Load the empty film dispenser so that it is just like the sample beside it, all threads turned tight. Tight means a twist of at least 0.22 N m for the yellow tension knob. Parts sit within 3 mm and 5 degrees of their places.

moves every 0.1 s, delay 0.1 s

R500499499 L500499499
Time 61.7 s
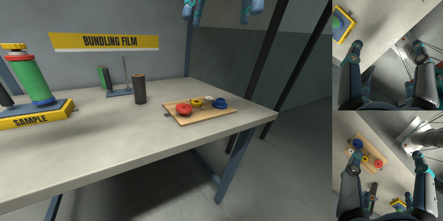C530 R527489320500600499408499460126t500427623i572500623m500572623r428500623e596422302 L448480292500600500592500539126t500573623i573500623m500427623r427500623e393440245 E476529

E510498
E533493
E560487
E574484
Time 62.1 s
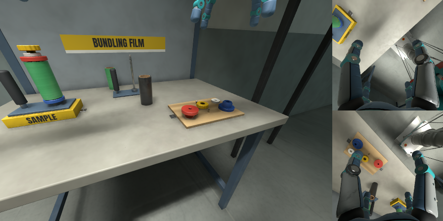C529 R534489318500600499406499467126t500427623i572500623m500572623r428500623e602422295 L453481296500600500595500532126t500573623i573500623m500427623r427500623e395440253 E481528

E565486
hold
hold
hold
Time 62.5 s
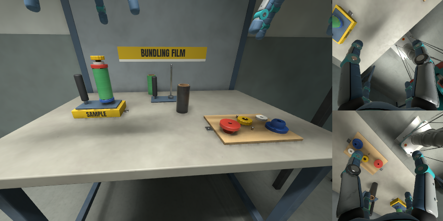C526 R556490307499600499400499492126t500427623i572500623m500572623r428500623e616424267 L472482305500600500600500508126t500573623i573500623m500427623r427500623e405442279 E495525

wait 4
Lt500495500m500503500r503500500
Lt500485504m500507501r516500504
Lt500465506m500507501r522500505
Lt500465504m500508501r522500504
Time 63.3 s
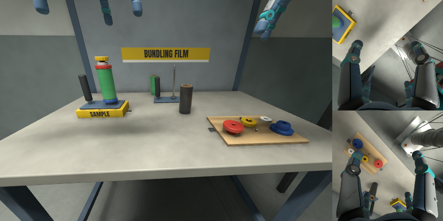C525 R557490306499600499400499493126t500427623i572500623m500572623r428500623e616424266 L473482306500600500600500506123t500567624i573500623m500431624r432500624e406442280 E496525

Lt500469500m500508501r522500502
Lt500481497m500508500r522500500
Lt500487496m500508500r522500498
Lt500491495m500507499r521500496
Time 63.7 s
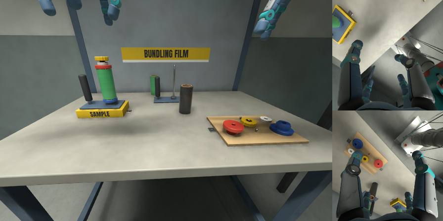C525 R557490306499600499400499493126t500427623i572500623m500572623r428500623e616424266 L473482306500600500600500506074t500528628i573500623m500440625r459500628e406442280 E496525

Lt500494497m500507499r521500495
Lm500506499r520500493
Lr519500491
Lr518500490
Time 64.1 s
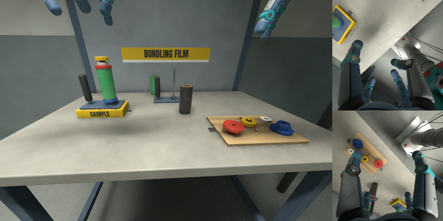C525 R557490306499600499400499493126t500427623i572500623m500572623r428500623e616424266 L473482306500600500600500506056t500519623i573500623m500449624r484500623e406442280 E496525

Lr517500489
Lr516500487
L500498499r514500486
L501497498r513500485
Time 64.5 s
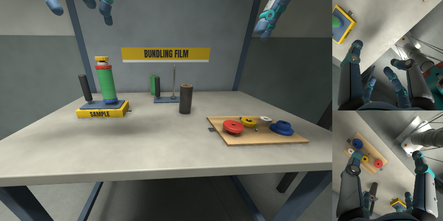C525 R557490306499600499400499493126t500427623i572500623m500572623r428500623e616424266 L473482306500600500600500506054t500518623i573500623m500450623r505500611e406442280 E496525

Lr509500487
Lr506500489
Lr503500491
Lr501500493
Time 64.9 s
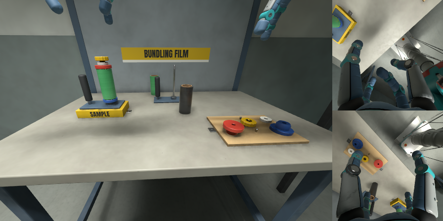C525 R557490306499600499400499493126t500427623i572500623m500572623r428500623e616424266 L473482305500600500600500506054t500518623i573500623m500450623r517500594e406441280 E496525

R500496499 L500496499r500500493
R501490499e505502504 L500491499r500500493e500498502
R501482499e508499506 L500483499r499500494e500493503
R500477499e507494506 L500477499r499500494e501487502
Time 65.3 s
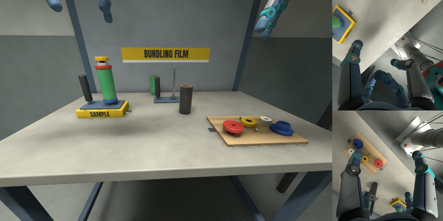C525 R557490306499600499400499493126t500427623i572500623m500572623r428500623e617425266 L473481305500600500600500506054t500518623i573500623m500450623r518500585e406442280 E496525

R500473499e505492505 L500472499e502484501
R500474499e504491504 L499474499e502484501
R500478499e503490504 L500479499e501485501
R500480499e503490504 L500480499e501485501
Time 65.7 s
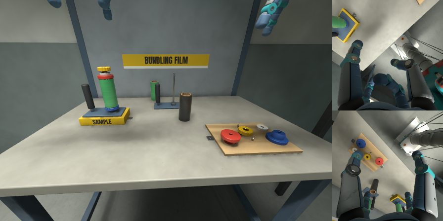C525 R557488306499600499400499493126t500427623i572500623m500572623r428500623e620431269 L473480305500600500600500506054t500518623i573500623m500450623r517500580e407445281 E496525

R500479499e503490504 L500479499e501484501
R500479499e503491504 L500479499e501484501
R500482499e503493505 L500481499e500486501
R500488499e503496506 L500487499e500490502
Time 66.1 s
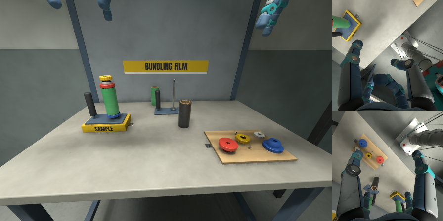C525 R557489306499600499400499493126t500427623i572500623m500572623r428500623e621436270 L473480305500600500600500506054t500518623i573500623m500450623r517500579e407447281 E496525

Re503502505 Le500497502
hold
hold
hold
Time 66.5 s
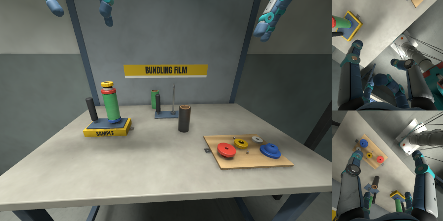C525 R558491306499600499400499493126t500427623i572500623m500572623r428500623e622441272 L473483305500600500600500506054t500518623i573500623m500450623r517500579e407450282 E496525

R500498499
B500500498
B500500491
B500500477
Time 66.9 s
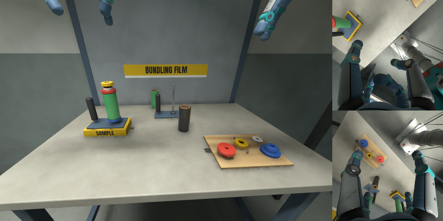C525 R558491306499600499400499493126t500427623i572500623m500572623r428500623e622440272 L473482305500600500600500506054t500518623i573500623m500450623r517500579e407449282 E496525

R501498498 B499500462
L502498498 B499498451
B500497442
B500495435
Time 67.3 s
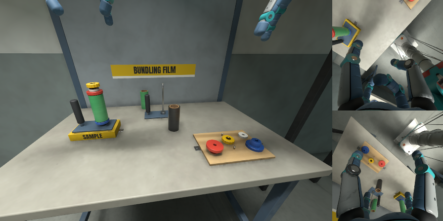C525 R558491306499600499400499493126t500427623i572500623m500572623r428500623e622441273 L473482305500600500600500506054t500518623i573500623m500450623r517500579e407450283 E496525

R501499501500501500500 L501500501 B499494429
B499491428
B499488429
B500486433
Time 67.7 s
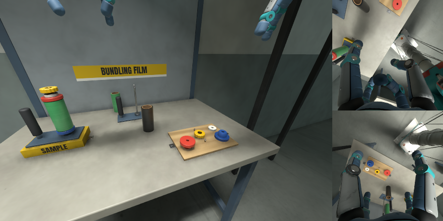C525 R558491306499600499400499494126t500427623i572500623m500572623r428500623e622441272 L474482305500600500600500506054t500518623i573500623m500450623r517500579e408450282 E496525

R500500500 B500484439
B501482448
B502480457
R500498500 B503478471
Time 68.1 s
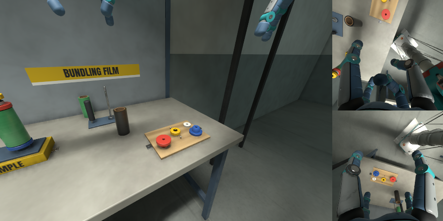C525 R558491306499600499400499494126t500427623i572500623m500572623r428500623e622441272 L474482305500600500600500506054t500518623i573500623m500450623r517500579e408449282 E496525

B503477489
R498498500 L498499500 B508476495
B519476489
B532475492
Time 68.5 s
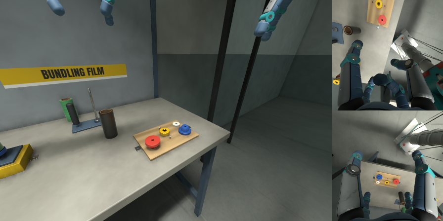C525 R558491306500600499400500494126t500427623i572500623m500572623r428500623e622440272 L474482306500600500600500506054t500518623i573500623m500450623r517500579e408450282 E496525

B544476488
R499501504 B554477481
B560477475
B562476475
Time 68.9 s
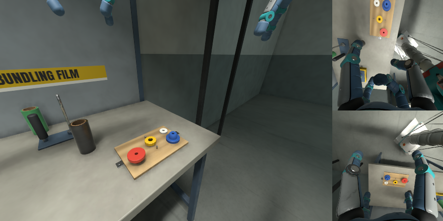C525 R558491306500600499400500494126t500427623i572500623m500572623r428500623e622440272 L474482306500600500600500506054t500518623i573500623m500450623r517500579e408450282 E496525

B561476476
B556475479
B547475487
B535474498
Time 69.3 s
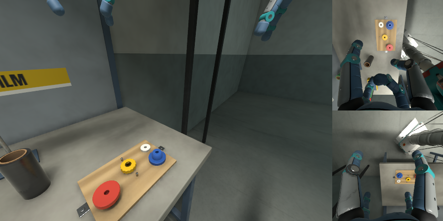C525 R558491306499600499400499494126t500427623i572500623m500572623r428500623e622440272 L474482306500600500600500506054t500518623i573500623m500450623r517500579e408449282 E496525

B521473510
R500497496501499500500
L499497495
R498498498
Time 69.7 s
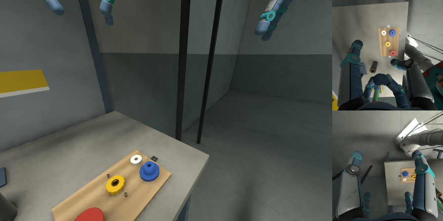C525 R558491306499600499400499493126t500427623i572500623m500572623r428500623e622440271 L474482305500600500600500506054t500518623i573500623m500450623r517500579e407449282 E496525

hold
hold
hold
hold
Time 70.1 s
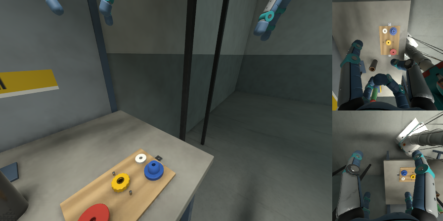C525 R558491306499600499400499493126t500427623i572500623m500572623r428500623e621440272 L473482305500600500600500506054t500518623i573500623m500450623r517500579e407449282 E496525

B500500500 E507501
E529505
E560511
E593517
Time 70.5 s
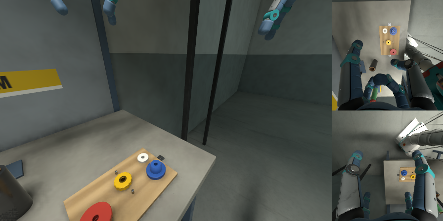C526 R560491304499600499400499497126t500427623i572500623m500572623r428500623e623440268 L476482306500600500600500503054t500518623i573500623m500450623r517500579e410449285 E498525

E616521
E624522
E615520
E590516
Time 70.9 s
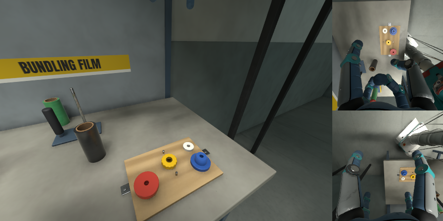C530 R589489271499600500408499540126t500427623i572500623m500572623r428500623e630438211 L514480310500600500591500459054t500518623i573500623m500450623r517500579e445447320 E524530

E555510
hold
hold
hold
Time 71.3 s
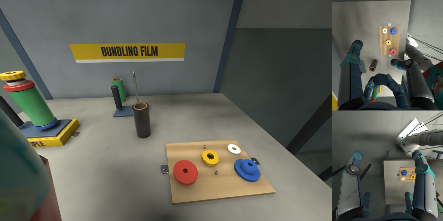C533 R599487242499600500425499566126t500427623i572500623m500572623r428500623e619437173 L539479302500600500574500433054t500518623i573500623m500450623r517500579e476446333 E541533

hold
hold
hold
L504517497504498497500e498497500
L508537494509496494500e501501500
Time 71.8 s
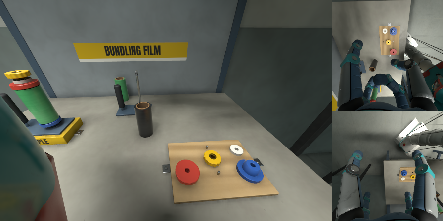C534 R599487241499600500426499567126t500427623i572500623m500572623r428500623e619437172 L540480302501600500574500433054t500518623i573500623m500450623r517500579e478446333 E542533

L510546493511495493500e508510499
L511549493512494492500
L512551493512494492500
L512551492512494492500
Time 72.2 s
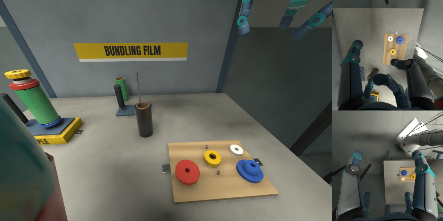C534 R599487241499600500426499567126t500427623i572500623m500572623r428500623e619437172 L546501299511598518580502440054t500518623i573500623m500450623r517500579e480449333 E542533

L512551492512494492500
L512551492512494491500
L512551492512495491500
L512550493512494492500
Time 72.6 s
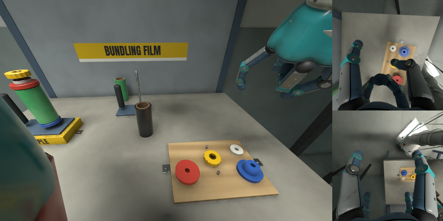C534 R599487241499600500426499567126t500427623i572500623m500572623r428500623e619437172 L552524297520591537585502448054t500518623i573500623m500450623r517500579e490460329 E542533

L511547494513493491500
L510545493514494491500
L510543494510496493500
L510541494506497496500
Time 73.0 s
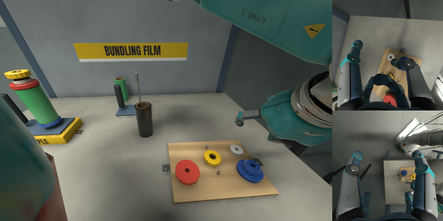C534 R599487241499600500426499567126t500427623i572500623m500572623r428500623e619437172 L557545294526579555590501456054t500518623i573500623m500450623r517500579e501474320 E542533

L510539495
L508534495
L504519497
L501505499
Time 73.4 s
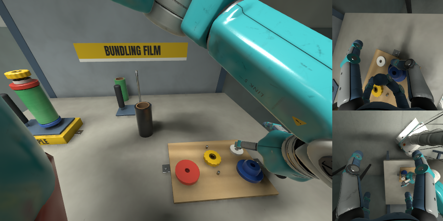C534 R599487241499600500426499567126t500427623i572500623m500572623r428500623e619437172 L561562292526577558591500458054t500518623i573500623m500450623r517500579e505486312 E542533

L500499500
hold
hold
hold
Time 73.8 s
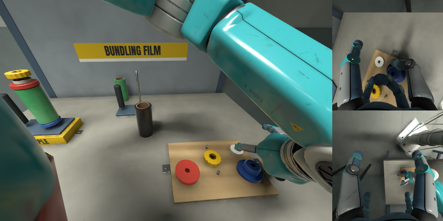C534 R599487241499600500426499567126t500427623i572500623m500572623r428500623e619437172 L561562293527577558591500458054t500518623i573500623m500450623r517500579e506487311 E542533

hold
L498507493
L498517487501501499500
L498521489
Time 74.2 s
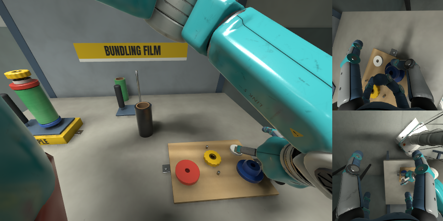C534 R599487241499600500426499567126t500427623i572500623m500572623r428500623e619437172 L561565291527577558591500458054t500518623i573500623m500450623r517500579e506488310 E542533

L499518495500500500500
L499511499
hold
hold
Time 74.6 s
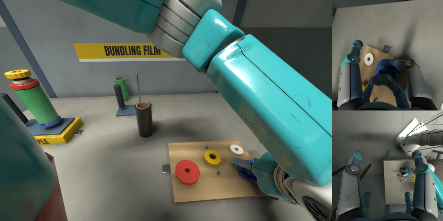C534 R599487241499600500426499567126t500427623i572500623m500572623r428500623e619437172 L561572289527576558591500458054t500518623i573500623m500450623r517500579e506494306 E542533

hold
Lt500495501m500509500
Lm500508500
Lt500495501m500508500
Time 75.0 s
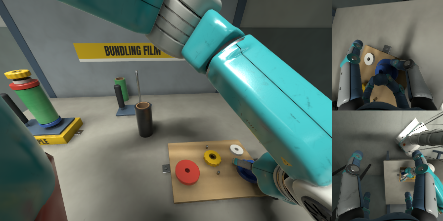C534 R599487241499600500426499567126t500427623i572500623m500572623r428500623e619437172 L561572289527576558591500458048t500516624i573500623m500454623r517500579e506494306 E542533

Lt500494499m500507500
Lt500495499m500506500
Lm500506500
Lt500498499m500506500
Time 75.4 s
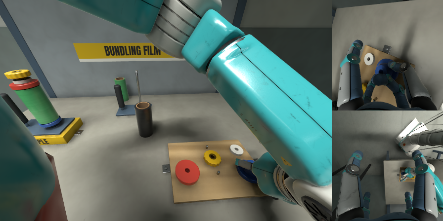C534 R599487241499600500426499567126t500427623i572500623m500572623r428500623e619437172 L561572289527576558591500458035t500510624i573500623m500461623r517500579e506494307 E542533

Lt500497499m500506500
Lt500495498
Lt500494497
Lt500493497
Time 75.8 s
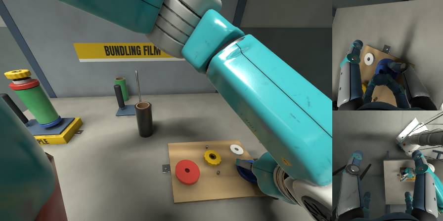C534 R599487241499600500426499567126t500427623i572500623m500572623r428500623e619437172 L561571289527576558591500458034t500509624i573500623m500462624r517500579e506494307 E542533

hold
L499497499
L499486500
L498474502
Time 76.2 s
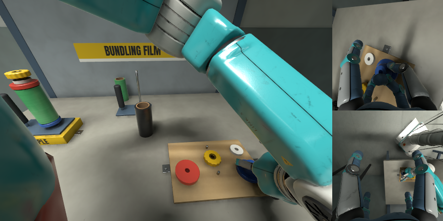C534 R599487241499600500426499567126t500427623i572500623m500572623r428500623e619437172 L560571289527577558591500458033t500507623i573500623m500461624r517500579e506494307 E542533

L490469511498496500500
L480471520497491500500
L475476525497490500500
L474481526498490500500
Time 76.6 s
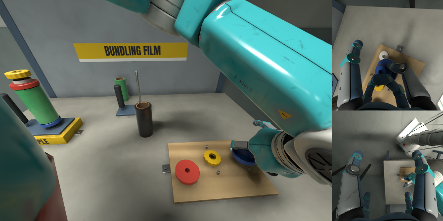C534 R599487241499600500426499567126t500427623i572500623m500572623r428500623e619437172 L555559295523578558594499465033t500507623i573500623m500461624r517500579e503486314 E542533

L476484524500487500500
L478487522501483501500
L475486525501481501500
L471483530501481501500
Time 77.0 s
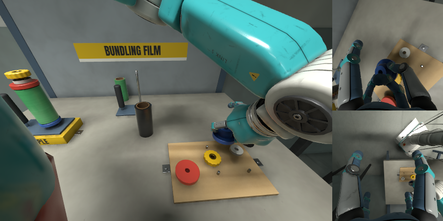C534 R599487241499600500426499567126t500427623i572500623m500572623r428500623e619437172 L544552306509579561599499486033t500507623i573500623m500461624r517500579e496482323 E542533

L468482532501481500500e477486520
L467482533501481500500e480476517
L468482534501482501500e477475517
L468481533500482501500e472482517
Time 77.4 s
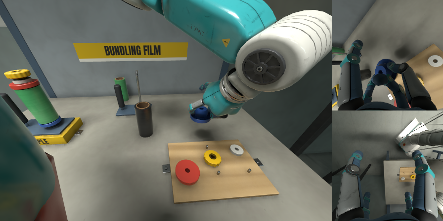C534 R599487241499600500426499567126t500427623i572500623m500572623r428500623e619437172 L530545321491578562599499515033t500507623i573500623m500461624r517500579e487475331 E542533

L466482534500481501500e474477514
L466482534501481501500e474476511
L468481533501482500500e471483511
L468481533501482500500e469486510
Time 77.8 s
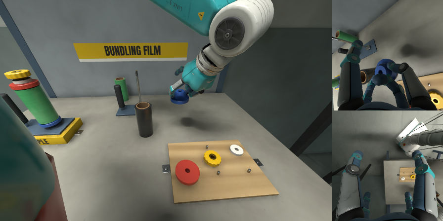C534 R599487241499600500426499567126t500427623i572500623m500572623r428500623e619437172 L515538336474578557591500542033t500507623i573500623m500461624r517500579e474465338 E542533

L468482533501481501500e471490508
L470483531501481501500e473492506
L474485527501482501500e479494504
L478487523501483501500e486488501
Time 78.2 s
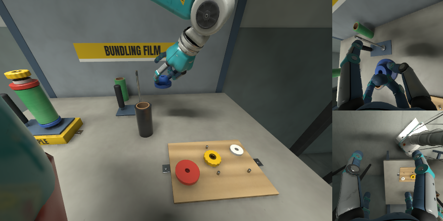C534 R599487241499600500426499567126t500427623i572500623m500572623r428500623e619437172 L502530350458577548575500566033t500507623i573500623m500461624r517500579e461460342 E542533

L476486524501488500500e484483500
L473484527500494500500e475485501
L473485526500498500500e472489501
L475487524e474492500
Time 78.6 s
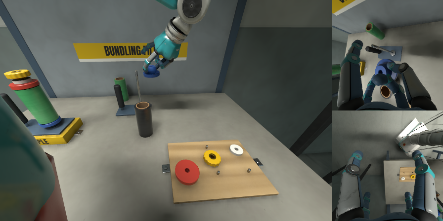C534 R599487241499600500426499567126t500427623i572500623m500572623r428500623e619437172 L491525361451577541564500577033t500507623i573500623m500461624r517500579e452454342 E542533

L480488519e479493499
L485491514
L492494507
L497497502
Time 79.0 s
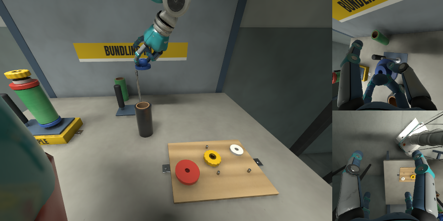C534 R599487241499600500426499567126t500427623i572500623m500572623r428500623e619437172 L483521369451576542564500576033t500507623i573500623m500461624r517500579e443451342 E542533

hold
hold
hold
hold
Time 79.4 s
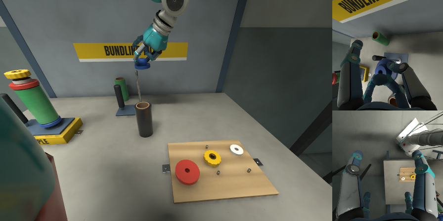C534 R599487241499600500426499567126t500427623i572500623m500572623r428500623e619437172 L483521369451576542565500576033t500507623i573500623m500461624r517500579e442451342 E542533

hold
L491500506498500501500
L483502512497500502500
L482504513497500502500
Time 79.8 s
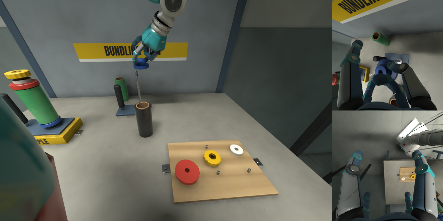C534 R599487241499600500426499567126t500427623i572500623m500572623r428500623e619437172 L480521371450577540564502576033t500507623i573500623m500461624r517500579e441451342 E542533

L486505510
L492508505499500501500
L497510501
L499511500
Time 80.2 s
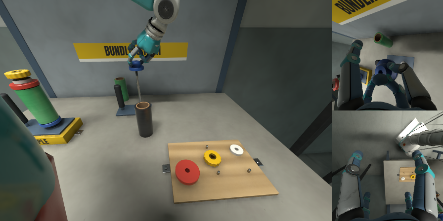C534 R599487241499600500426499567126t500427623i572500623m500572623r428500623e619437172 L476525375449577538564505576033t500507623i573500623m500461624r517500579e438453342 E542533

L499513499
L500522499
L500533499
L500539499
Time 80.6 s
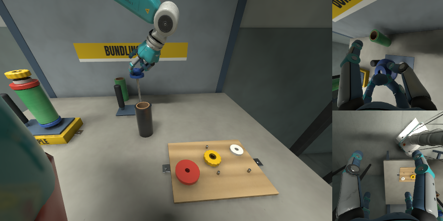C534 R599487241499600500426499567126t500427623i572500623m500572623r428500623e619437172 L475534375448577538564505576033t500507623i573500623m500460624r517500579e440457343 E542533

L500540500
L500541500e512523502
L500541499e515524501
Re500500500 L499539499e513524500
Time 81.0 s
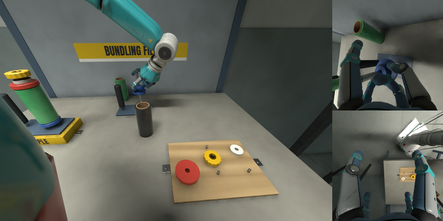C534 R599487241499600500426499567126t500427623i572500623m500572623r428500623e619437172 L476552375448577538564505576033t500507623i573500623m500460624r517500579e445467344 E542533

L499535499
L500526499
L499519499
L499508500
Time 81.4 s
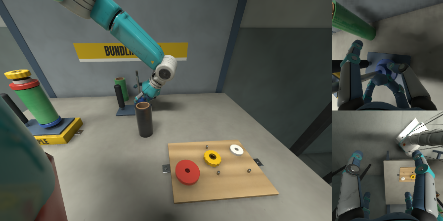C534 R599487241499600500426499567126t500427623i572500623m500572623r428500623e619437172 L476567375448577538564505577033t500506623i573500623m500460624r517500579e450477344 E542533

L500501499
hold
hold
hold
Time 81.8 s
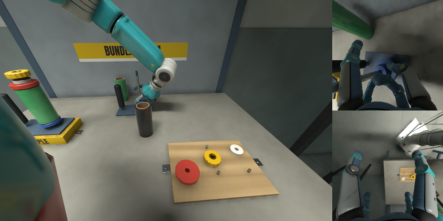C534 R599487241499600500426499567126t500427623i572500623m500572623r428500623e619437172 L476569375448577538564505577033t500506623i573500623m500460625r517500579e450479344 E542533

hold
Lt500505499m500491500
hold
Lt500505499m500491500
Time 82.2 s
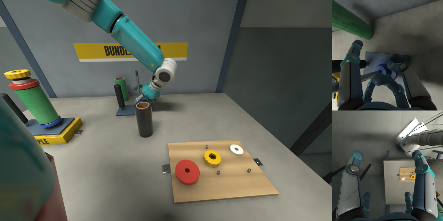C534 R599487241499600500426499567126t500427623i572500623m500572623r428500623e619437172 L476568375448577538564505576038t500508622i573500623m500457625r517500579e450478344 E542533

Lt500505499m500491500
Lt500506500m500493500
Lt500508501m500494500
Lt500510502m500495500
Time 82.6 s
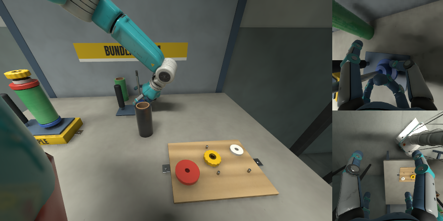C534 R599487241499600500426499567126t500427623i572500623m500572623r428500623e619437172 L476568375448577538564505576055t500515621i573500623m500447625r517500579e450478344 E542533

Lt500510502m500496500
Lt500510502m500496500
Lt500510501m500496500
Lt500510501m500496500
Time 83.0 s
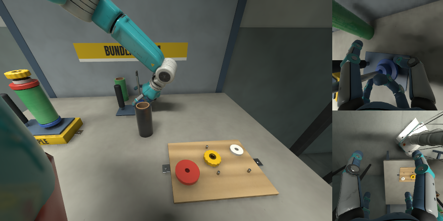C534 R599487241499600500426499567126t500427623i572500623m500572623r428500623e619437172 L476568375448577538564505577072t500528624i573500623m500442625r517500579e450478344 E542533

Lt500510500m500496500
L501498498t500512499i483500502m500515498r491500517
L510492491t500513499i476500500m500512498r456500541
L521486482t500510499r438500540
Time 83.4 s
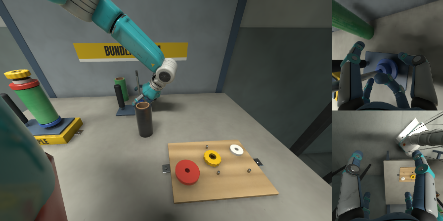C534 R599487241499600500426499567126t500427623i572500623m500572623r428500623e619437172 L476568374448577538564505577081t500541624i564500625m500447625r514500588e450478343 E542533

L527482477r450500525
L528479476r464500508
L525471479
L518463484499501500500
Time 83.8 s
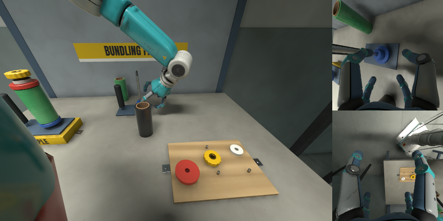C534 R599487241499600500426499567126t500427623i572500623m500572623r428500623e619437172 L488560365449577538564505576084t500549623i549500623m500451623r457500623e456476343 E542533

L508455492498502500500
L500449499498502500500
L493447504495504500500
L488450508492508500500
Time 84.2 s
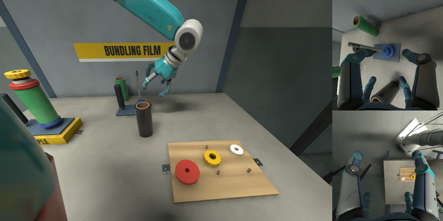C534 R599487241499600500426499567126t500427623i572500623m500572623r428500623e619437172 L491540362450578538567507574084t500549623i549500623m500451623r452500624e455465343 E542533

L481461513487515500500e464470497
L475472517483521499500e457477495
L470477521480525499500
L468479523478528498500
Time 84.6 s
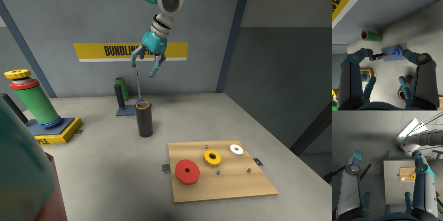C534 R599487241499600500426499567126t500427623i572500623m500572623r428500623e619437172 L482524369460586532583520551084t500549623i549500623m500451623r452500624e439452342 E542533

L467484523479530497500
L466490523481532496500
L466498524482533495500
L466506524483533494500
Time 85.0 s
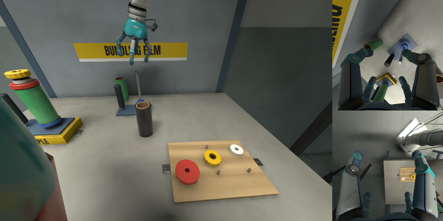C534 R599487241499600500426499567126t500427623i572500623m500572623r428500623e619437172 L468519379476595519597524502084t500549623i549500623m500451623r452500624e420449338 E542533

L466515524486533493500
L466522524488533492500
L467526523489531492500
L469528521491526493500
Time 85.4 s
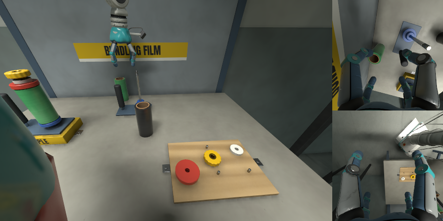C534 R599487241499600500426499567126t500427623i572500623m500572623r428500623e619437172 L454527390494600506587508452084t500549623i549500623m500451623r452500624e411453335 E542533

L472527519495516496500
L477523516
L486512509
L495503502
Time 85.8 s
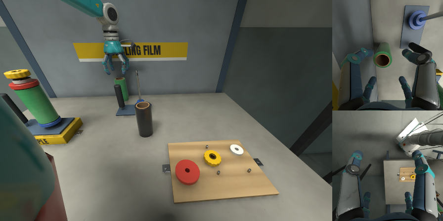C534 R599487241499600500426499567126t500427623i572500623m500572623r428500623e619437172 L443538398500600500577500436084t500549623i549500623m500451623r452500624e412460337 E542533

hold
hold
hold
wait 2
L499509504502500499500t500495500i495500500m500505500r504500500
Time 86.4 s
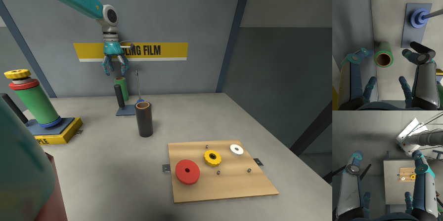C534 R599487241499600500426499567126t500427623i572500623m500572623r428500623e619437172 L443539398499600500577500436084t500549623i549500623m500451623r452500624e412460337 E542533

L498520508503500499500
L498524506t500495500i495500500m500505500r504500500e509511505
L499522503t500495500i495500500m500505500r505500500e509509504
L500520501t500495500i495500500m500505500r505500500
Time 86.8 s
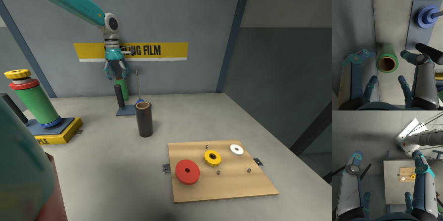C534 R599487241499600500426499567126t500427623i572500623m500572623r428500623e619437172 L442546400500600502577501436075t500544623i545500623m500456623r455500624e414464338 E542533

L499518500t500495500i495500500m500505500r505500500
L499510499t500495500i495500500m500505500r505500500
Lt500495500i495500500m500505500r505500500
L500499499t500495500i495500500m500505500r505500500
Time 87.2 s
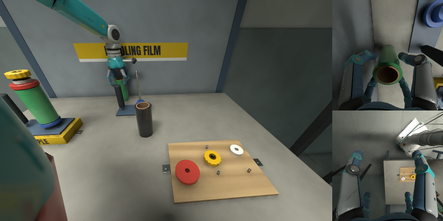C534 R599487241499600500426499567126t500427623i572500623m500572623r428500623e619437172 L442554401500600502577501436064t500538623i539500623m500461623r460500624e417468339 E542533

Lt500495500i495500500m500505500r506500500
Lt500495500i495500500m500505500r506500500
Lt500495500i495500500m500505500r506500500
Lt500499500i495500500m500499500r501500500
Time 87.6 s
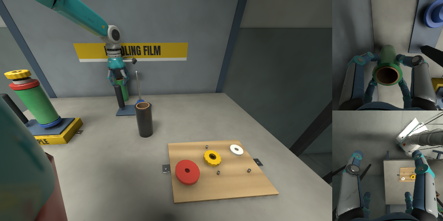C534 R599487241499600500426499567126t500427623i572500623m500572623r428500623e619437172 L442554401500600502577501436053t500532623i533500623m500466623r466500624e417468339 E542533

Lt500497499i496500499m500504499r505500498
Lt500491497i489500496m500513496r513500495
Lt500486495i482500493m500520493r521500492
L499496500t500485494i480500492m500522492r522500492
L499486500t500485495i480500493m500521493
L500475499t500486495
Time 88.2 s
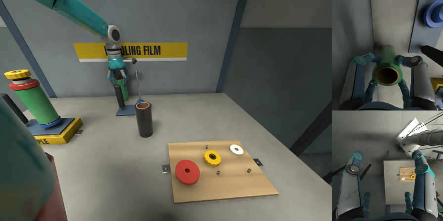C534 R599487241499600500426499567126t500427623i572500623m500572623r428500623e619437172 L442554401500600502577501436050t500531623i531500623m500468622r468500623e417468339 E542533

L503467495500501500500
L506462491500502500500
L509458487500502500500
L512455484500503500500
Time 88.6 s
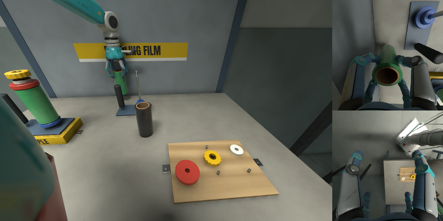C534 R599487241499600500426499567126t500427623i572500623m500572623r428500623e619437172 L444541399500600503576501435050t500530623i531500623m500468623r468500623e413461337 E542533

L514454482499504500500
L515455481499504500500
L516458479499504500500
L518460476499505500500
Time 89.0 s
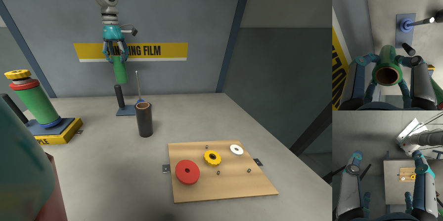C534 R599487241499600500426499567126t500427623i572500623m500572623r428500623e619437172 L450522391500600502572501431050t500530623i531500623m500468623r468500623e407453333 E542533

L521463472499506500500
L523468470499507500500
L521474472499505500500
L518481477
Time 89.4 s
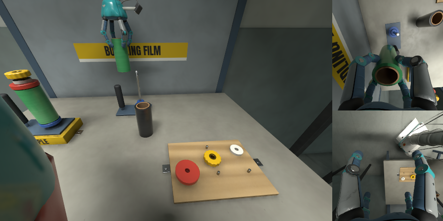C534 R599487241499600500426499567126t500427623i572500623m500572623r428500623e619437172 L458506380500600501565501424050t500530623i531500623m500468623r468500623e405448330 E542533

L510490486
L503496495
hold
hold
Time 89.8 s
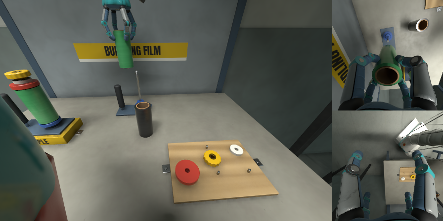C534 R599487241499600500426499567126t500427623i572500623m500572623r428500623e619437172 L463502373500600501564501423050t500530623i531500623m500468623r468500623e405446330 E542533

hold
hold
hold
L510500498e507497503
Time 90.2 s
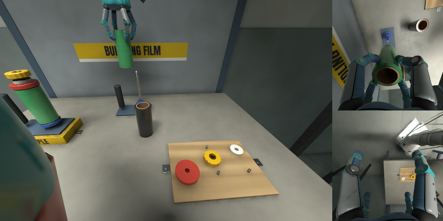C534 R599487241499600500426499567126t500427623i572500623m500572623r428500623e619437172 L463502373500600501564501423050t500530623i531500623m500468623r468500623e405446330 E542533

L521502497501500500500
L522505497
L517510498501500500500
L508518499
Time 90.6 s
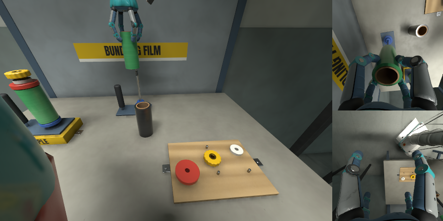C534 R599487241499600500426499567126t500427623i572500623m500572623r428500623e619437172 L470503373500600501564501423050t500530623i531500623m500468623r468500623e409446332 E542533

L501526499
L499533498
L499538499
L499540499
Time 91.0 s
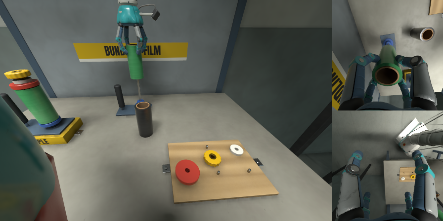C534 R599487241499600500426499567126t500427623i572500623m500572623r428500623e619437172 L472515372500600502564502424050t500530623i531500623m500468623r468500623e411449334 E542533

L499540499
L499538499e506510505
L499534500
L500525499
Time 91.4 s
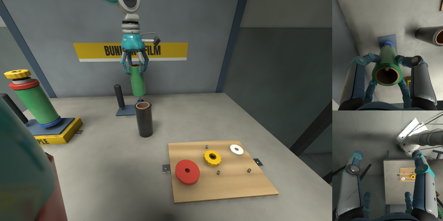C534 R599487241499600500426499567126t500427623i572500623m500572623r428500623e619437172 L472533372500600502564501424050t500530623i531500623m500468623r468500623e414454336 E542533

L499518499
L499515499
L499514499
L499508499
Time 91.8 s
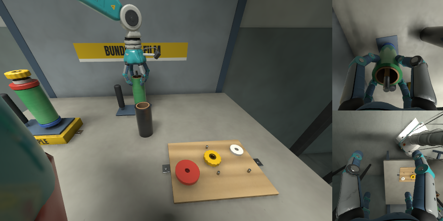C534 R599487241499600500426499567126t500427623i572500623m500572623r428500623e619437172 L472544372500600502564501424050t500530623i531500623m500468623r468500623e416458338 E542533

hold
hold
L499500499500501500500
hold
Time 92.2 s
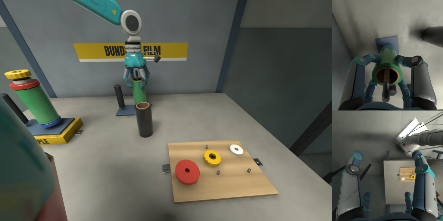C534 R599487241499600500426499567126t500427623i572500623m500572623r428500623e619437172 L472546372500600502565502424050t500530623i531500623m500468622r468500623e416459338 E542533

L500499500500500500500
L500500500500500500500t500489496i485500495m499516495r516500495
L500500499500502500500t500496499i495500499m500506499r506500499
L500499499500504500500t500501500i501500500m500499500r499500500
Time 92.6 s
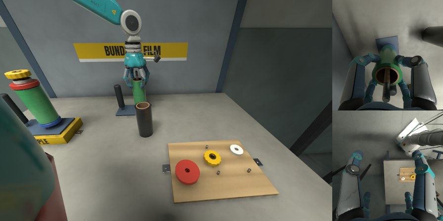C534 R599487241499600500426499567126t500427623i572500623m500572623r428500623e619437172 L472546373500600502564502423050t500530623i531500623m500468622r468500623e416459338 E542533

L499496499t500502500i502500500m500498500r498500500
L499490499t500503500i503500500m500497500r497500500
L500474500t500504500i504500500m500496500r496500500
L500459499t500512500i512500500m500489500r489500500
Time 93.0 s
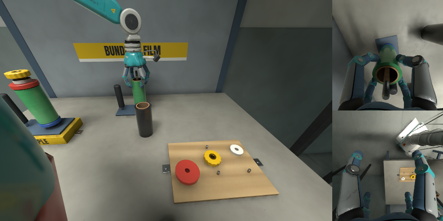C534 R599487241499600500426499567126t500427623i572500623m500572623r428500623e619437172 L472544372500600502561502421055t500533623i534500623m500465623r465500623e415459338 E542533

L502451496500499500500t500516500i516500500m500485500r485500500
L505452490500497500500m500488500
L512464476499494500500
L519480462499492500500e502489498
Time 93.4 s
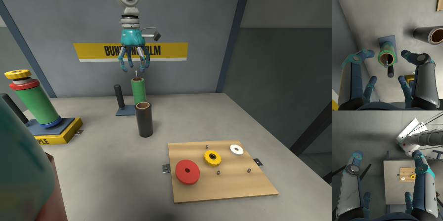C534 R599487241499600500426499567126t500427623i572500623m500572623r428500623e619437172 L473525370500600502563502422083t500548623i547500623m500452623r453500623e412452335 E542533

L522497455500493500500t500501500
L523509454500494500500
L523516454499494500500
L523518455499493499500
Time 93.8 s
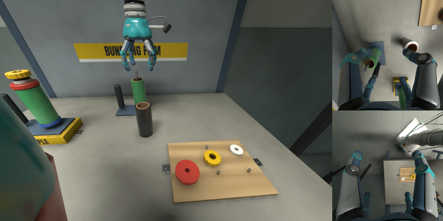C534 R599487241499600500426499567126t500427623i572500623m500572623r428500623e619437172 L482523352500600502571502429087t500550623i550500623m500450623r450500623e414450336 E542533

L523518455499493499500
L522518454499493500500e530505510
L522519455499493500500
L522520456500493500500
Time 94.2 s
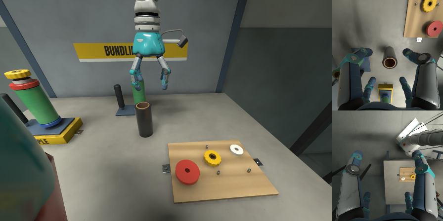C534 R599487241499600500426499567126t500427623i572500623m500572623r428500623e619437172 L492531332500600501578501437087t500550623i550500623m500450623r450500623e425452340 E542533

L521521457500494500500
L520523457499495499500
L520525458499495499500
L520527459500494500500
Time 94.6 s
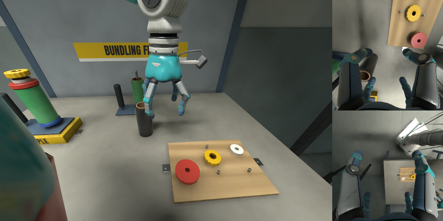C534 R599487241499600500426499567126t500427623i572500623m500572623r428500623e619437172 L502541313500600500583500444087t500550623i550500623m500450623r450500623e442459344 E542533

L520528460500495500500
L519527461500497500500e545529492
L517524465e540524490
L514520471
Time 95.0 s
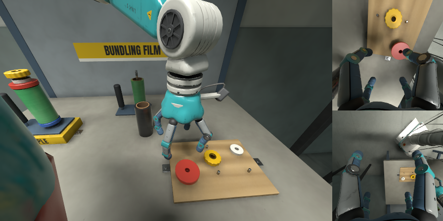C534 R599487241499600500426499567126t500427623i572500623m500572623r428500623e619437172 L511554295499600500586500450087t500550623i550500623m500450623r450500623e463472342 E542533

L508511483
L502502494
hold
hold
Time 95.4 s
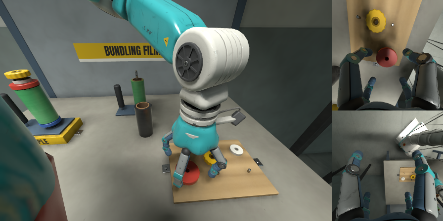C534 R599487241499600500426499567126t500427623i572500623m500572623r428500623e619437172 L515560287499600500587501450087t500550623i550500623m500450623r450500623e472478339 E542533

hold
hold
hold
L500511501500500499500t500495500i494500500m500506500r505500500
L501522502
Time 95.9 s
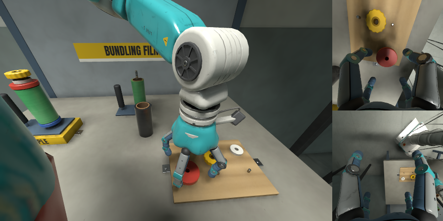C534 R599487241499600500426499567126t500427623i572500623m500572623r428500623e619437172 L515560287500600500587500450087t500550623i550500623m500450623r450500623e472478339 E542533

L500523502t500495500r505500500
L500519501t500496500i495500500m500505500r505500500
L500511499t500495500i495500500m500505500r505500500
Lt500495500i495500500m500505500r505500500
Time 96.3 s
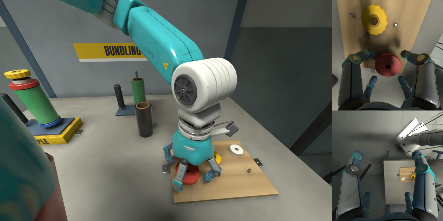C534 R599487241499600500426499567126t500427623i572500623m500572623r428500623e619437172 L515569288500600500587500450076t500545623i544500623m500456623r455500623e471485338 E542533

L499499500t500495500i495500500m500505500r505500500
Lt500495500i495500500m500505500r505500500
Lt500495500i495500500m500505500r505500500
Lt500495500i495500500m500505500r505500500
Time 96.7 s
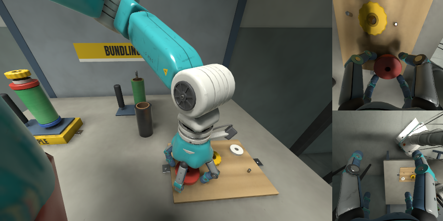C534 R599487241499600500426499567126t500427623i572500623m500572623r428500623e619437172 L515570288500600500587499450064t500539623i539500623m500461623r461500623e471486338 E542533

Lt500495500i495500500m500505500r505500500
Lt500500501i495500500m500500501r505500500
Lt500497499i496500499m500505499r505500499
Lt500490497i486500496m500515496r514500496
Lt500483494i477500492m500524491r523500492
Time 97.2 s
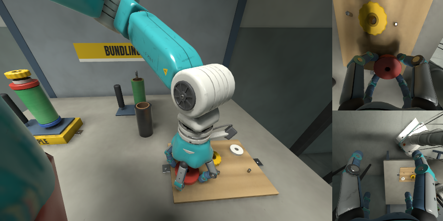C534 R599487241499600500426499567126t500427623i572500623m500572623r428500623e619437172 L515570288500600500587499450058t500535624i535500623m500464624r465500623e471486338 E542533

Lt500482494i475500491m500526491r525500491
L500496499m500525491
L500486500
L499475501500499500500
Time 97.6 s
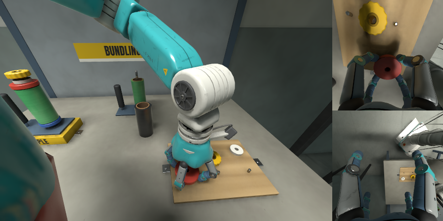C534 R599487241499600500426499567126t500427623i572500623m500572623r428500623e619437172 L515570288500600500587500450054t500533623i534500623m500466623r466500623e471485338 E542533

L495472506500496500500
L492473513500491500500
L488473521500487500500e475476510
L485472527500484500500e468473510
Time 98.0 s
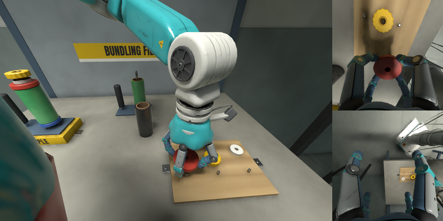C534 R599487241499600500426499567126t500427623i572500623m500572623r428500623e619437172 L513559291500600500590500456054t500533623i534500623m500466623r466500623e467478340 E542533

L483473529500482500500
L482473529500482500500
L482473529500482501500
L483474529500482501500
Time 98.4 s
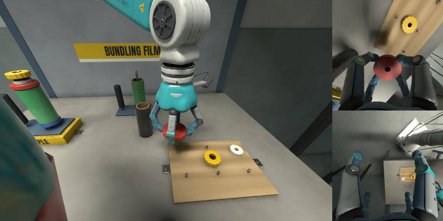C534 R599487241499600500426499567126t500427623i572500623m500572623r428500623e619437172 L507548304501600500598499481054t500533623i534500623m500466623r466500623e451467344 E542533

L484476529500482500500
L483478530500482500500
L482480530500483500500
L482482529500483500500
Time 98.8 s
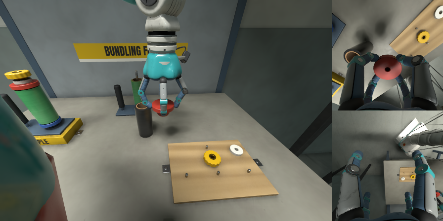C534 R599487241499600500426499567126t500427623i572500623m500572623r428500623e619437172 L499538317500600500600500508054t500533623i534500623m500466623r466500623e435459343 E542533

L483483529500482500500
L484485529500482501500
L483488529501482501500
L483489529501482500500e482492492
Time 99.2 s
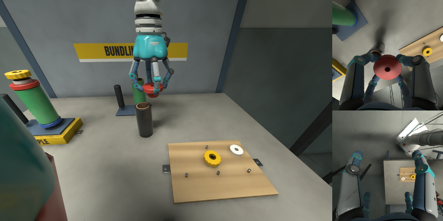C534 R599487241499600500426499567126t500427623i572500623m500572623r428500623e619437172 L492531330500600499594500535054t500533623i534500623m500466623r466500623e423455340 E542533

L483490529500482500500e484492492
L484491527500483500500
L485492525501483500500
L486492523501483501500
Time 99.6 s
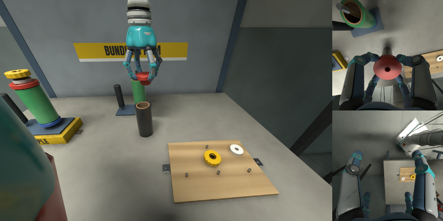C534 R599487241499600500426499567126t500427623i572500623m500572623r428500623e619437172 L485526343500600500581500559054t500533623i534500623m500466623r466500623e415451337 E542533

L486492523500485501500
L486492524500488500500
L485491526500493500500
L484491527
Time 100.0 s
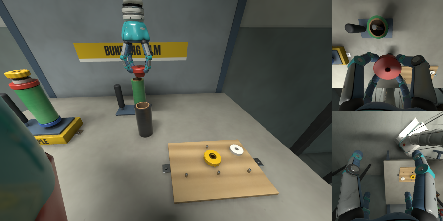C534 R599487241499600500426499567126t500427623i572500623m500572623r428500623e619437172 L479523354500600500566500576054t500533623i534500623m500466623r466500623e411451335 E542533

L486492524
L489494518
L493496509
hold
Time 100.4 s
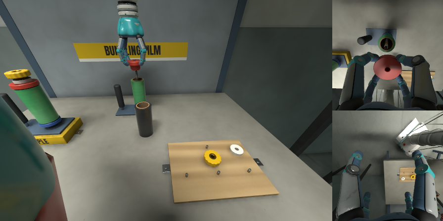C534 R599487241499600500426499567126t500427623i572500623m500572623r428500623e619437172 L473521365500600499564500577054t500533623i534500623m500466623r466500623e409451334 E542533

L500498500
hold
hold
hold
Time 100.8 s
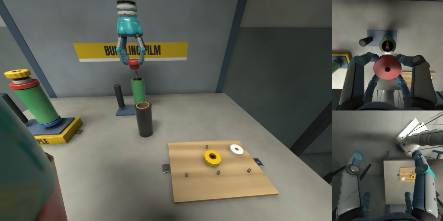C534 R599487241499600500426499567126t500427623i572500623m500572623r428500623e619437172 L473520366500600500564500577054t500533623i534500623m500466623r466500623e409451333 E542533

hold
L498500510
L497502520
L498505518
L499508510
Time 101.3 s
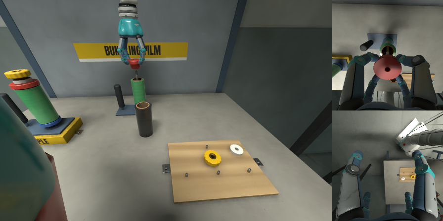C534 R599487241499600500426499567126t500427623i572500623m500572623r428500623e619437172 L472521371500600500564501577054t500533623i533500623m500466623r466500623e411452334 E542533

L499510503
L499511499
L499513499
L499516500
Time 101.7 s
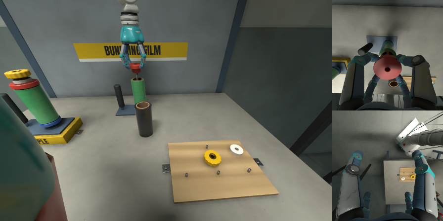C534 R599487241499600500426499567126t500427623i572500623m500572623r428500623e619437172 L472526373500600500564500577054t500533623i534500623m500466623r466500623e412453336 E542533

L499517500
L500516499e503503502
L500516499e503503502
L499514499e503504502
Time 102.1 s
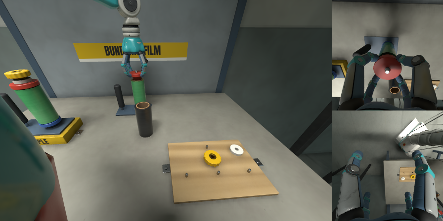C534 R599487241499600500426499567126t500427623i572500623m500572623r428500623e619437172 L472535373500600500564500577054t500533623i533500623m500466623r466500623e414456337 E542533

L499509500
L500502500
hold
hold
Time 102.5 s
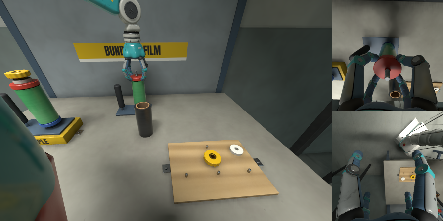C534 R599487241499600500426499567126t500427623i572500623m500572623r428500623e619437172 L472538373500600500564500577054t500533623i533500623m500466623r466500623e414457337 E542533

L500499499500502500500t500487496i481500494m500519494r519500494
L500498499500504500500t500496499i493500499m500507499r507500499
L499495500t500501500i501500500m500499500r499500500
L499489500t500502500i502500500m500498500r498500500
L500476499t500503500i503500500m500497500r497500500
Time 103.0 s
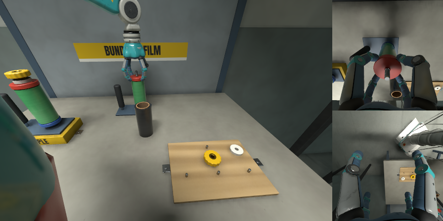C534 R599487241499600500426499567126t500427623i572500623m500572623r428500623e619437172 L472537373500600500567500574056t500535623i535500623m500465623r465500623e414457337 E542533

L502464498t500504500i504500500m500497500r496500500
L512460491500497500500t500506500i506500500m500494500r494500500
L523466482500495500500t500505500
L532483476500496500500i504500500
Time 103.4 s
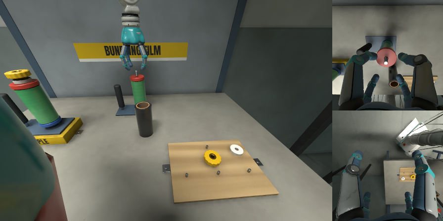C534 R599487241499600500426499567126t500427623i572500623m500572623r428500623e619437172 L474524371500600500565500576064t500539623i539500623m500461623r461500623e413453336 E542533

L537501472500497500500r498500500
L538513472500497500500e527503510
L538519472500497500500
L537521472500497500500
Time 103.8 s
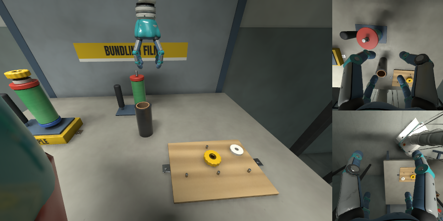C534 R599487241499600500426499567126t500427623i572500623m500572623r428500623e619437172 L489523360500600500561500579071t500542623i542500623m500458623r458500623e422452339 E542533

L536521471500497499500
L536521472500498499500
L536522472500498500500
L536522472500498500500
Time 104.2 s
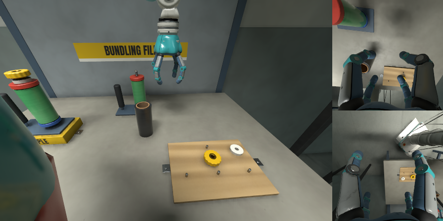C534 R599487241499600500426499567126t500427623i572500623m500572623r428500623e619437172 L506533347500600500558500582071t500542623i542500623m500458623r458500623e436457343 E542533

L537521472501498499500e540514501
L536521473501497499500e541512498
L536521473500497500500
L537521472500498500500
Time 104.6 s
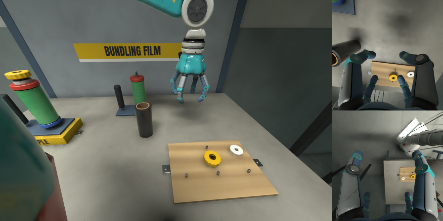C534 R599487241499600500426499567126t500427623i572500623m500572623r428500623e619437172 L522543335500600500555500584071t500542623i542500623m500458623r458500623e454464343 E542533

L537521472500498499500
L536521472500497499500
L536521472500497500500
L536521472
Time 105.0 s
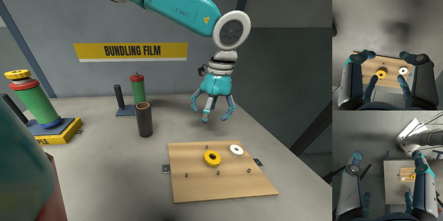C534 R599487241499600500426499567126t500427623i572500623m500572623r428500623e619437172 L539553323500600500551500586071t500542623i542500623m500458623r458500623e473472339 E542533

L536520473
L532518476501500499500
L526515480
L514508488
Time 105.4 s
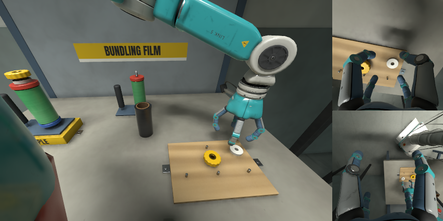C534 R599487241499600500426499567126t500427623i572500623m500572623r428500623e619437172 L554563311500600500550500587071t500542623i542500623m500458623r458500623e489481329 E542533

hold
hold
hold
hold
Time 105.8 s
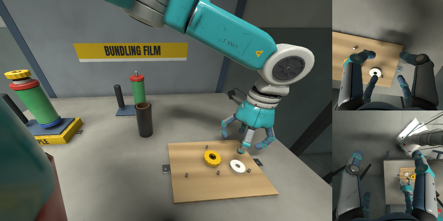C534 R599487241499600500426499567126t500427623i572500623m500572623r428500623e619437172 L558565308500600500550500587071t500542623i542500623m500458623r458500623e493483325 E542533

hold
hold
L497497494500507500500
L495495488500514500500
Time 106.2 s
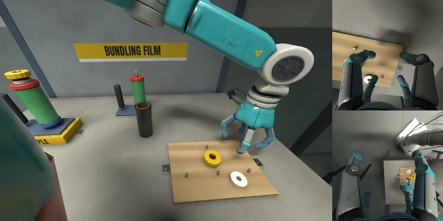C534 R599487241499600500426499567126t500427623i572500623m500572623r428500623e619437172 L558565308500600500550499587071t500542623i542500623m500458623r458500623e493483326 E542533

L493495484500518500500
L492495483500520500500
L492496482500521500500
L492498481499520501500
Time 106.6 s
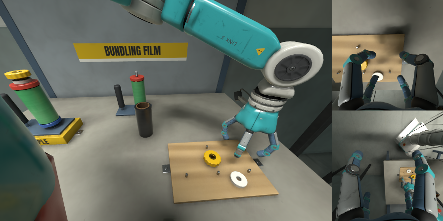C534 R599487241499600500426499567126t500427623i572500623m500572623r428500623e619437172 L555564302500600500570499571071t500542623i542500623m500458623r458500623e492482326 E542533

L492501481499516501500
L493503483500511500500
L495502489500506500500
hold
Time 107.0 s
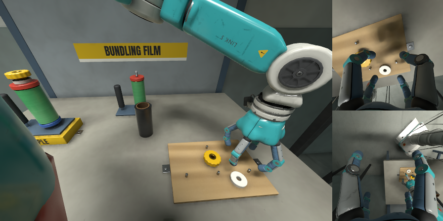C534 R599487241499600500426499567126t500427623i572500623m500572623r428500623e619437172 L552564295500600500586500552071t500542623i542500623m500458623r458500623e493481326 E542533

hold
hold
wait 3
L497499495500507500500
L495499490500514500500
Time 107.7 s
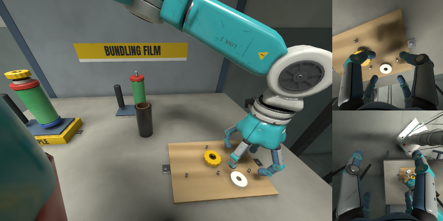C534 R599487241499600500426499567126t500427623i572500623m500572623r428500623e619437172 L551565294500600500586500550071t500542623i542500623m500458623r458500623e493482326 E542533

L494498487500517499500
L494498486500517499500
L494499487500515500500
L495499488500512500500e506496496
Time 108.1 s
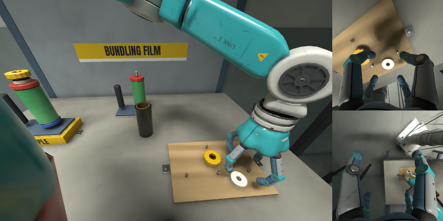C534 R599487241499600500426499567126t500427623i572500623m500572623r428500623e619437172 L549565289500600500596500529071t500542623i542500623m500458623r458500623e494481326 E542533

L496498492500507500500e505496497
L498498496
L499499499
hold
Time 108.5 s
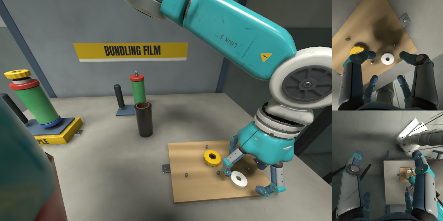C534 R599487241499600500426499567126t500427623i572500623m500572623r428500623e619437172 L548564285500600500598500517071t500542623i542500623m500458623r458500623e495480325 E542533

hold
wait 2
L499510499t500492500i492500500m500508500r508500500
L499522499t500498500i497500500m500503500r503500500
L499524499t500492499i488500498m500512498r513500498
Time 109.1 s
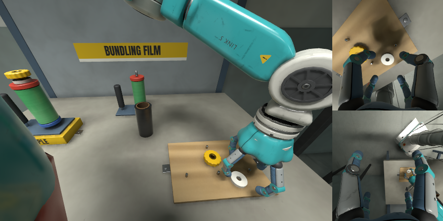C534 R599487241499600500426499567126t500427623i572500623m500572623r428500623e619437172 L548566286500600500598500518068t500541623i541500623m500459623r459500623e495481324 E542533

L499519500501500500500t500495500i495500500m500505500r505500500
L499510499i496500500m500504500r505500500
L500503499t500497501i498500501m500502501r502500501
L500500500t500494499i490500498m500510498r509500498
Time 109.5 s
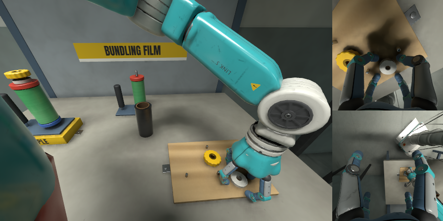C534 R599487241499600500426499567126t500427623i572500623m500572623r428500623e619437172 L548575285500600500598500518053t500533623i533500623m500467623r468500622e496487322 E542533

Lt500487496i480500494m500521494r520500494
Lt500482493i474500489m500527489r526500489
L499498499t500484494i479500491m500521491r522500491
L499497499i480500491m500519491r520500491
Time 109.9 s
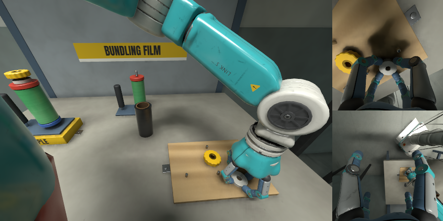C534 R599487241499600500426499567126t500427623i572500623m500572623r428500623e619437172 L548575285500600500598500518032t500524621i523500620m500479620r478500620e496487322 E542533

hold
L500498500i480500491
hold
Lr520500490
hold
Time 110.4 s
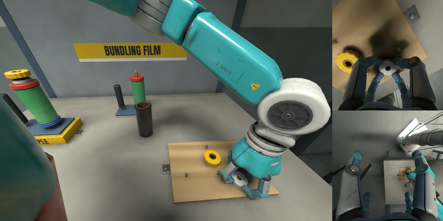C534 R599487241499600500426499567126t500427623i572500623m500572623r428500623e619437172 L548575285500600500598500518031t500524621i522500621m500479620r478500621e496487322 E542533

hold
L499486499
L498473501
L492468509500498500500
L484469516500495500500
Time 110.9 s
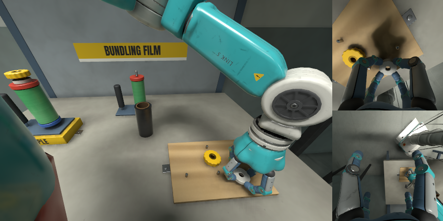C534 R599487241499600500426499567126t500427623i572500623m500572623r428500623e619437172 L547569286500600501598500518031t500524621i523500621m500479620r478500621e495483324 E542533

L477473524500493500500
L473478528499492500500
L470480530499489500500
L469480532500486500500
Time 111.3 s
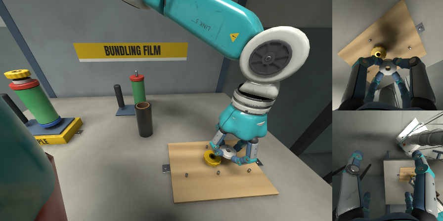C534 R599487241499600500426499567126t500427623i572500623m500572623r428500623e619437172 L538558296500600500596500527031t500524621i522500621m500479620r478500621e484474333 E542533

L468480534500486501500
Re500500501 L467481535500487501500e458481514
L466481535500487500500e456480511
L466481534500488500500
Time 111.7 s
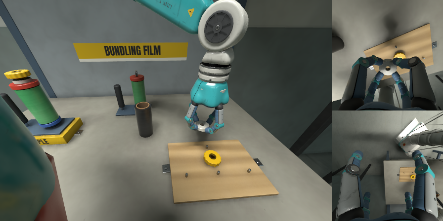C534 R599487241499600500426499567126t500427623i572500623m500572623r428500623e619437172 L525550311500600500589500546031t500524621i522500621m500479620r478500621e466466341 E542533

L467480534500488501500
L468479535500488501500
L467481535500488500500
L466481535501488500500
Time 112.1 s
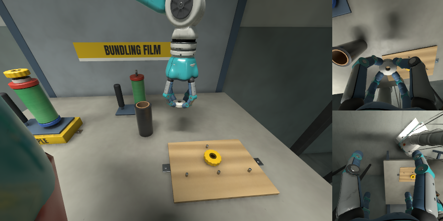C534 R599486241499600500426499567126t500427623i572500623m500572623r428500623e619437172 L510541327500600500579500562031t500524621i522500621m500479620r478500621e446458343 E542533

L466481535501488500500
L467480535500488500500e465487492
L468481534500487501500e469487491
L468481534500486501500
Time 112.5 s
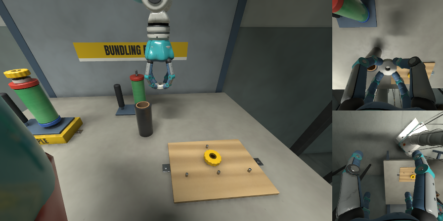C534 R599487241499600500426499567126t500427623i572500623m500572623r428500623e619437172 L496533342500600500566500575031t500524621i522500621m500479620r478500621e428454341 E542533

L469483532500487500500
L472485530500491500500
L473490528500495501500
L476494525
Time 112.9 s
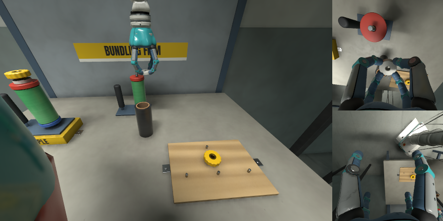C534 R599487241499600500426499567126t500427623i572500623m500572623r428500623e619437172 L483527357500600500551500586031t500524621i522500621m500479620r478500621e416451337 E542533

L480497521501500500500
L485499515
L492499508
L497499502
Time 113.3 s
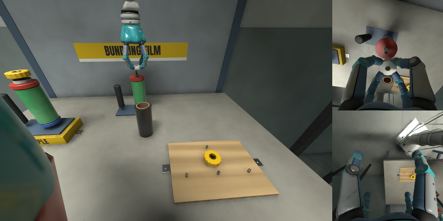C534 R599487241499600500426499567126t500427623i572500623m500572623r428500623e619437172 L474525367500600500550500587031t500524621i522500621m500479620r478500621e412451335 E542533

Li480499490r521499490
hold
hold
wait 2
L497501508i479499490m500518492r521499490
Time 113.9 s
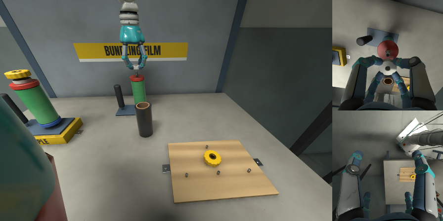C534 R599487241499600500426499567126t500427623i572500623m500572623r428500623e619437172 L473526367500600501550500587031t500524621i523500621m500479620r478500621e411451335 E542533

L495504515i479499490r521499490
L496507512i479499490r521499490
L498508505i480499490m500519491r521499490
L499510501i480499490r521499490
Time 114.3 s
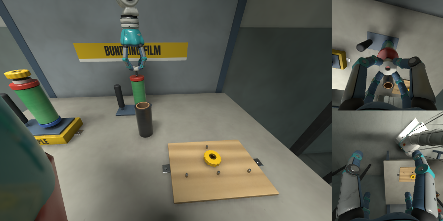C534 R599487241499600500426499567126t500427623i572500623m500572623r428500623e619437172 L472528372500600500550500587031t500523621i522500621m500479621r478500621e413452335 E542533

L499511500i479499490r521499489
L499512499i479499490r521499489
L500513499i479499490r521499489
L500508499i479499490r521499489
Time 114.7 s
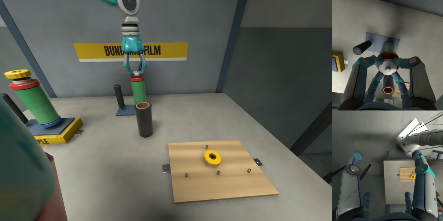C534 R599487241499600500426499567126t500427623i572500623m500572623r428500623e619437172 L472534372500600500550500587031t500524621i522500621m500479621r478500621e413454336 E542533

Li479498490r521498489
Li479498490r521498490
Li479498490r521498490
Lt500491497i484499493m500514494r516499493
L499500499500502500500t500497499i494500498m500505498r506500498
L499499499500504500500t500501500i501500500m500499500r499500500
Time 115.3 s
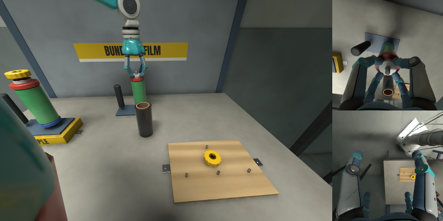C534 R599487241499600500426499567126t500427623i572500623m500572623r428500623e619437172 L472535372500600501550500587032t500524621i523500621m500479621r478500621e414455337 E542533

L499496499t500502500i502500500m500498500r498500500
L500489499t500503500i503500500m500497500r497500500
L503473497500499500500t500504500i503500500m500496500r497500500e499488497
L507462491500498500500t500513501i513500501m500485501r486500501
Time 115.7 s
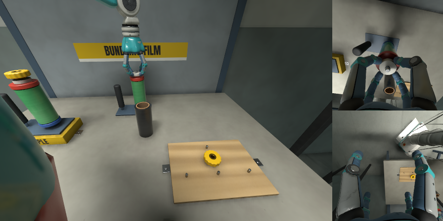C534 R599487241499600500426499567126t500427623i572500623m500572623r428500623e619437172 L472532372500600500553500585038t500527621i526500621m500476621r475500621e413454336 E542533

L517467479500496500500t500515502i516500502m500483502r483500502
L527480468500495500500t500512501i514500501m500485501
L533498463500496500500i509500501m500491501r491500501
L533512462499497500500t500503500
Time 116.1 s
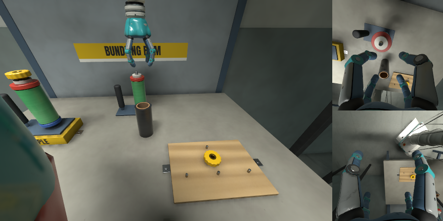C534 R599487241499600500426499567126t500427623i572500623m500572623r428500623e619437172 L481521362500600501548499588069t500542623i540500623m500460623r460500623e414449336 E542533

L533519461499497500500
L533521462500497499500e530505510
L533522462500497499500
L532522462500497500500
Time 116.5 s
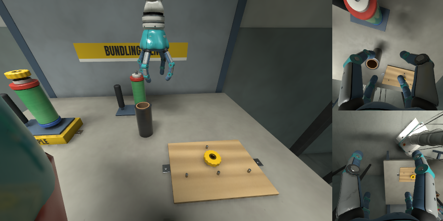C534 R599487241499600500426499567126t500427623i572500623m500572623r428500623e619437172 L496530345500600500544500590073t500543623i543500623m500457623r457500623e425451340 E542533

L531523462500497500500
L531523463500496499500
L532524463500497499500
L531524463500497500500e546517500
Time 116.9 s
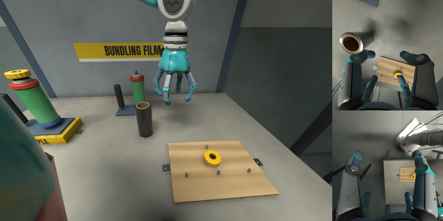C534 R599487241499600500426499567126t500427623i572500623m500572623r428500623e619437172 L510540328500600500539500592073t500543623i543500623m500457623r457500623e442457343 E542533

L531525464500497500500e548517496
L531525464500497499500
L530526464
L530525465500499500500
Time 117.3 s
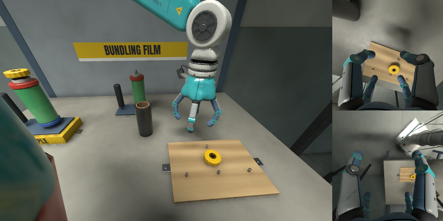C534 R599487241499600500426499567126t500427623i572500623m500572623r428500623e619437172 L524552312500600500535500594073t500543623i543500623m500457623r457500623e463465342 E542533

L527523468500499500500
L522519473
L512510485
L503502495
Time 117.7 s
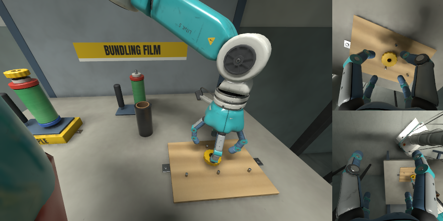C534 R599487241499600500426499567126t500427623i572500623m500572623r428500623e618437172 L534562299499600500534500594073t500543623i543500623m500457623r457500623e479475336 E542533

hold
hold
hold
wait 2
L500510501t500495500i495500500m500505500r505500500
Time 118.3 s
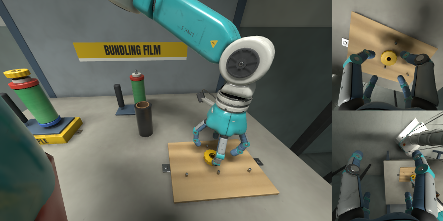C534 R599487241499600500426499567126t500427623i572500623m500572623r428500623e619437172 L535562299500600500534500594073t500543623i543500623m500457623r457500623e480476335 E542533

L501522502
L501524501t500495500i495500500m500505500r505500500
L500519500t500495500i495500500m500505500r505500500
L500511499t500495500i495500500m500505500r505500500
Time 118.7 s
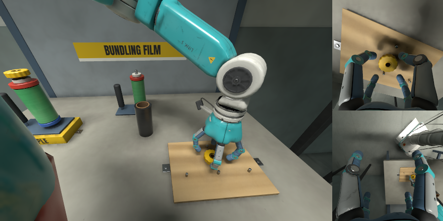C534 R599487241499600500426499567126t500427623i572500623m500572623r428500623e619437172 L535569300500600500534500594065t500539623i539500623m500461623r461500623e481481334 E542533

Lt500495500i494500500m500505500r506500500
L499499500t500495500i494500500m500505500r506500500
Lt500495500i494500500m500506500r506500500
Lt500495500i494500500m500506500r506500500
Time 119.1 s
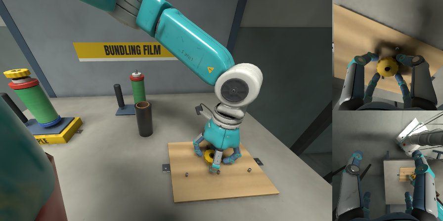C534 R599487241499600500426499567126t500427623i572500623m500572623r428500623e619437172 L535572300500600500534500594053t500533623i533500624m500466623r467500623e482483333 E542533

Lt500495500i494500500m500506500r506500500
Lt500495500i494500500m500506500r506500500
Lt500497499i495500498m500504498r505500498
Lt500493497i489500496m500511496r511500496
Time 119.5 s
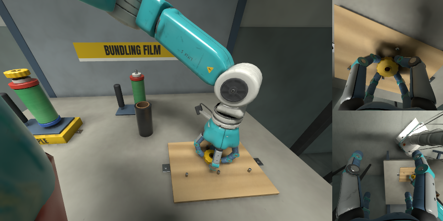C534 R599487241499600500426499567126t500427623i572500623m500572623r428500623e619437172 L535572300500600500534500594044t500528624i529500624m500471624r471500624e481483333 E542533

Lt500489495i483500493m500517493r517500493
Lt500488496i482500493r518500493
Lt500489496m500517494
L500497500e502496499
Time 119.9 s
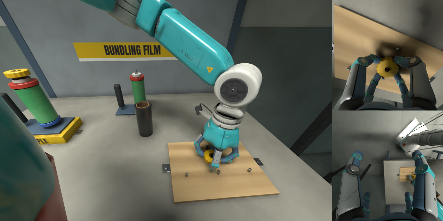C534 R599487241499600500426499567126t500427623i572500623m500572623r428500623e619437172 L535572300500600500534500594042t500527623i528500623m500472623r472500623e481483333 E542533

L500486500
L499475501
L493472507500494500500
L486474515500486500500
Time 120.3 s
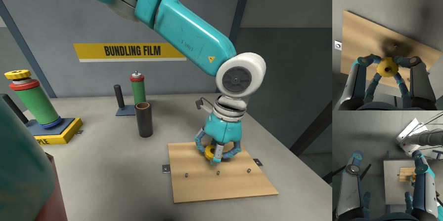C534 R599487241499600500426499567126t500427623i572500623m500572623r428500623e619437172 L535567300500600500533500594042t500527623i527500623m500472623r472500623e481480334 E542533

L480476523500479500500
L475477529500475500500
L474477531500474500500
L474477531500474500500
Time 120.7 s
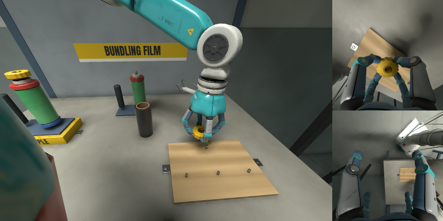C534 R599487241499600500426499567126t500427623i572500623m500572623r428500623e619437172 L526556312500600500501500600042t500527623i527500623m500472623r472500623e469472340 E542533

Re500500499 L474477531501473500500e465481507
L474477531501473500500e464480505
L474477531500474500500e466482502
L473478531500474501500
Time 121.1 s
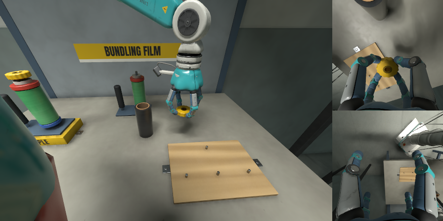C534 R599488241499600500426499567126t500427623i572500623m500572623r428500623e619437172 L515547326500600501461500592042t500527623i527500623m500472623r472500623e452465344 E542533

L473478531500473501500
L475477531500473500500
L474478530500474500500
L474478530500474500500
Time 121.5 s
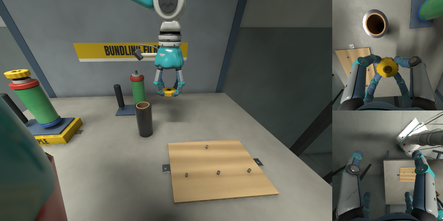C534 R599487241499600500426499567126t500427623i572500623m500572623r428500623e619437172 L503537340500600500427500569042t500527623i527500623m500472623r472500623e437457343 E542533

L474477531501474500500
L474477532501474500500
L474478531500473500500
L475479529500473500500
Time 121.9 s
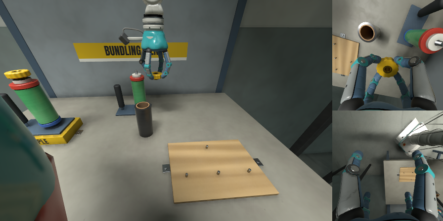C534 R599487241499600500426499567126t500427623i572500623m500572623r428500623e619437172 L492528354500600500406500535042t500527623i527500623m500472623r472500623e425453340 E542533

L477481527500476501500
L478484526500480501500
L478490526500488500500
L477494526501496500500e492496496
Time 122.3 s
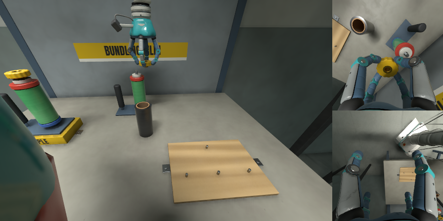C534 R599487241499600500426499567126t500427623i572500623m500572623r428500623e619437172 L482521366500600500400500501042t500527623i527500623m500472623r472500623e418451337 E542533

L480497522
L486499516
L492500508
hold
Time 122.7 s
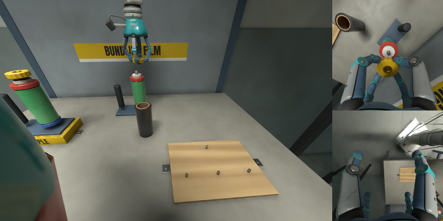C534 R599487241499600500426499567126t500427623i572500623m500572623r428500623e619437172 L475521375500600500400500500042t500527623i527500623m500472623r472500623e415450336 E542533

hold
hold
hold
L500499500
hold
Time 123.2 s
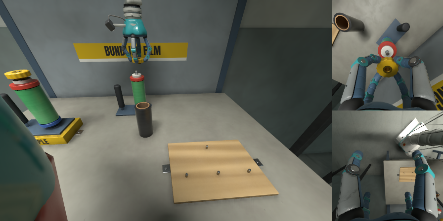C534 R599487241499600500426499567126t500427623i572500623m500572623r428500623e619437172 L475521375499600500400499500042t500527623i527500623m500472623r472500623e415450336 E542533

hold
hold
L497503496500494500500
L494507493500487500500
L493509493500486500500
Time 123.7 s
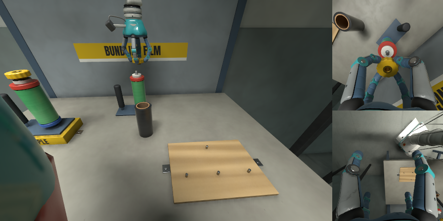C534 R599487241499600500426499567126t500427623i572500623m500572623r428500623e619437172 L474521375499600500400499497042t500527623i527500623m500472623r472500623e415451336 E542533

L495509495500488500500
L497509496500492500500
L498509498
L498509499
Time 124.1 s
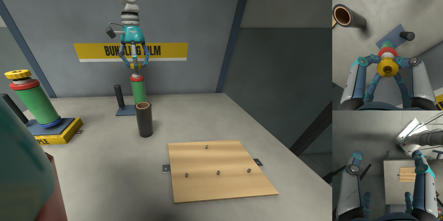C534 R599487241499600500426499567126t500427623i572500623m500572623r428500623e619437172 L472526373499600500402499479042t500527623i527500623m500472623r472500623e413452336 E542533

L499508499500502500500
L500504499500512500500
L500501499500524500500
L500501500500538500500
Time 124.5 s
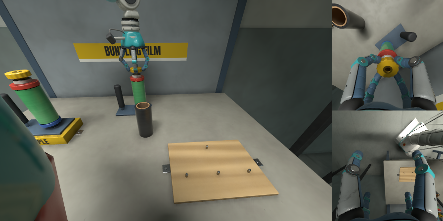C534 R599487241499600500426499567126t500427623i572500623m500572623r428500623e619437172 L472529373499600500401499486042t500528623i527500623m500473623r472500623e414453336 E542533

L500501500499549500500
L500501499499553500500
L500501499500554500500
L500501500500554500500e501499500
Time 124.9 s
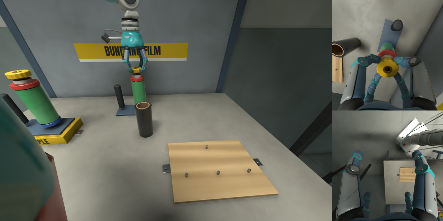C534 R599487241499600500426499567126t500427623i572500623m500572623r428500623e619437172 L472529373500600500413500550042t500528623i527500623m500473623r472500623e413454336 E542533

L500501500499555500500
L500501499499555500500
L500501499500554500500
L500501499500554500500
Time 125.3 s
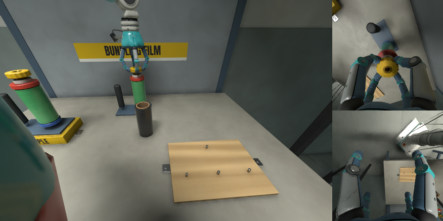C534 R599487241499600500426499567126t500427623i572500623m500572623r428500623e619437172 L472529373500600500476500597042t500528623i527500623m500473623r473500623e413453336 E542533

L500501499499554500500
L500501499499554500500
L500501499500554500500e501501501
L500501499500555500500
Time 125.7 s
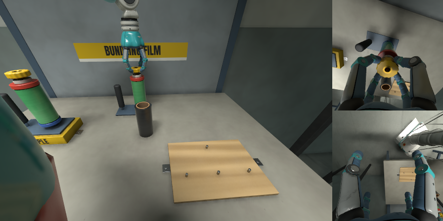C534 R599487241499600500426499567126t500427623i572500623m500572623r428500623e619437172 L472529373501600500553499585042t500527623i527500623m500472623r472500623e412455336 E542533

L500501499499555500500
L500501499499554500500
L500501499499554500500
L500501499500555500500e502500501
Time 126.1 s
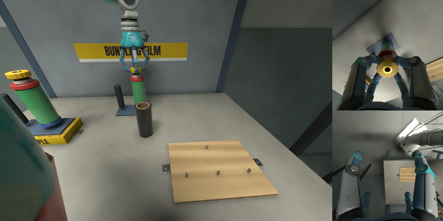C534 R599487241499600500426499567126t500427623i572500623m500572623r428500623e619437172 L472530373501600500598499520042t500527623i527500623m500472623r472500623e412455336 E542533

L500501499500554500500
L500501499499554500500
L500501500499555501500
L500501499500554501500
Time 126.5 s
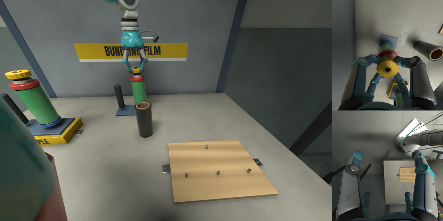C534 R599487241499600500426499567126t500427623i572500623m500572623r428500623e619437172 L472530373501600500582499443042t500527623i527500623m500472623r472500623e412456336 E542533

L500501499500554500500
L500501500499554500500
L500501500499554500500e501499500
L500501499499555500500
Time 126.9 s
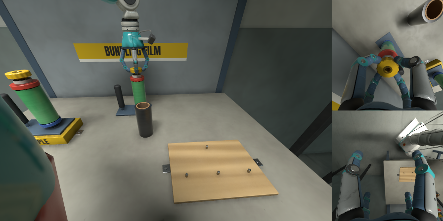C534 R599487241499600500426499567126t500427623i572500623m500572623r428500623e619437172 L472530373500600500516500401042t500527623i527500623m500472623r472500623e412457336 E542533

L500501499499555501500
L500501500499554501500
L500501500500550500500
L500501499500532500500
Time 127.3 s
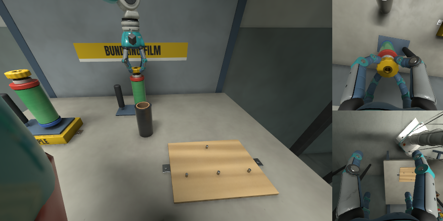C534 R599487241499600500426499567126t500427623i572500623m500572623r428500623e619437172 L472529373499600500439499421042t500527623i527500623m500473623r472500623e412457336 E542533

hold
hold
L500501500500501500500
hold
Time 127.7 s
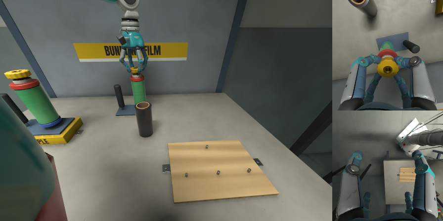C534 R599487241499600500426499567126t500427623i572500623m500572623r428500623e619437172 L472529373499600500420500440042t500528623i527500623m500473623r472500623e412457336 E542533

hold
L500501500500498500500t500491497i487500496m499512496r513500495
L500501500500494500500t500497499i496500499m500504499r505500499
L500501500500482500500t500501500i501500500m500499500r499500500
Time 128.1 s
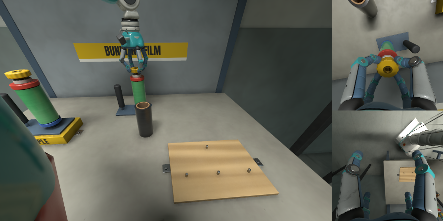C534 R599487241499600500426499567126t500427623i572500623m500572623r428500623e619437172 L472529373500600500420500440042t500528623i527500623m500473623r472500623e412457336 E542533

L500501500500469500500t500502500i502500500m500498500r498500500
L500501499500458500500t500503500i503500500m500497500r497500500e503497501
L500499499500450500500t500503500i503500500m500496500r497500500
L500497499500448500500i504500500r497500500
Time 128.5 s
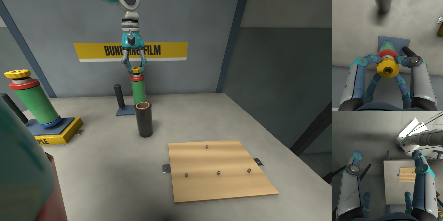C534 R599487241499600500426499567126t500427623i572500623m500572623r428500623e619437172 L472530373500600500453500412046t500530623i530500623m500470623r470500623e412457336 E542533

L499498499501447500500t500502500
L499498500501447500500r498500500
L499498500501447500500m500499500r499500500
L499498499500447500500
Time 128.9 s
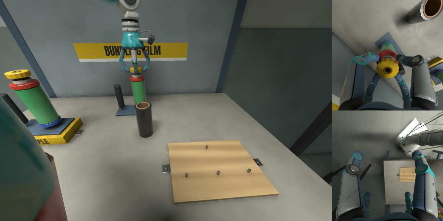C534 R599487241499600500426499567126t500427623i572500623m500572623r428500623e619437172 L472530373500600500530500405053t500533623i533500623m500467623r467500623e412456336 E542533

L499499499500447500500e500496499
L499499500501447500500
L500498500501447500500
L500498499501447500500
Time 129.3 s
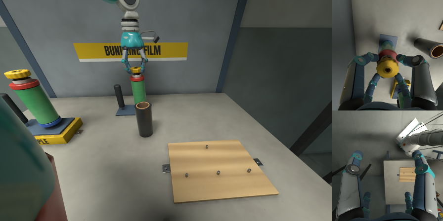C534 R599487241499600500426499567126t500427623i572500623m500572623r428500623e619437172 L472530373500600499589500455053t500533623i533500623m500467623r467500623e412455336 E542533

L499498499501447500500
L499498499501447500500
L499498499500447500500e501497500
L499498500500447499500
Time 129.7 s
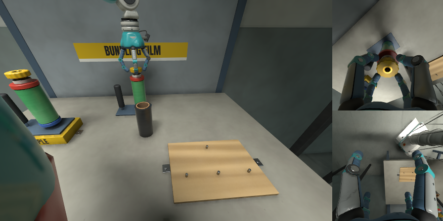C534 R599487241499600500426499567126t500427623i572500623m500572623r428500623e619437172 L472529372500600500594500533053t500533623i533500623m500467623r467500623e412455336 E542533

L500499500501447500500
L500499499501447500500
L500498499501447500500
L499498499500447500500e502496500
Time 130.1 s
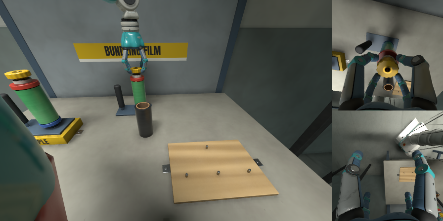C534 R599487241499600500426499567126t500427623i572500623m500572623r428500623e619437172 L472530373500600500542499591053t500533623i533500623m500467623r467500623e412455336 E542533

L499498499500447500500
L500498500501447500500
L499499499501447500500
L499499499500447500500
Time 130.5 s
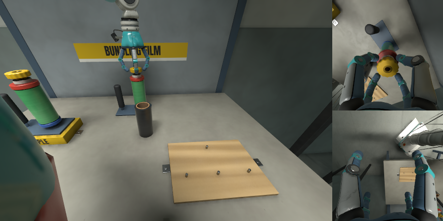C534 R599487241499600500426499567126t500427623i572500623m500572623r428500623e619437172 L472529373500600501463499593053t500533623i533500623m500467623r467500623e413453336 E542533

L499498500500447500500
L500498500501447500500
L500499499501447500500e502496500
L500499499500448500500
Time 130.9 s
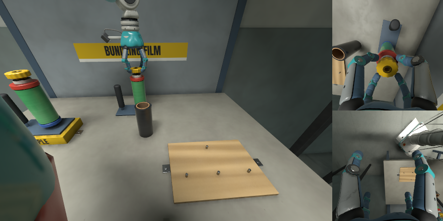C534 R599487241499600500426499567126t500427623i572500623m500572623r428500623e619437172 L472529373499600501408499538053t500533623i533500623m500467623r467500623e413454336 E542533

L500498499500451500500
L499498500500469500500
hold
hold
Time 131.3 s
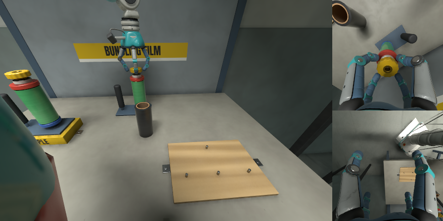C534 R599487241499600500426499567126t500427623i572500623m500572623r428500623e619437172 L472529372499600500403499474053t500533623i533500623m500467623r467500623e413453336 E542533

L499499499501500500500
hold
hold
L500499499500502500500t500496500i496500500m500504500r505500500
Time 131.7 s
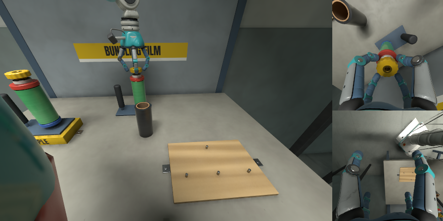C534 R599487241499600500426499567126t500427623i572500623m500572623r428500623e619437172 L472529373499600500404499472053t500533623i533500623m500467623r467500623e413453336 E542533

L500499499500506500500i495500500m500505500
L499499499499514500500t500496500i495500500m500505500r505500500
L499498500499524500500t500496500i495500500m500505500r505500500
L500498500500538500500t500496500i495500500m500501500r501500500
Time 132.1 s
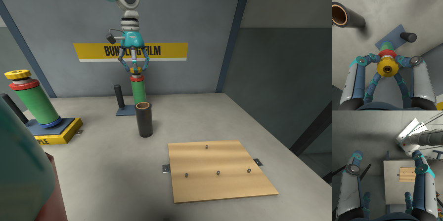C534 R599487241499600500426499567126t500427623i572500623m500572623r428500623e619437172 L472529372499600500401499483046t500529623i530500623m500470623r470500623e413453336 E542533

L500499499500549500500t500496500i499500500m500500499
L499499499500553500500t500498499i495500498m500505498r505500498
L499499499499554500500t500494497i489500496m500512496r513500495e500500500
L500499499499554500500t500490496i484500494m500518494r519500493
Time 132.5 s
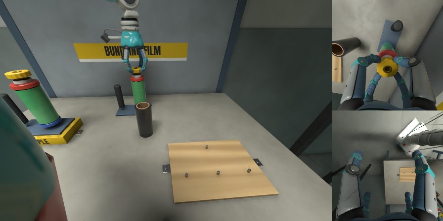C534 R599487241499600500426499567126t500427623i572500623m500572623r428500623e619437172 L472529373499600501412499548043t500527623i528500623m500471623r471500624e413454336 E542533

L500499499500554500500t500489496i484500494m500518494r519500493
L499498499500554499500
L499498499499554500500m500516494
L499498499499554500500e501499500
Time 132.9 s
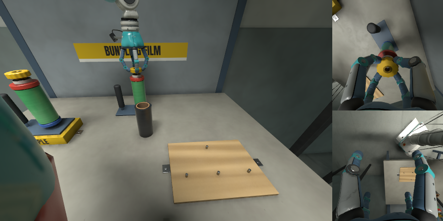C534 R599487241499600500426499567126t500427623i572500623m500572623r428500623e619437172 L472529372500600501465499594041t500527622i526500623m500473623r473500623e412454336 E542533

L499498499500554500500
L499498499500554500500
L499498499500554500500
L499499500499554500500
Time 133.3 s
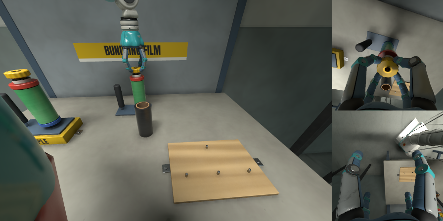C534 R599487241499600500426499567126t500427623i572500623m500572623r428500623e619437172 L472529372500600500554500584041t500526622i526500623m500473623r473500623e412454336 E542533

L499498500499554500500
L499498500500554500500e500499500
L499498500500554500500
L499498499500554500500
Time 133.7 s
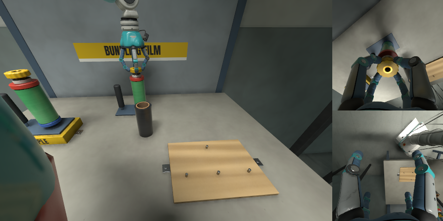C534 R599487241499600500426499567126t500427623i572500623m500572623r428500623e619437172 L472529372501600500598499519041t500526622i526500623m500473623r473500623e412455336 E542533

L499498499499554500500
L499498500499554500500
L499499500500554500500
L499498500500554500500e501498500
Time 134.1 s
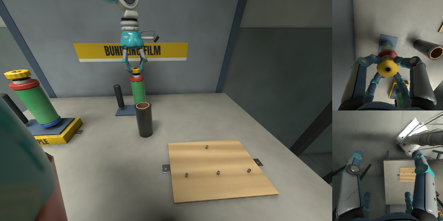C534 R599487241499600500426499567126t500427623i572500623m500572623r428500623e619437172 L472529372500600499581499441041t500526622i526500623m500473623r473500623e412456336 E542533

L499498500500554500500
L499499500500554500500m499516494
L500498499500554500500m499516494
L500498500500554501500m499516494
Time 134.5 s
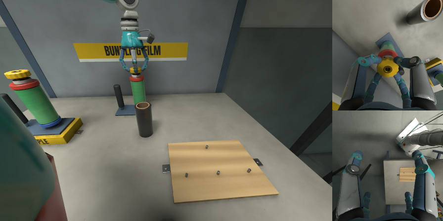C534 R599487241499600500426499567126t500427623i572500623m500572623r428500623e619437172 L472529372500600499513499401041t500526622i526500623m500473623r473500623e412456336 E542533

L500499500500554500500m499516494
L500498500499554500500m498516494
L500498500499550500500m498516494
L500498500500531500500m498516494e501498500
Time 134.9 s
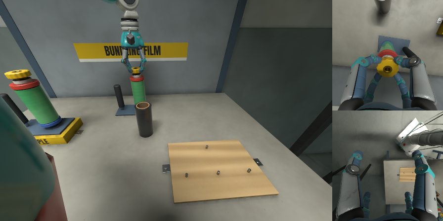C534 R599487241499600500426499567126t500427623i572500623m500572623r428500623e619437172 L472529372500600500437499423041t500526622i526500623m500473623r473500623e412457336 E542533

L500498499501511500500m498516494
Lm498516494
Lm498516494
Lm498516494
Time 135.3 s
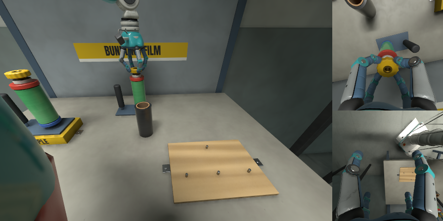C534 R599487241499600500426499567126t500427623i572500623m500572623r428500623e619437172 L472529372500600500418500443041t500526622i526500623m500473623r473500623e412456336 E542533

Lm498516494
Lm498516494
Lm498516494
Lm498516494
Lm498516494
Lm498516494
Lm498516494
L500498500500499500500t500495498i492500497m499508497r509500497
L500498500500497500500t500500501i499500500m500501500r501500500
L500498499500489500500t500501500i501500500m500499500r499500500
L500498499500475500500t500502500i503500500m500497500r498500500
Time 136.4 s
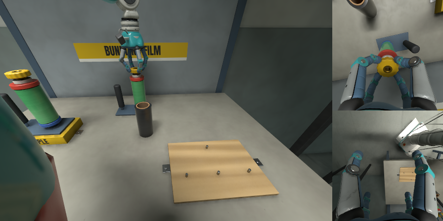C534 R599487241499600500426499567126t500427623i572500623m500572623r428500623e619437172 L472529373500600500420500440043t500528623i527500623m500472623r471500623e412456336 E542533

L500498500500463500500t500503500i504500500m500496500r497500500
L499499500501454500500t500504500i504500500m500496500r497500500
L499499499501448500500r497500500
L499499499500446500500i502500500e501497500
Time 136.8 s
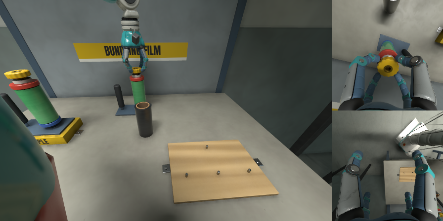C534 R599487241499600500426499567126t500427623i572500623m500572623r428500623e619437172 L472529373500600500468500405050t500532623i531500623m500468623r468500624e412457336 E542533

L499499499500447500500t500501500i502500500
L500499500501447500500
L499499499501447500500t500501500
L499498499501447500500
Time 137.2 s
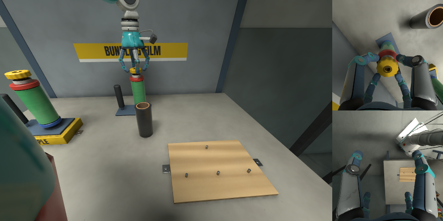C534 R599487241499600500426499567126t500427623i572500623m500572623r428500623e619437172 L472530373500600499546500411053t500533623i533500623m500467623r467500624e412456336 E542533

L499498500500447500500
L499499500500447500500e502496500
L500499499501446500500
L500498499501446500500
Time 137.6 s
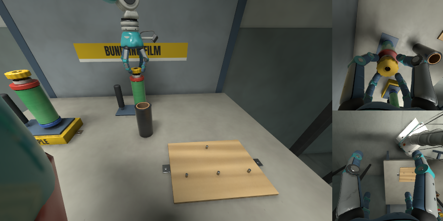C534 R599487241499600500426499567126t500427623i572500623m500572623r428500623e619437172 L472529373500600499596500472053t500534623i533500623m500467623r467500624e412455336 E542533

L499499499501447500500
L499499499501447500500
L499499499500447500500
L499498500500447500500
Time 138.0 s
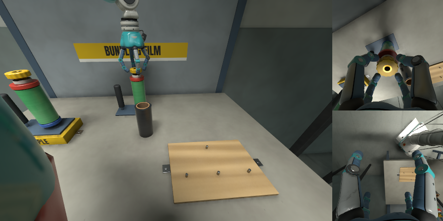C534 R599487241499600500426499567126t500427623i572500623m500572623r428500623e619437172 L472529372500600500587500550053t500534623i533500623m500467623r467500624e412455336 E542533

L499498500501447500500e502496500
L500499499501447500500m500499500
L500498499501447500500
L500499499501446500500
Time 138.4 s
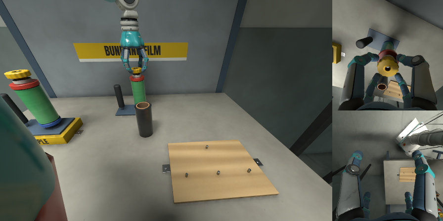C534 R599487241499600500426499567126t500427623i572500623m500572623r428500623e619437172 L472529372500600500524500597054t500534623i533500623m500467623r467500624e412454336 E542533

L500499499501446500500
L499499499500447499500
L499498500500447499500
L499498500501447500500e502496500
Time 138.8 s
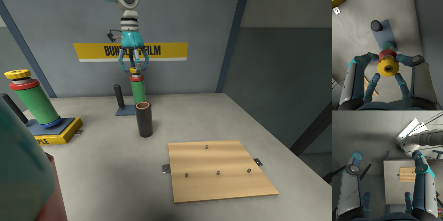C534 R599487241499600500426499567126t500427623i572500623m500572623r428500623e619437172 L471529372500600500446500584054t500534623i533500623m500466623r467500624e412454336 E542533

L500499499500447500500
L500499499500447500500
L499499500500447500500
L499499500501447500500
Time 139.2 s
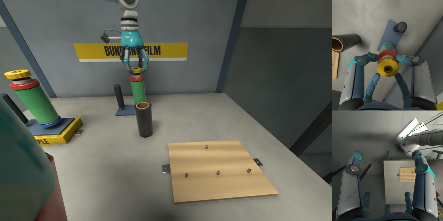C534 R599487241499600500426499567126t500427623i572500623m500572623r428500623e619437172 L471529372500600500402500520054t500534623i533500623m500466623r467500624e413453336 E542533

L499499499501459500500
L499498499500480500500
hold
hold
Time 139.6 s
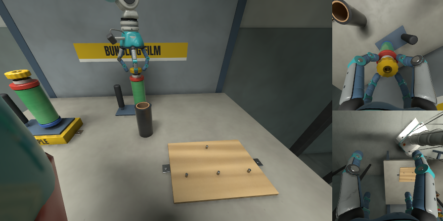C534 R599487241499600500426499567126t500427623i572500623m500572623r428500623e619437172 L471529372500600500404500472054t500534623i533500623m500466623r467500624e413453336 E542533

hold
L500499499500502500500t500495500i495500500m500505500r506500500
L500499499500505500500
L500499500500514500500t500495500i495500500m500505500r506500499
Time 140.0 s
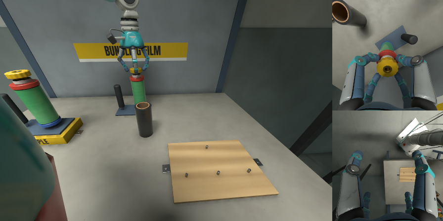C534 R599487241499600500426499567126t500427623i572500623m500572623r428500623e619437172 L471529372500600500403500474050t500531623i531500623m500468623r469500624e413453336 E542533

L499499500500525500500t500495500i495500500m500505500r506500499e501498500
L499499499500538500500t500495500i495500500m500505500r501500499
L499498499500548500500t500499499i498500499m500502499r502500499
L499499500499553500500t500495498i492500497m500508497r509500497
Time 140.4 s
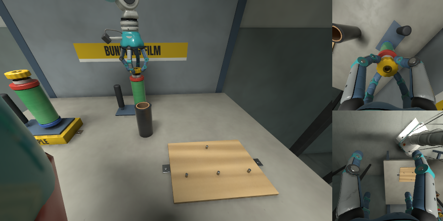C534 R599487241499600500426499567126t500427623i572500623m500572623r428500623e619437172 L471529373500600501402500519043t500527624i528500624m500471624r471500623e413453336 E542533

L499499500499554500500t500491496i486500494m500514494r516500494
L499498500500554500500t500488495i483500493m500518493r519500493
L499498500500554500500t500489496m500517494r518500494
L499498500500554500500i484500494r517500494e501498500
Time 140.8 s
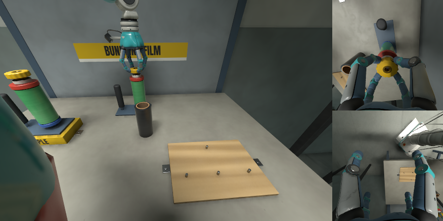C534 R599487241499600500426499567126t500427623i572500623m500572623r428500623e619437172 L471530373500600500447500585041t500526622i527500623m500472623r473500623e412454336 E542533

L499498500500554500500
L499498500500554500500
L499498500500554500500
L499498500500554500500
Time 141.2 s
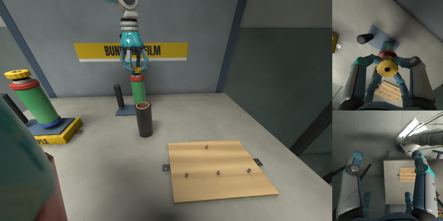C534 R599487241499600500426499567126t500427623i572500623m500572623r428500623e619437172 L471530373500600500515500599041t500526622i527500623m500472623r473500623e412454336 E542533

L500498500499554500500
L500498500499554500500
L500498500500554500500
L500498500500554500500e501498500
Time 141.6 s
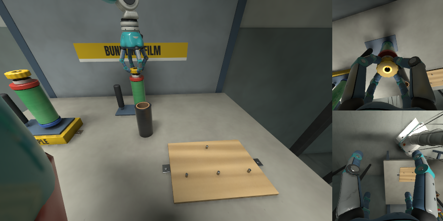C534 R599487241499600500426499567126t500427623i572500623m500572623r428500623e619437172 L472530373501600500588500548041t500526623i527500623m500472623r473500623e412455336 E542533

L500498499500554500500
L501498499500554500500
L500498499499554500500
L500498499499554500500
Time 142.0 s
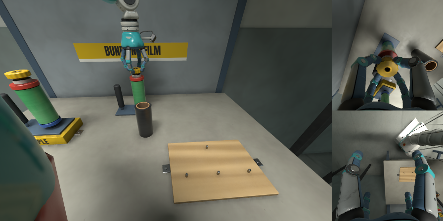C534 R599487241499600500426499567126t500427623i572500623m500572623r428500623e619437172 L472530373500600500595500469041t500526623i527500623m500472623r473500623e412455336 E542533

L501498499500554500500
L501498499500554500500
L500498499500554500500e501498500
L500498499499554500500
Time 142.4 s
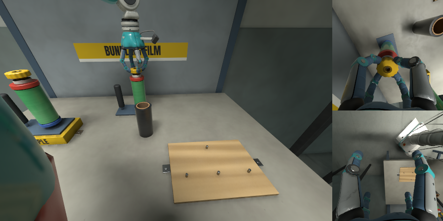C534 R599487241499600500426499567126t500427623i572500623m500572623r428500623e619437172 L472530373500600500543500410041t500526623i527500623m500472623r473500623e412456336 E542533

L500498499499554500500
L500498499500554500500
L499498498500554500500
L499498498499554500500
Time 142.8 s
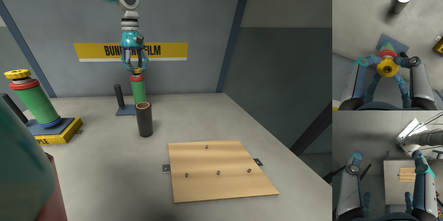C534 R599487241499600500426499567126t500427623i572500623m500572623r428500623e619437172 L472530373500600500463500407041t500526623i527500623m500472623r473500623e412456336 E542533

L499498499499550500500
L499498499500532500500
hold
hold
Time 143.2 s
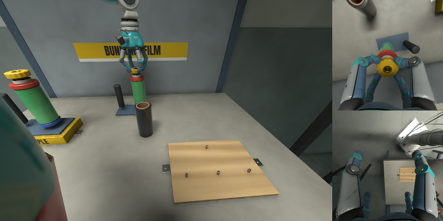C534 R599487241499600500426499567126t500427623i572500623m500572623r428500623e619437172 L472530372500600500418500443041t500526623i527500623m500472623r473500623e411457336 E542533

hold
L500498499500498500500t500495498i492500497m500509497r509500497
L500498499500494500500t500501500i499500500m500501500r501500500
L499498499500482500500t500502500i501500500m500499500r499500500e502495500
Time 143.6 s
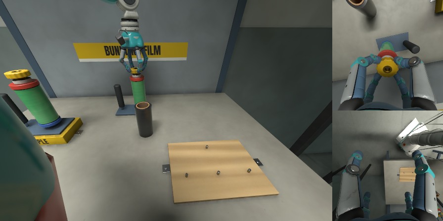C534 R599487241499600500426499567126t500427623i572500623m500572623r428500623e619437172 L472530372500600500419500441041t500527623i527500623m500472623r472500623e411457336 E542533

L499498499500469500500t500502500i503500500m500497500r497500500
L499498499500457500500t500503500i504500500m500496500r497500500
L499499499501450500500t500503500r497500500
L499499500501447500500
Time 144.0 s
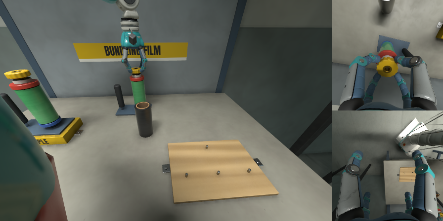C534 R599487241499600500426499567126t500427623i572500623m500572623r428500623e619437172 L472529372500600499459499409048t500530623i530500623m500468623r469500623e412456336 E542533

L500499500500447500500t500502500i502500500r498500500
L500499499500447500500t500502500
L499499499501447500500
L499498499501447500500i501500500e501497500
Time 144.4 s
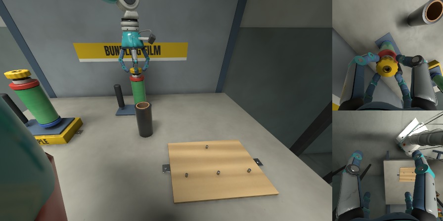C534 R599487241499600500426499567126t500427623i572500623m500572623r428500623e619437172 L472530372500600499538499407052t500532623i533500623m500467623r467500623e412456336 E542533

L500498499500447500500
L500498500501446500500
L499499500501446500500
L499499499501447500500
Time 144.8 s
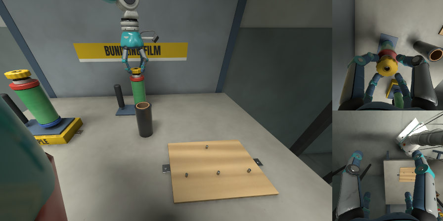C534 R599487241499600500426499567126t500427623i572500623m500572623r428500623e619437172 L472530372500600500593500463053t500533623i533500623m500467623r467500623e412456336 E542533

L499499499500447500500e501497500
L500499499500447500500
L500498500501447500500
L499499499501447500500
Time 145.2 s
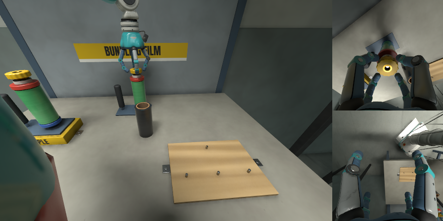C534 R599487241499600500426499567126t500427623i572500623m500572623r428500623e619437172 L472530372500600500591500541053t500533623i533500623m500467623r467500623e412455336 E542533

L499499499501447500500t500501500
L499499499501447500500
L500498500500446500500e502496500
L500498500500446500500
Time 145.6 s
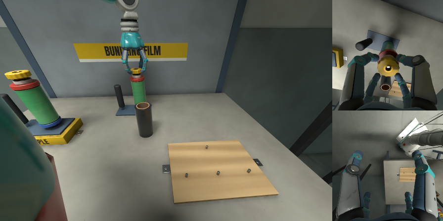C534 R599487241499600500426499567126t500427623i572500623m500572623r428500623e619437172 L471530372500600500533500594053t500534623i533500623m500467623r467500623e412455336 E542533

L500498499501447500500
L499499499501447500500
L499499500501447500500
L500499500500447500500
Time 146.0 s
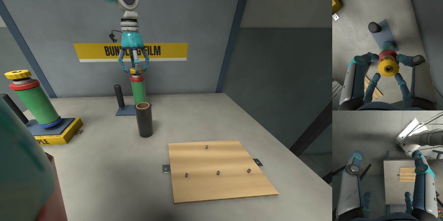C534 R599487241499600500426499567126t500427623i572500623m500572623r428500623e619437172 L471530372500600501455499589054t500534623i533500623m500467623r467500623e412454336 E542533

L500499499500447500500
L500499499501447500500e502496500
L500498499501447500500
L500498499501446500500
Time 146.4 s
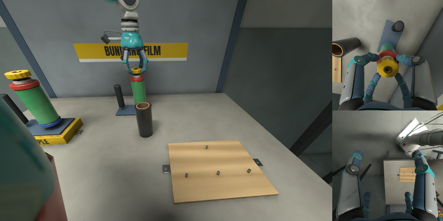C534 R599487241499600500426499567126t500427623i572500623m500572623r428500623e619437172 L472530372499600501404499529054t500534623i533500623m500467623r467500623e413454336 E542533

L499499499500450500500
L499499500500469500500
hold
hold
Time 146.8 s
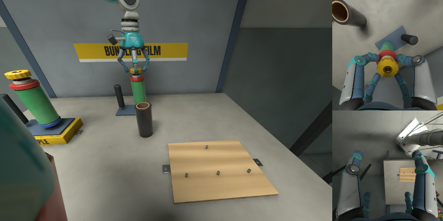C534 R599487241499600500426499567126t500427623i572500623m500572623r428500623e619437172 L472530372499600500404499472054t500534623i533500623m500467623r467500623e413453336 E542533

hold
L499499499500502499500t500496500i495500500m500505500r506500500
L499499499500505499500
L499498499500514500500t500496500m500505500
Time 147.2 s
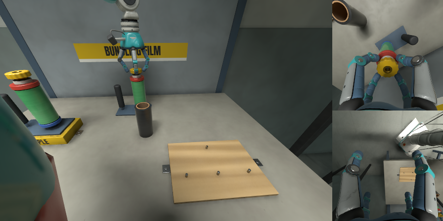C534 R599487241499600500426499567126t500427623i572500623m500572623r428500623e619437172 L471530372500600500403500474050t500532623i531500623m500469623r469500623e413453336 E542533

L499498499500525500500t500496500i495500500m500505500r501500500
L499499499500538500500t500496500i496500500m500500499
L498499499500548500500t500496500i495500500m500500499e501499500
L498499500500553500500t500499500i498500499m500503499r503500499
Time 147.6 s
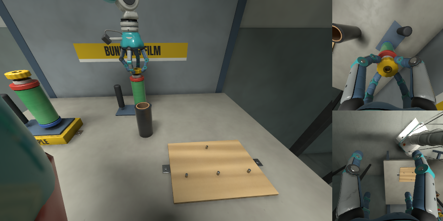C534 R599487241499600500426499567126t500427623i572500623m500572623r428500623e619437172 L471530372500600500402500519044t500527623i528500623m500470623r470500624e412454336 E542533

L498499500500554500500t500496498i493500497m500512497r511500496
L499499501500554500500t500492497i487500495m500518495r517500494
L498499501499554501500t500490496i483500494m500520493r520500493
L498498501500554501500
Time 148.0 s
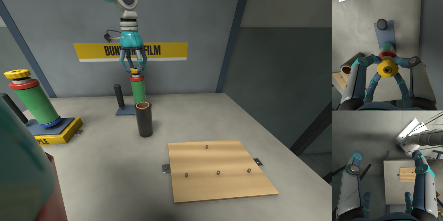C534 R599487241499600500426499567126t500427623i572500623m500572623r428500623e619437172 L471530373500600500446500584042t500526622i526500623m500471623r471500623e412453336 E542533

L499498501500554500500
L499499501500554500500e500499500
L499499501500554500500
L500498501499554500500
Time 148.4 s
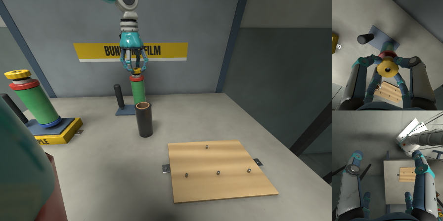C534 R599487241499600500426499567126t500427623i572500623m500572623r428500623e619437172 L471530373500600501525499597041t500526622i526500623m500471623r471500623e412454336 E542533

L500498501499554500500
L500499501500554500500
L500499500500554500500
L500499499500554500500
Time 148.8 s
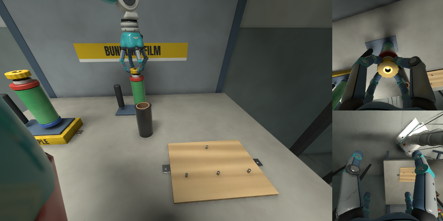C534 R599487241499600500426499567126t500427623i572500623m500572623r428500623e619437172 L471530374500600500588500548041t500526622i526500623m500471623r471500623e412455336 E542533

L501499500500554500500e501499500
L501499500499555500500
L501499500499555500500i485499493m499518493r519499493
L501499499500554500500i485499493m499519493r519499493
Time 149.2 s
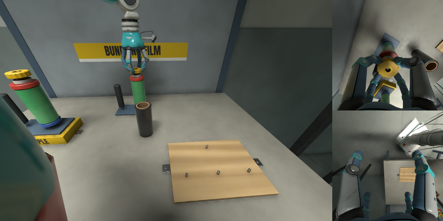C534 R599487241499600500426499567126t500427623i572500623m500572623r428500623e619437172 L472530374500600499595500469041t500526622i526500623m500471623r471500623e413456336 E542533

L501499499500554500500i485499493m499518493r519499493
L501498499500554500500i485499494m499518493r519499493
L501498499499554500500i485499494m499518493r519499493e501498500
L500499499499554500500i485499494m498519493r519499493
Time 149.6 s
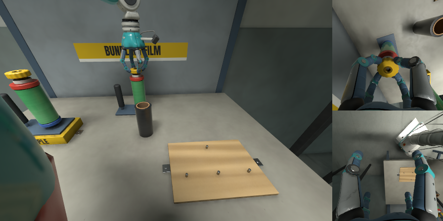C534 R599487241499600500426499567126t500427623i572500623m500572623r428500623e619437172 L472530373500600499542500409041t500526622i525500622m500471623r471500623e412457336 E542533

L500498499500554500500i485498494m498518493r519498493
L500498498500554500500i485498494m498518493r519498493
L500498499499554500500i485498494m498518493r519498493
L499498499499554500500i485498494m498518493r519498493
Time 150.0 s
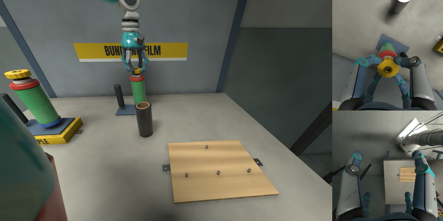C534 R599487241499600500426499567126t500427623i572500623m500572623r428500623e619437172 L472530373499600500463499407041t500526622i525500622m500472623r471500623e412457336 E542533

L499498498500551500500i485498494m498518493r519498493
L499498499500532500500i485498495m498518494r519498493
Li485498494m498518493r519498493
L500498499i485498494m498518494r519498493
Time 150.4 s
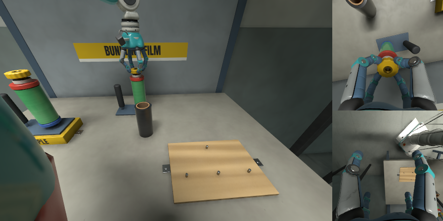C534 R599487241499600500426499567126t500427623i572500623m500572623r428500623e619437172 L472530372499600500418500443041t500526622i526500623m500472623r471500623e412458336 E542533

L500498499500500500500i485498494m498518493r519498493
Lt500493497i488499496m498514495r514499495
L500498499500498500500t500498499i496499499m499505499r505499499
L500498499500494500500t500501500i501500500m500499500r499500500
L500498499500482500500t500502500i502500500m500498500r498500500e502495500
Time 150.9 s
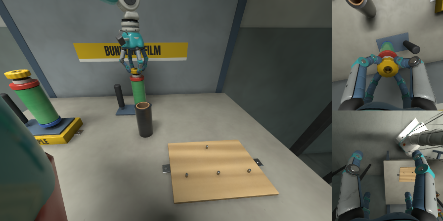C534 R599487241499600500426499567126t500427623i572500623m500572623r428500623e619437172 L472530372499600500419499441043t500527622i526500623m500471623r470500623e412458336 E542533

L500499499500469500500t500503500i503500500m500497500r497500500
L499499499500457500500t500504500i505500500m500496500r496500500
L499499499501449500500t500505500i507500500m500496500r496500499
L499498500501445500500
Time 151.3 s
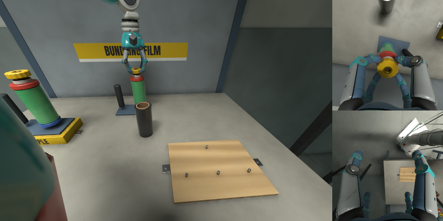C534 R599487241499600500426499567126t500427623i572500623m500572623r428500623e619437172 L472530372500600499459499409050t500531622i530500623m500467623r467500624e412456336 E542533

L499499500501445500500t500503501r499500500
L499499499500445500500
L499499499500445500500
L499498500501445500500e500495499
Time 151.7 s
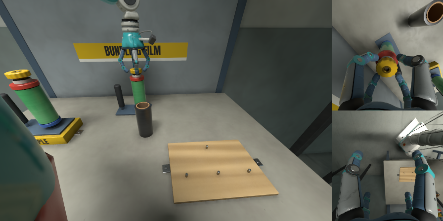C534 R599487241499600500426499567126t500427623i572500623m500572623r428500623e619437172 L472530372500600499540499408056t500535623i534500623m500466623r465500623e412457336 E542533

L499498500501445500500
L500498499501445500500
L499499499501445500500
L499499500501445500500
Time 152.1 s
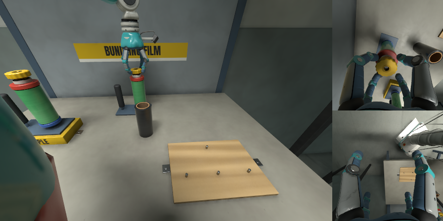C534 R599487241499600500426499567126t500427623i572500623m500572623r428500623e619437172 L472530372500600500595500468056t500535623i535500623m500465623r465500623e412456336 E542533

L499498500500445500500
L499498499500445500500
L500499499501445500500e500496499
L500499500501445500500
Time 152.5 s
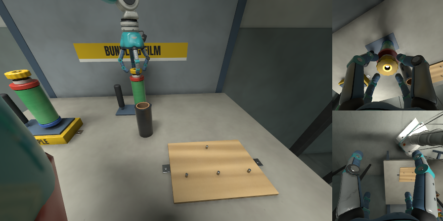C534 R599487241499600500426499567126t500427623i572500623m500572623r428500623e619437172 L472530372500600500587500549056t500535623i535500623m500465623r465500623e412456336 E542533

L500498500501445500500
L499499499501445500500
L499499499501445500500
L499498500501445500500
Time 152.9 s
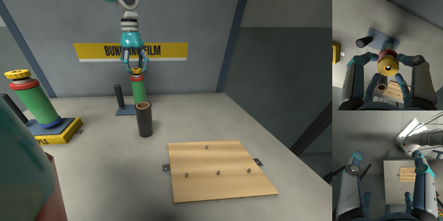C534 R599487241499600500426499567126t500427623i572500623m500572623r428500623e619437172 L471530372500600501523500597056t500535623i535500623m500465623r465500623e412455336 E542533

L500498500500445499500e502496500
L500498499500445499500
L500498499501445500500
L499499499500445501500
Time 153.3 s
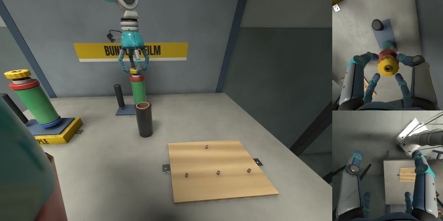C534 R599487241499600500426499567126t500427623i572500623m500572623r428500623e619437172 L472530373500600501443500582056t500535623i535500623m500465623r465500623e412453336 E542533

L499499500500445500500
L499499500501445500500
L499499500501449500500
L500498499500468500500e502496500
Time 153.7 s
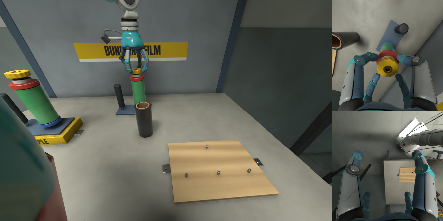C534 R599487241499600500426499567126t500427623i572500623m500572623r428500623e619437172 L471530373499600501401499514056t500535623i535500623m500465623r465500623e413454336 E542533

hold
hold
L499500499500500500500
hold
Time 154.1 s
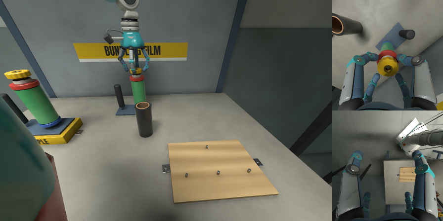C534 R599487241499600500426499567126t500427623i572500623m500572623r428500623e619437172 L472530373499600500400499495056t500535623i535500623m500465623r465500623e413453336 E542533

Lt500495500i496500500m500504500r505500500
L499498500500502500500t500494500m500505500
L499498500500506500500t500494500i496500500m500505500r505500500
L499499500500514500500t500494500i496500500m500505500r505500500
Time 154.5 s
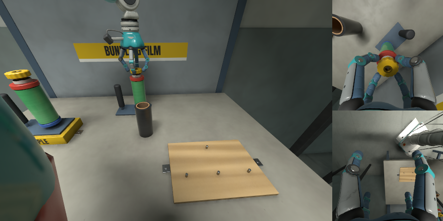C534 R599487241499600500426499567126t500427623i572500623m500572623r428500623e619437172 L471530373499600500400499498048t500530623i532500623m500469623r469500623e413453336 E542533

L499499499500524500500t500494500i496500500m500505500r506500500
L499499499500537500500t500499500i496500501m500501500r501500500
L499498500500548500500i496500500
L499499500499552500500i495500500m500500499
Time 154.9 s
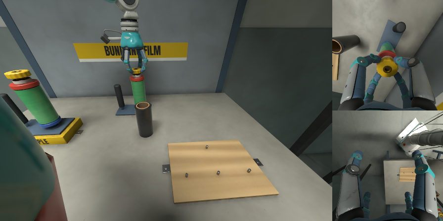C534 R599487241499600500426499567126t500427623i572500623m500572623r428500623e619437172 L471530373499600501409499541044t500527624i528500623m500470624r470500624e413453336 E542533

L499499500499552500500t500497499i498500499m500503499r503500499
L499499500500552500500t500485494i481500492m500521492r521500492
L499499500500553500500t500473487i466500480m500536481r537500480
L499498500499553500500t500467479i458500468m500544469r545500468e501498500
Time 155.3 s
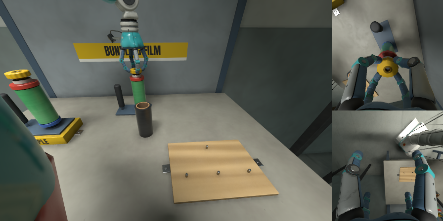C534 R599487241499600500426499567126t500427623i572500623m500572623r428500623e619437172 L471530373500600501465499594041t500525623i525500623m500471623r471500623e412454336 E542533

L499498501499552500500i459500469
L500498501500552500500
L500498500500552500500t500469480
L500498500500546500500
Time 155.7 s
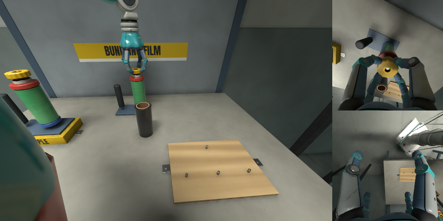C534 R599487241499600500426499567126t500427623i572500623m500572623r428500623e619437172 L471530373500600500542500591039t500524623i524500622m500472623r472500623e412455336 E542533

L500498501500539500500
L499500500500530500500
L499503500500522500500
L499506500500519500500
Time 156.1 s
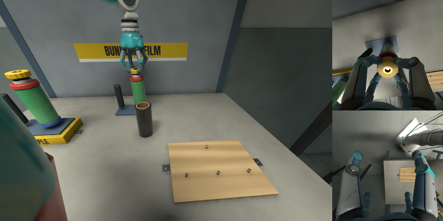C534 R599487241499600500426499567126t500427623i572500623m500572623r428500623e619437172 L472530374501600500583499556039t500524622i524500622m500472623r472500623e412456336 E542533

L499508500500518500500
L499511501499518501500
L499513501499520501500
L499513500499526501500e504502502
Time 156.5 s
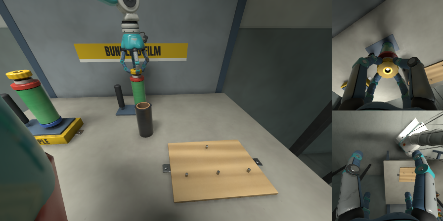C533 R599487241499600500426499567126t500427623i572500623m500572623r428500623e619437172 L472531374501600500595499531039t500524622i524500622m500472622r472500623e413456337 E542533

L499513500499534501500
L499513501499540501500
L499513500499543501500
L499513500499540501500
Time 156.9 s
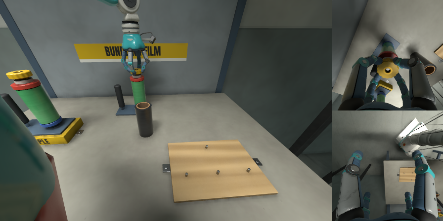C533 R599487241499600500426499567126t500427623i572500623m500572623r428500623e619437173 L472531374501600500598499479039t500524622i524500622m500472622r472500623e413456337 E542533

L499513501499535501500
L499513501499530501500
L499513501499524501500
L499513501499514501500i460500472r543500470
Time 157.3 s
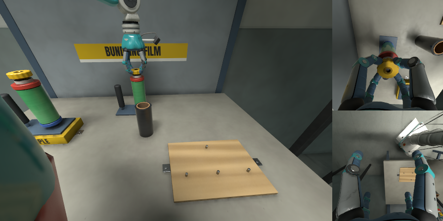C533 R599487241499600500426499567126t500427623i572500623m500572623r428500623e619437173 L472531374501600500576499435039t500524622i524500622m500472622r472500623e413457337 E542533

hold
hold
L499513501500515500500
L499513501499528500500
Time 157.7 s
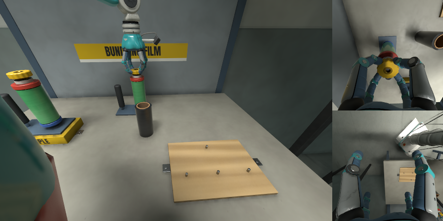C533 R599487241499600500426499567126t500427623i572500623m500572623r428500623e619437173 L472531374501600500569500428039t500524622i524500622m500472622r472500623e413457337 E542533

L499513500499529501500
L499513500499524501500
L499513501499514501500e504502502
L499513501499506501500
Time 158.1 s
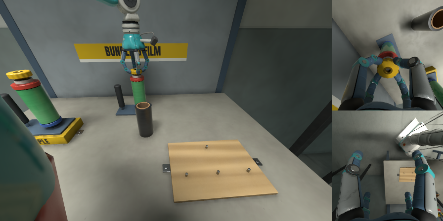C533 R599487241499600500426499567126t500427623i572500623m500572623r428500623e619437173 L472531373501600500538499408039t500524622i524500622m500472622r472500623e412458337 E542533

hold
hold
L499510501500499501500
L499506501500497501500
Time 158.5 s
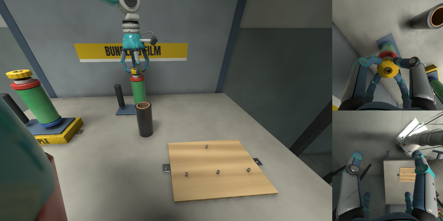C533 R599487241499600500426499567126t500427623i572500623m500572623r428500623e619437173 L472531374500600500537500407039t500524622i524500622m500472622r472500623e413457337 E542533

L499502501
L499498500
L499498500500500500500
hold
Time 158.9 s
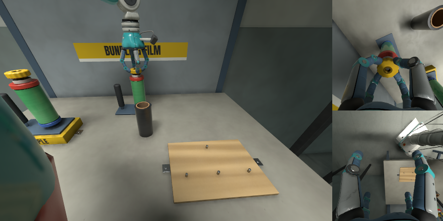C534 R599487241499600500426499567126t500427623i572500623m500572623r428500623e619437172 L472530373500600499540499408039t500524622i524500622m500472622r472500623e412456336 E542533

hold
L500498500500499500500t500483492i476500489m500525489r526500489
L500498500500497500500t500500499i499500500m500501500r501500500
L500495500t500501500i501500500m500499500r499500500
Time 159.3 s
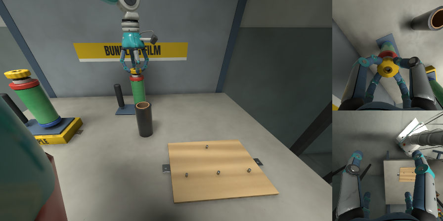C534 R599487241499600500426499567126t500427623i572500623m500572623r428500623e619437172 L472530373500600499541499409040t500525622i525500622m500472623r472500623e412456336 E542533

L500490499t500502500i502500500m500498500r498500500
L499478499t500503500i503500500m500497500r498500500
L498467496t500508500i509500500m500493500r493500499
L494463488t500516500i517500500m500484500r485500499
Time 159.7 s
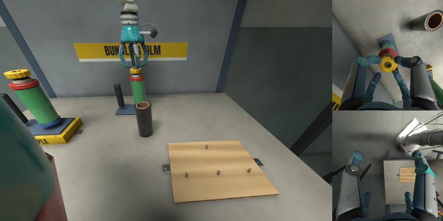C534 R599487241499600500426499567126t500427623i572500623m500572623r428500623e619437172 L472524373500600500542500409046t500529622i528500623m500469623r469500624e412455336 E542533

L489464480t500516500i517500500r486500499
L486469476r490500500
L487475476i507500500
L492486485
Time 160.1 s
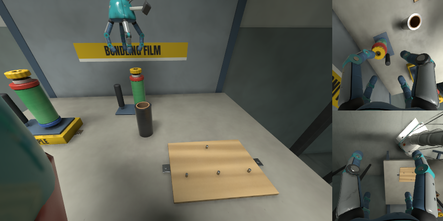C534 R599487241499600500426499567126t500427623i572500623m500572623r428500623e619437172 L467509365500600500542500409077t500545623i544500623m500455623r455500623e405449331 E542533

hold
hold
hold
L499499499
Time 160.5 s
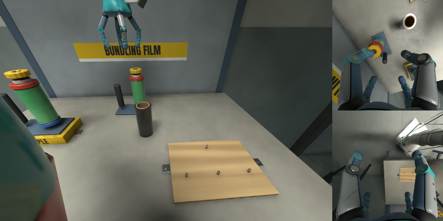C534 R599487241499600500426499567126t500427623i572500623m500572623r428500623e619437172 L466507362500600500542500409078t500546623i546500623m500454623r454500623e402448328 E542533

hold
hold
L499500500
hold
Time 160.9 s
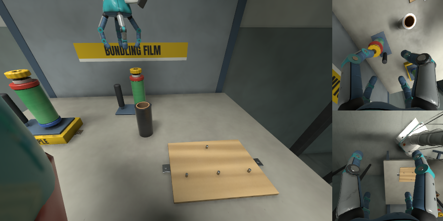C534 R599487241499600500426499567126t500427623i572500623m500572623r428500623e619437172 L466507362500600499542500409078t500546623i546500623m500454623r454500623e402448328 E542533

hold
L499498499
hold
hold
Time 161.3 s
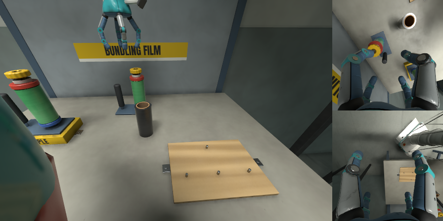C534 R599487241499600500426499567126t500427623i572500623m500572623r428500623e619437172 L466507362500600499542500409079t500546623i546500623m500454623r454500623e402448328 E542533

hold
hold
hold
hold
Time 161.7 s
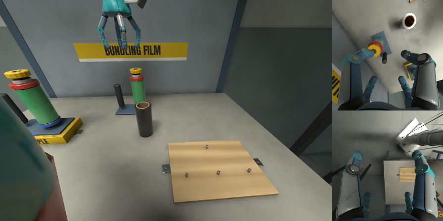C534 R599487241499600500426499567126t500427623i572500623m500572623r428500623e619437172 L466507362500600499542500409079t500546623i546500623m500454623r454500623e402448328 E542533

done
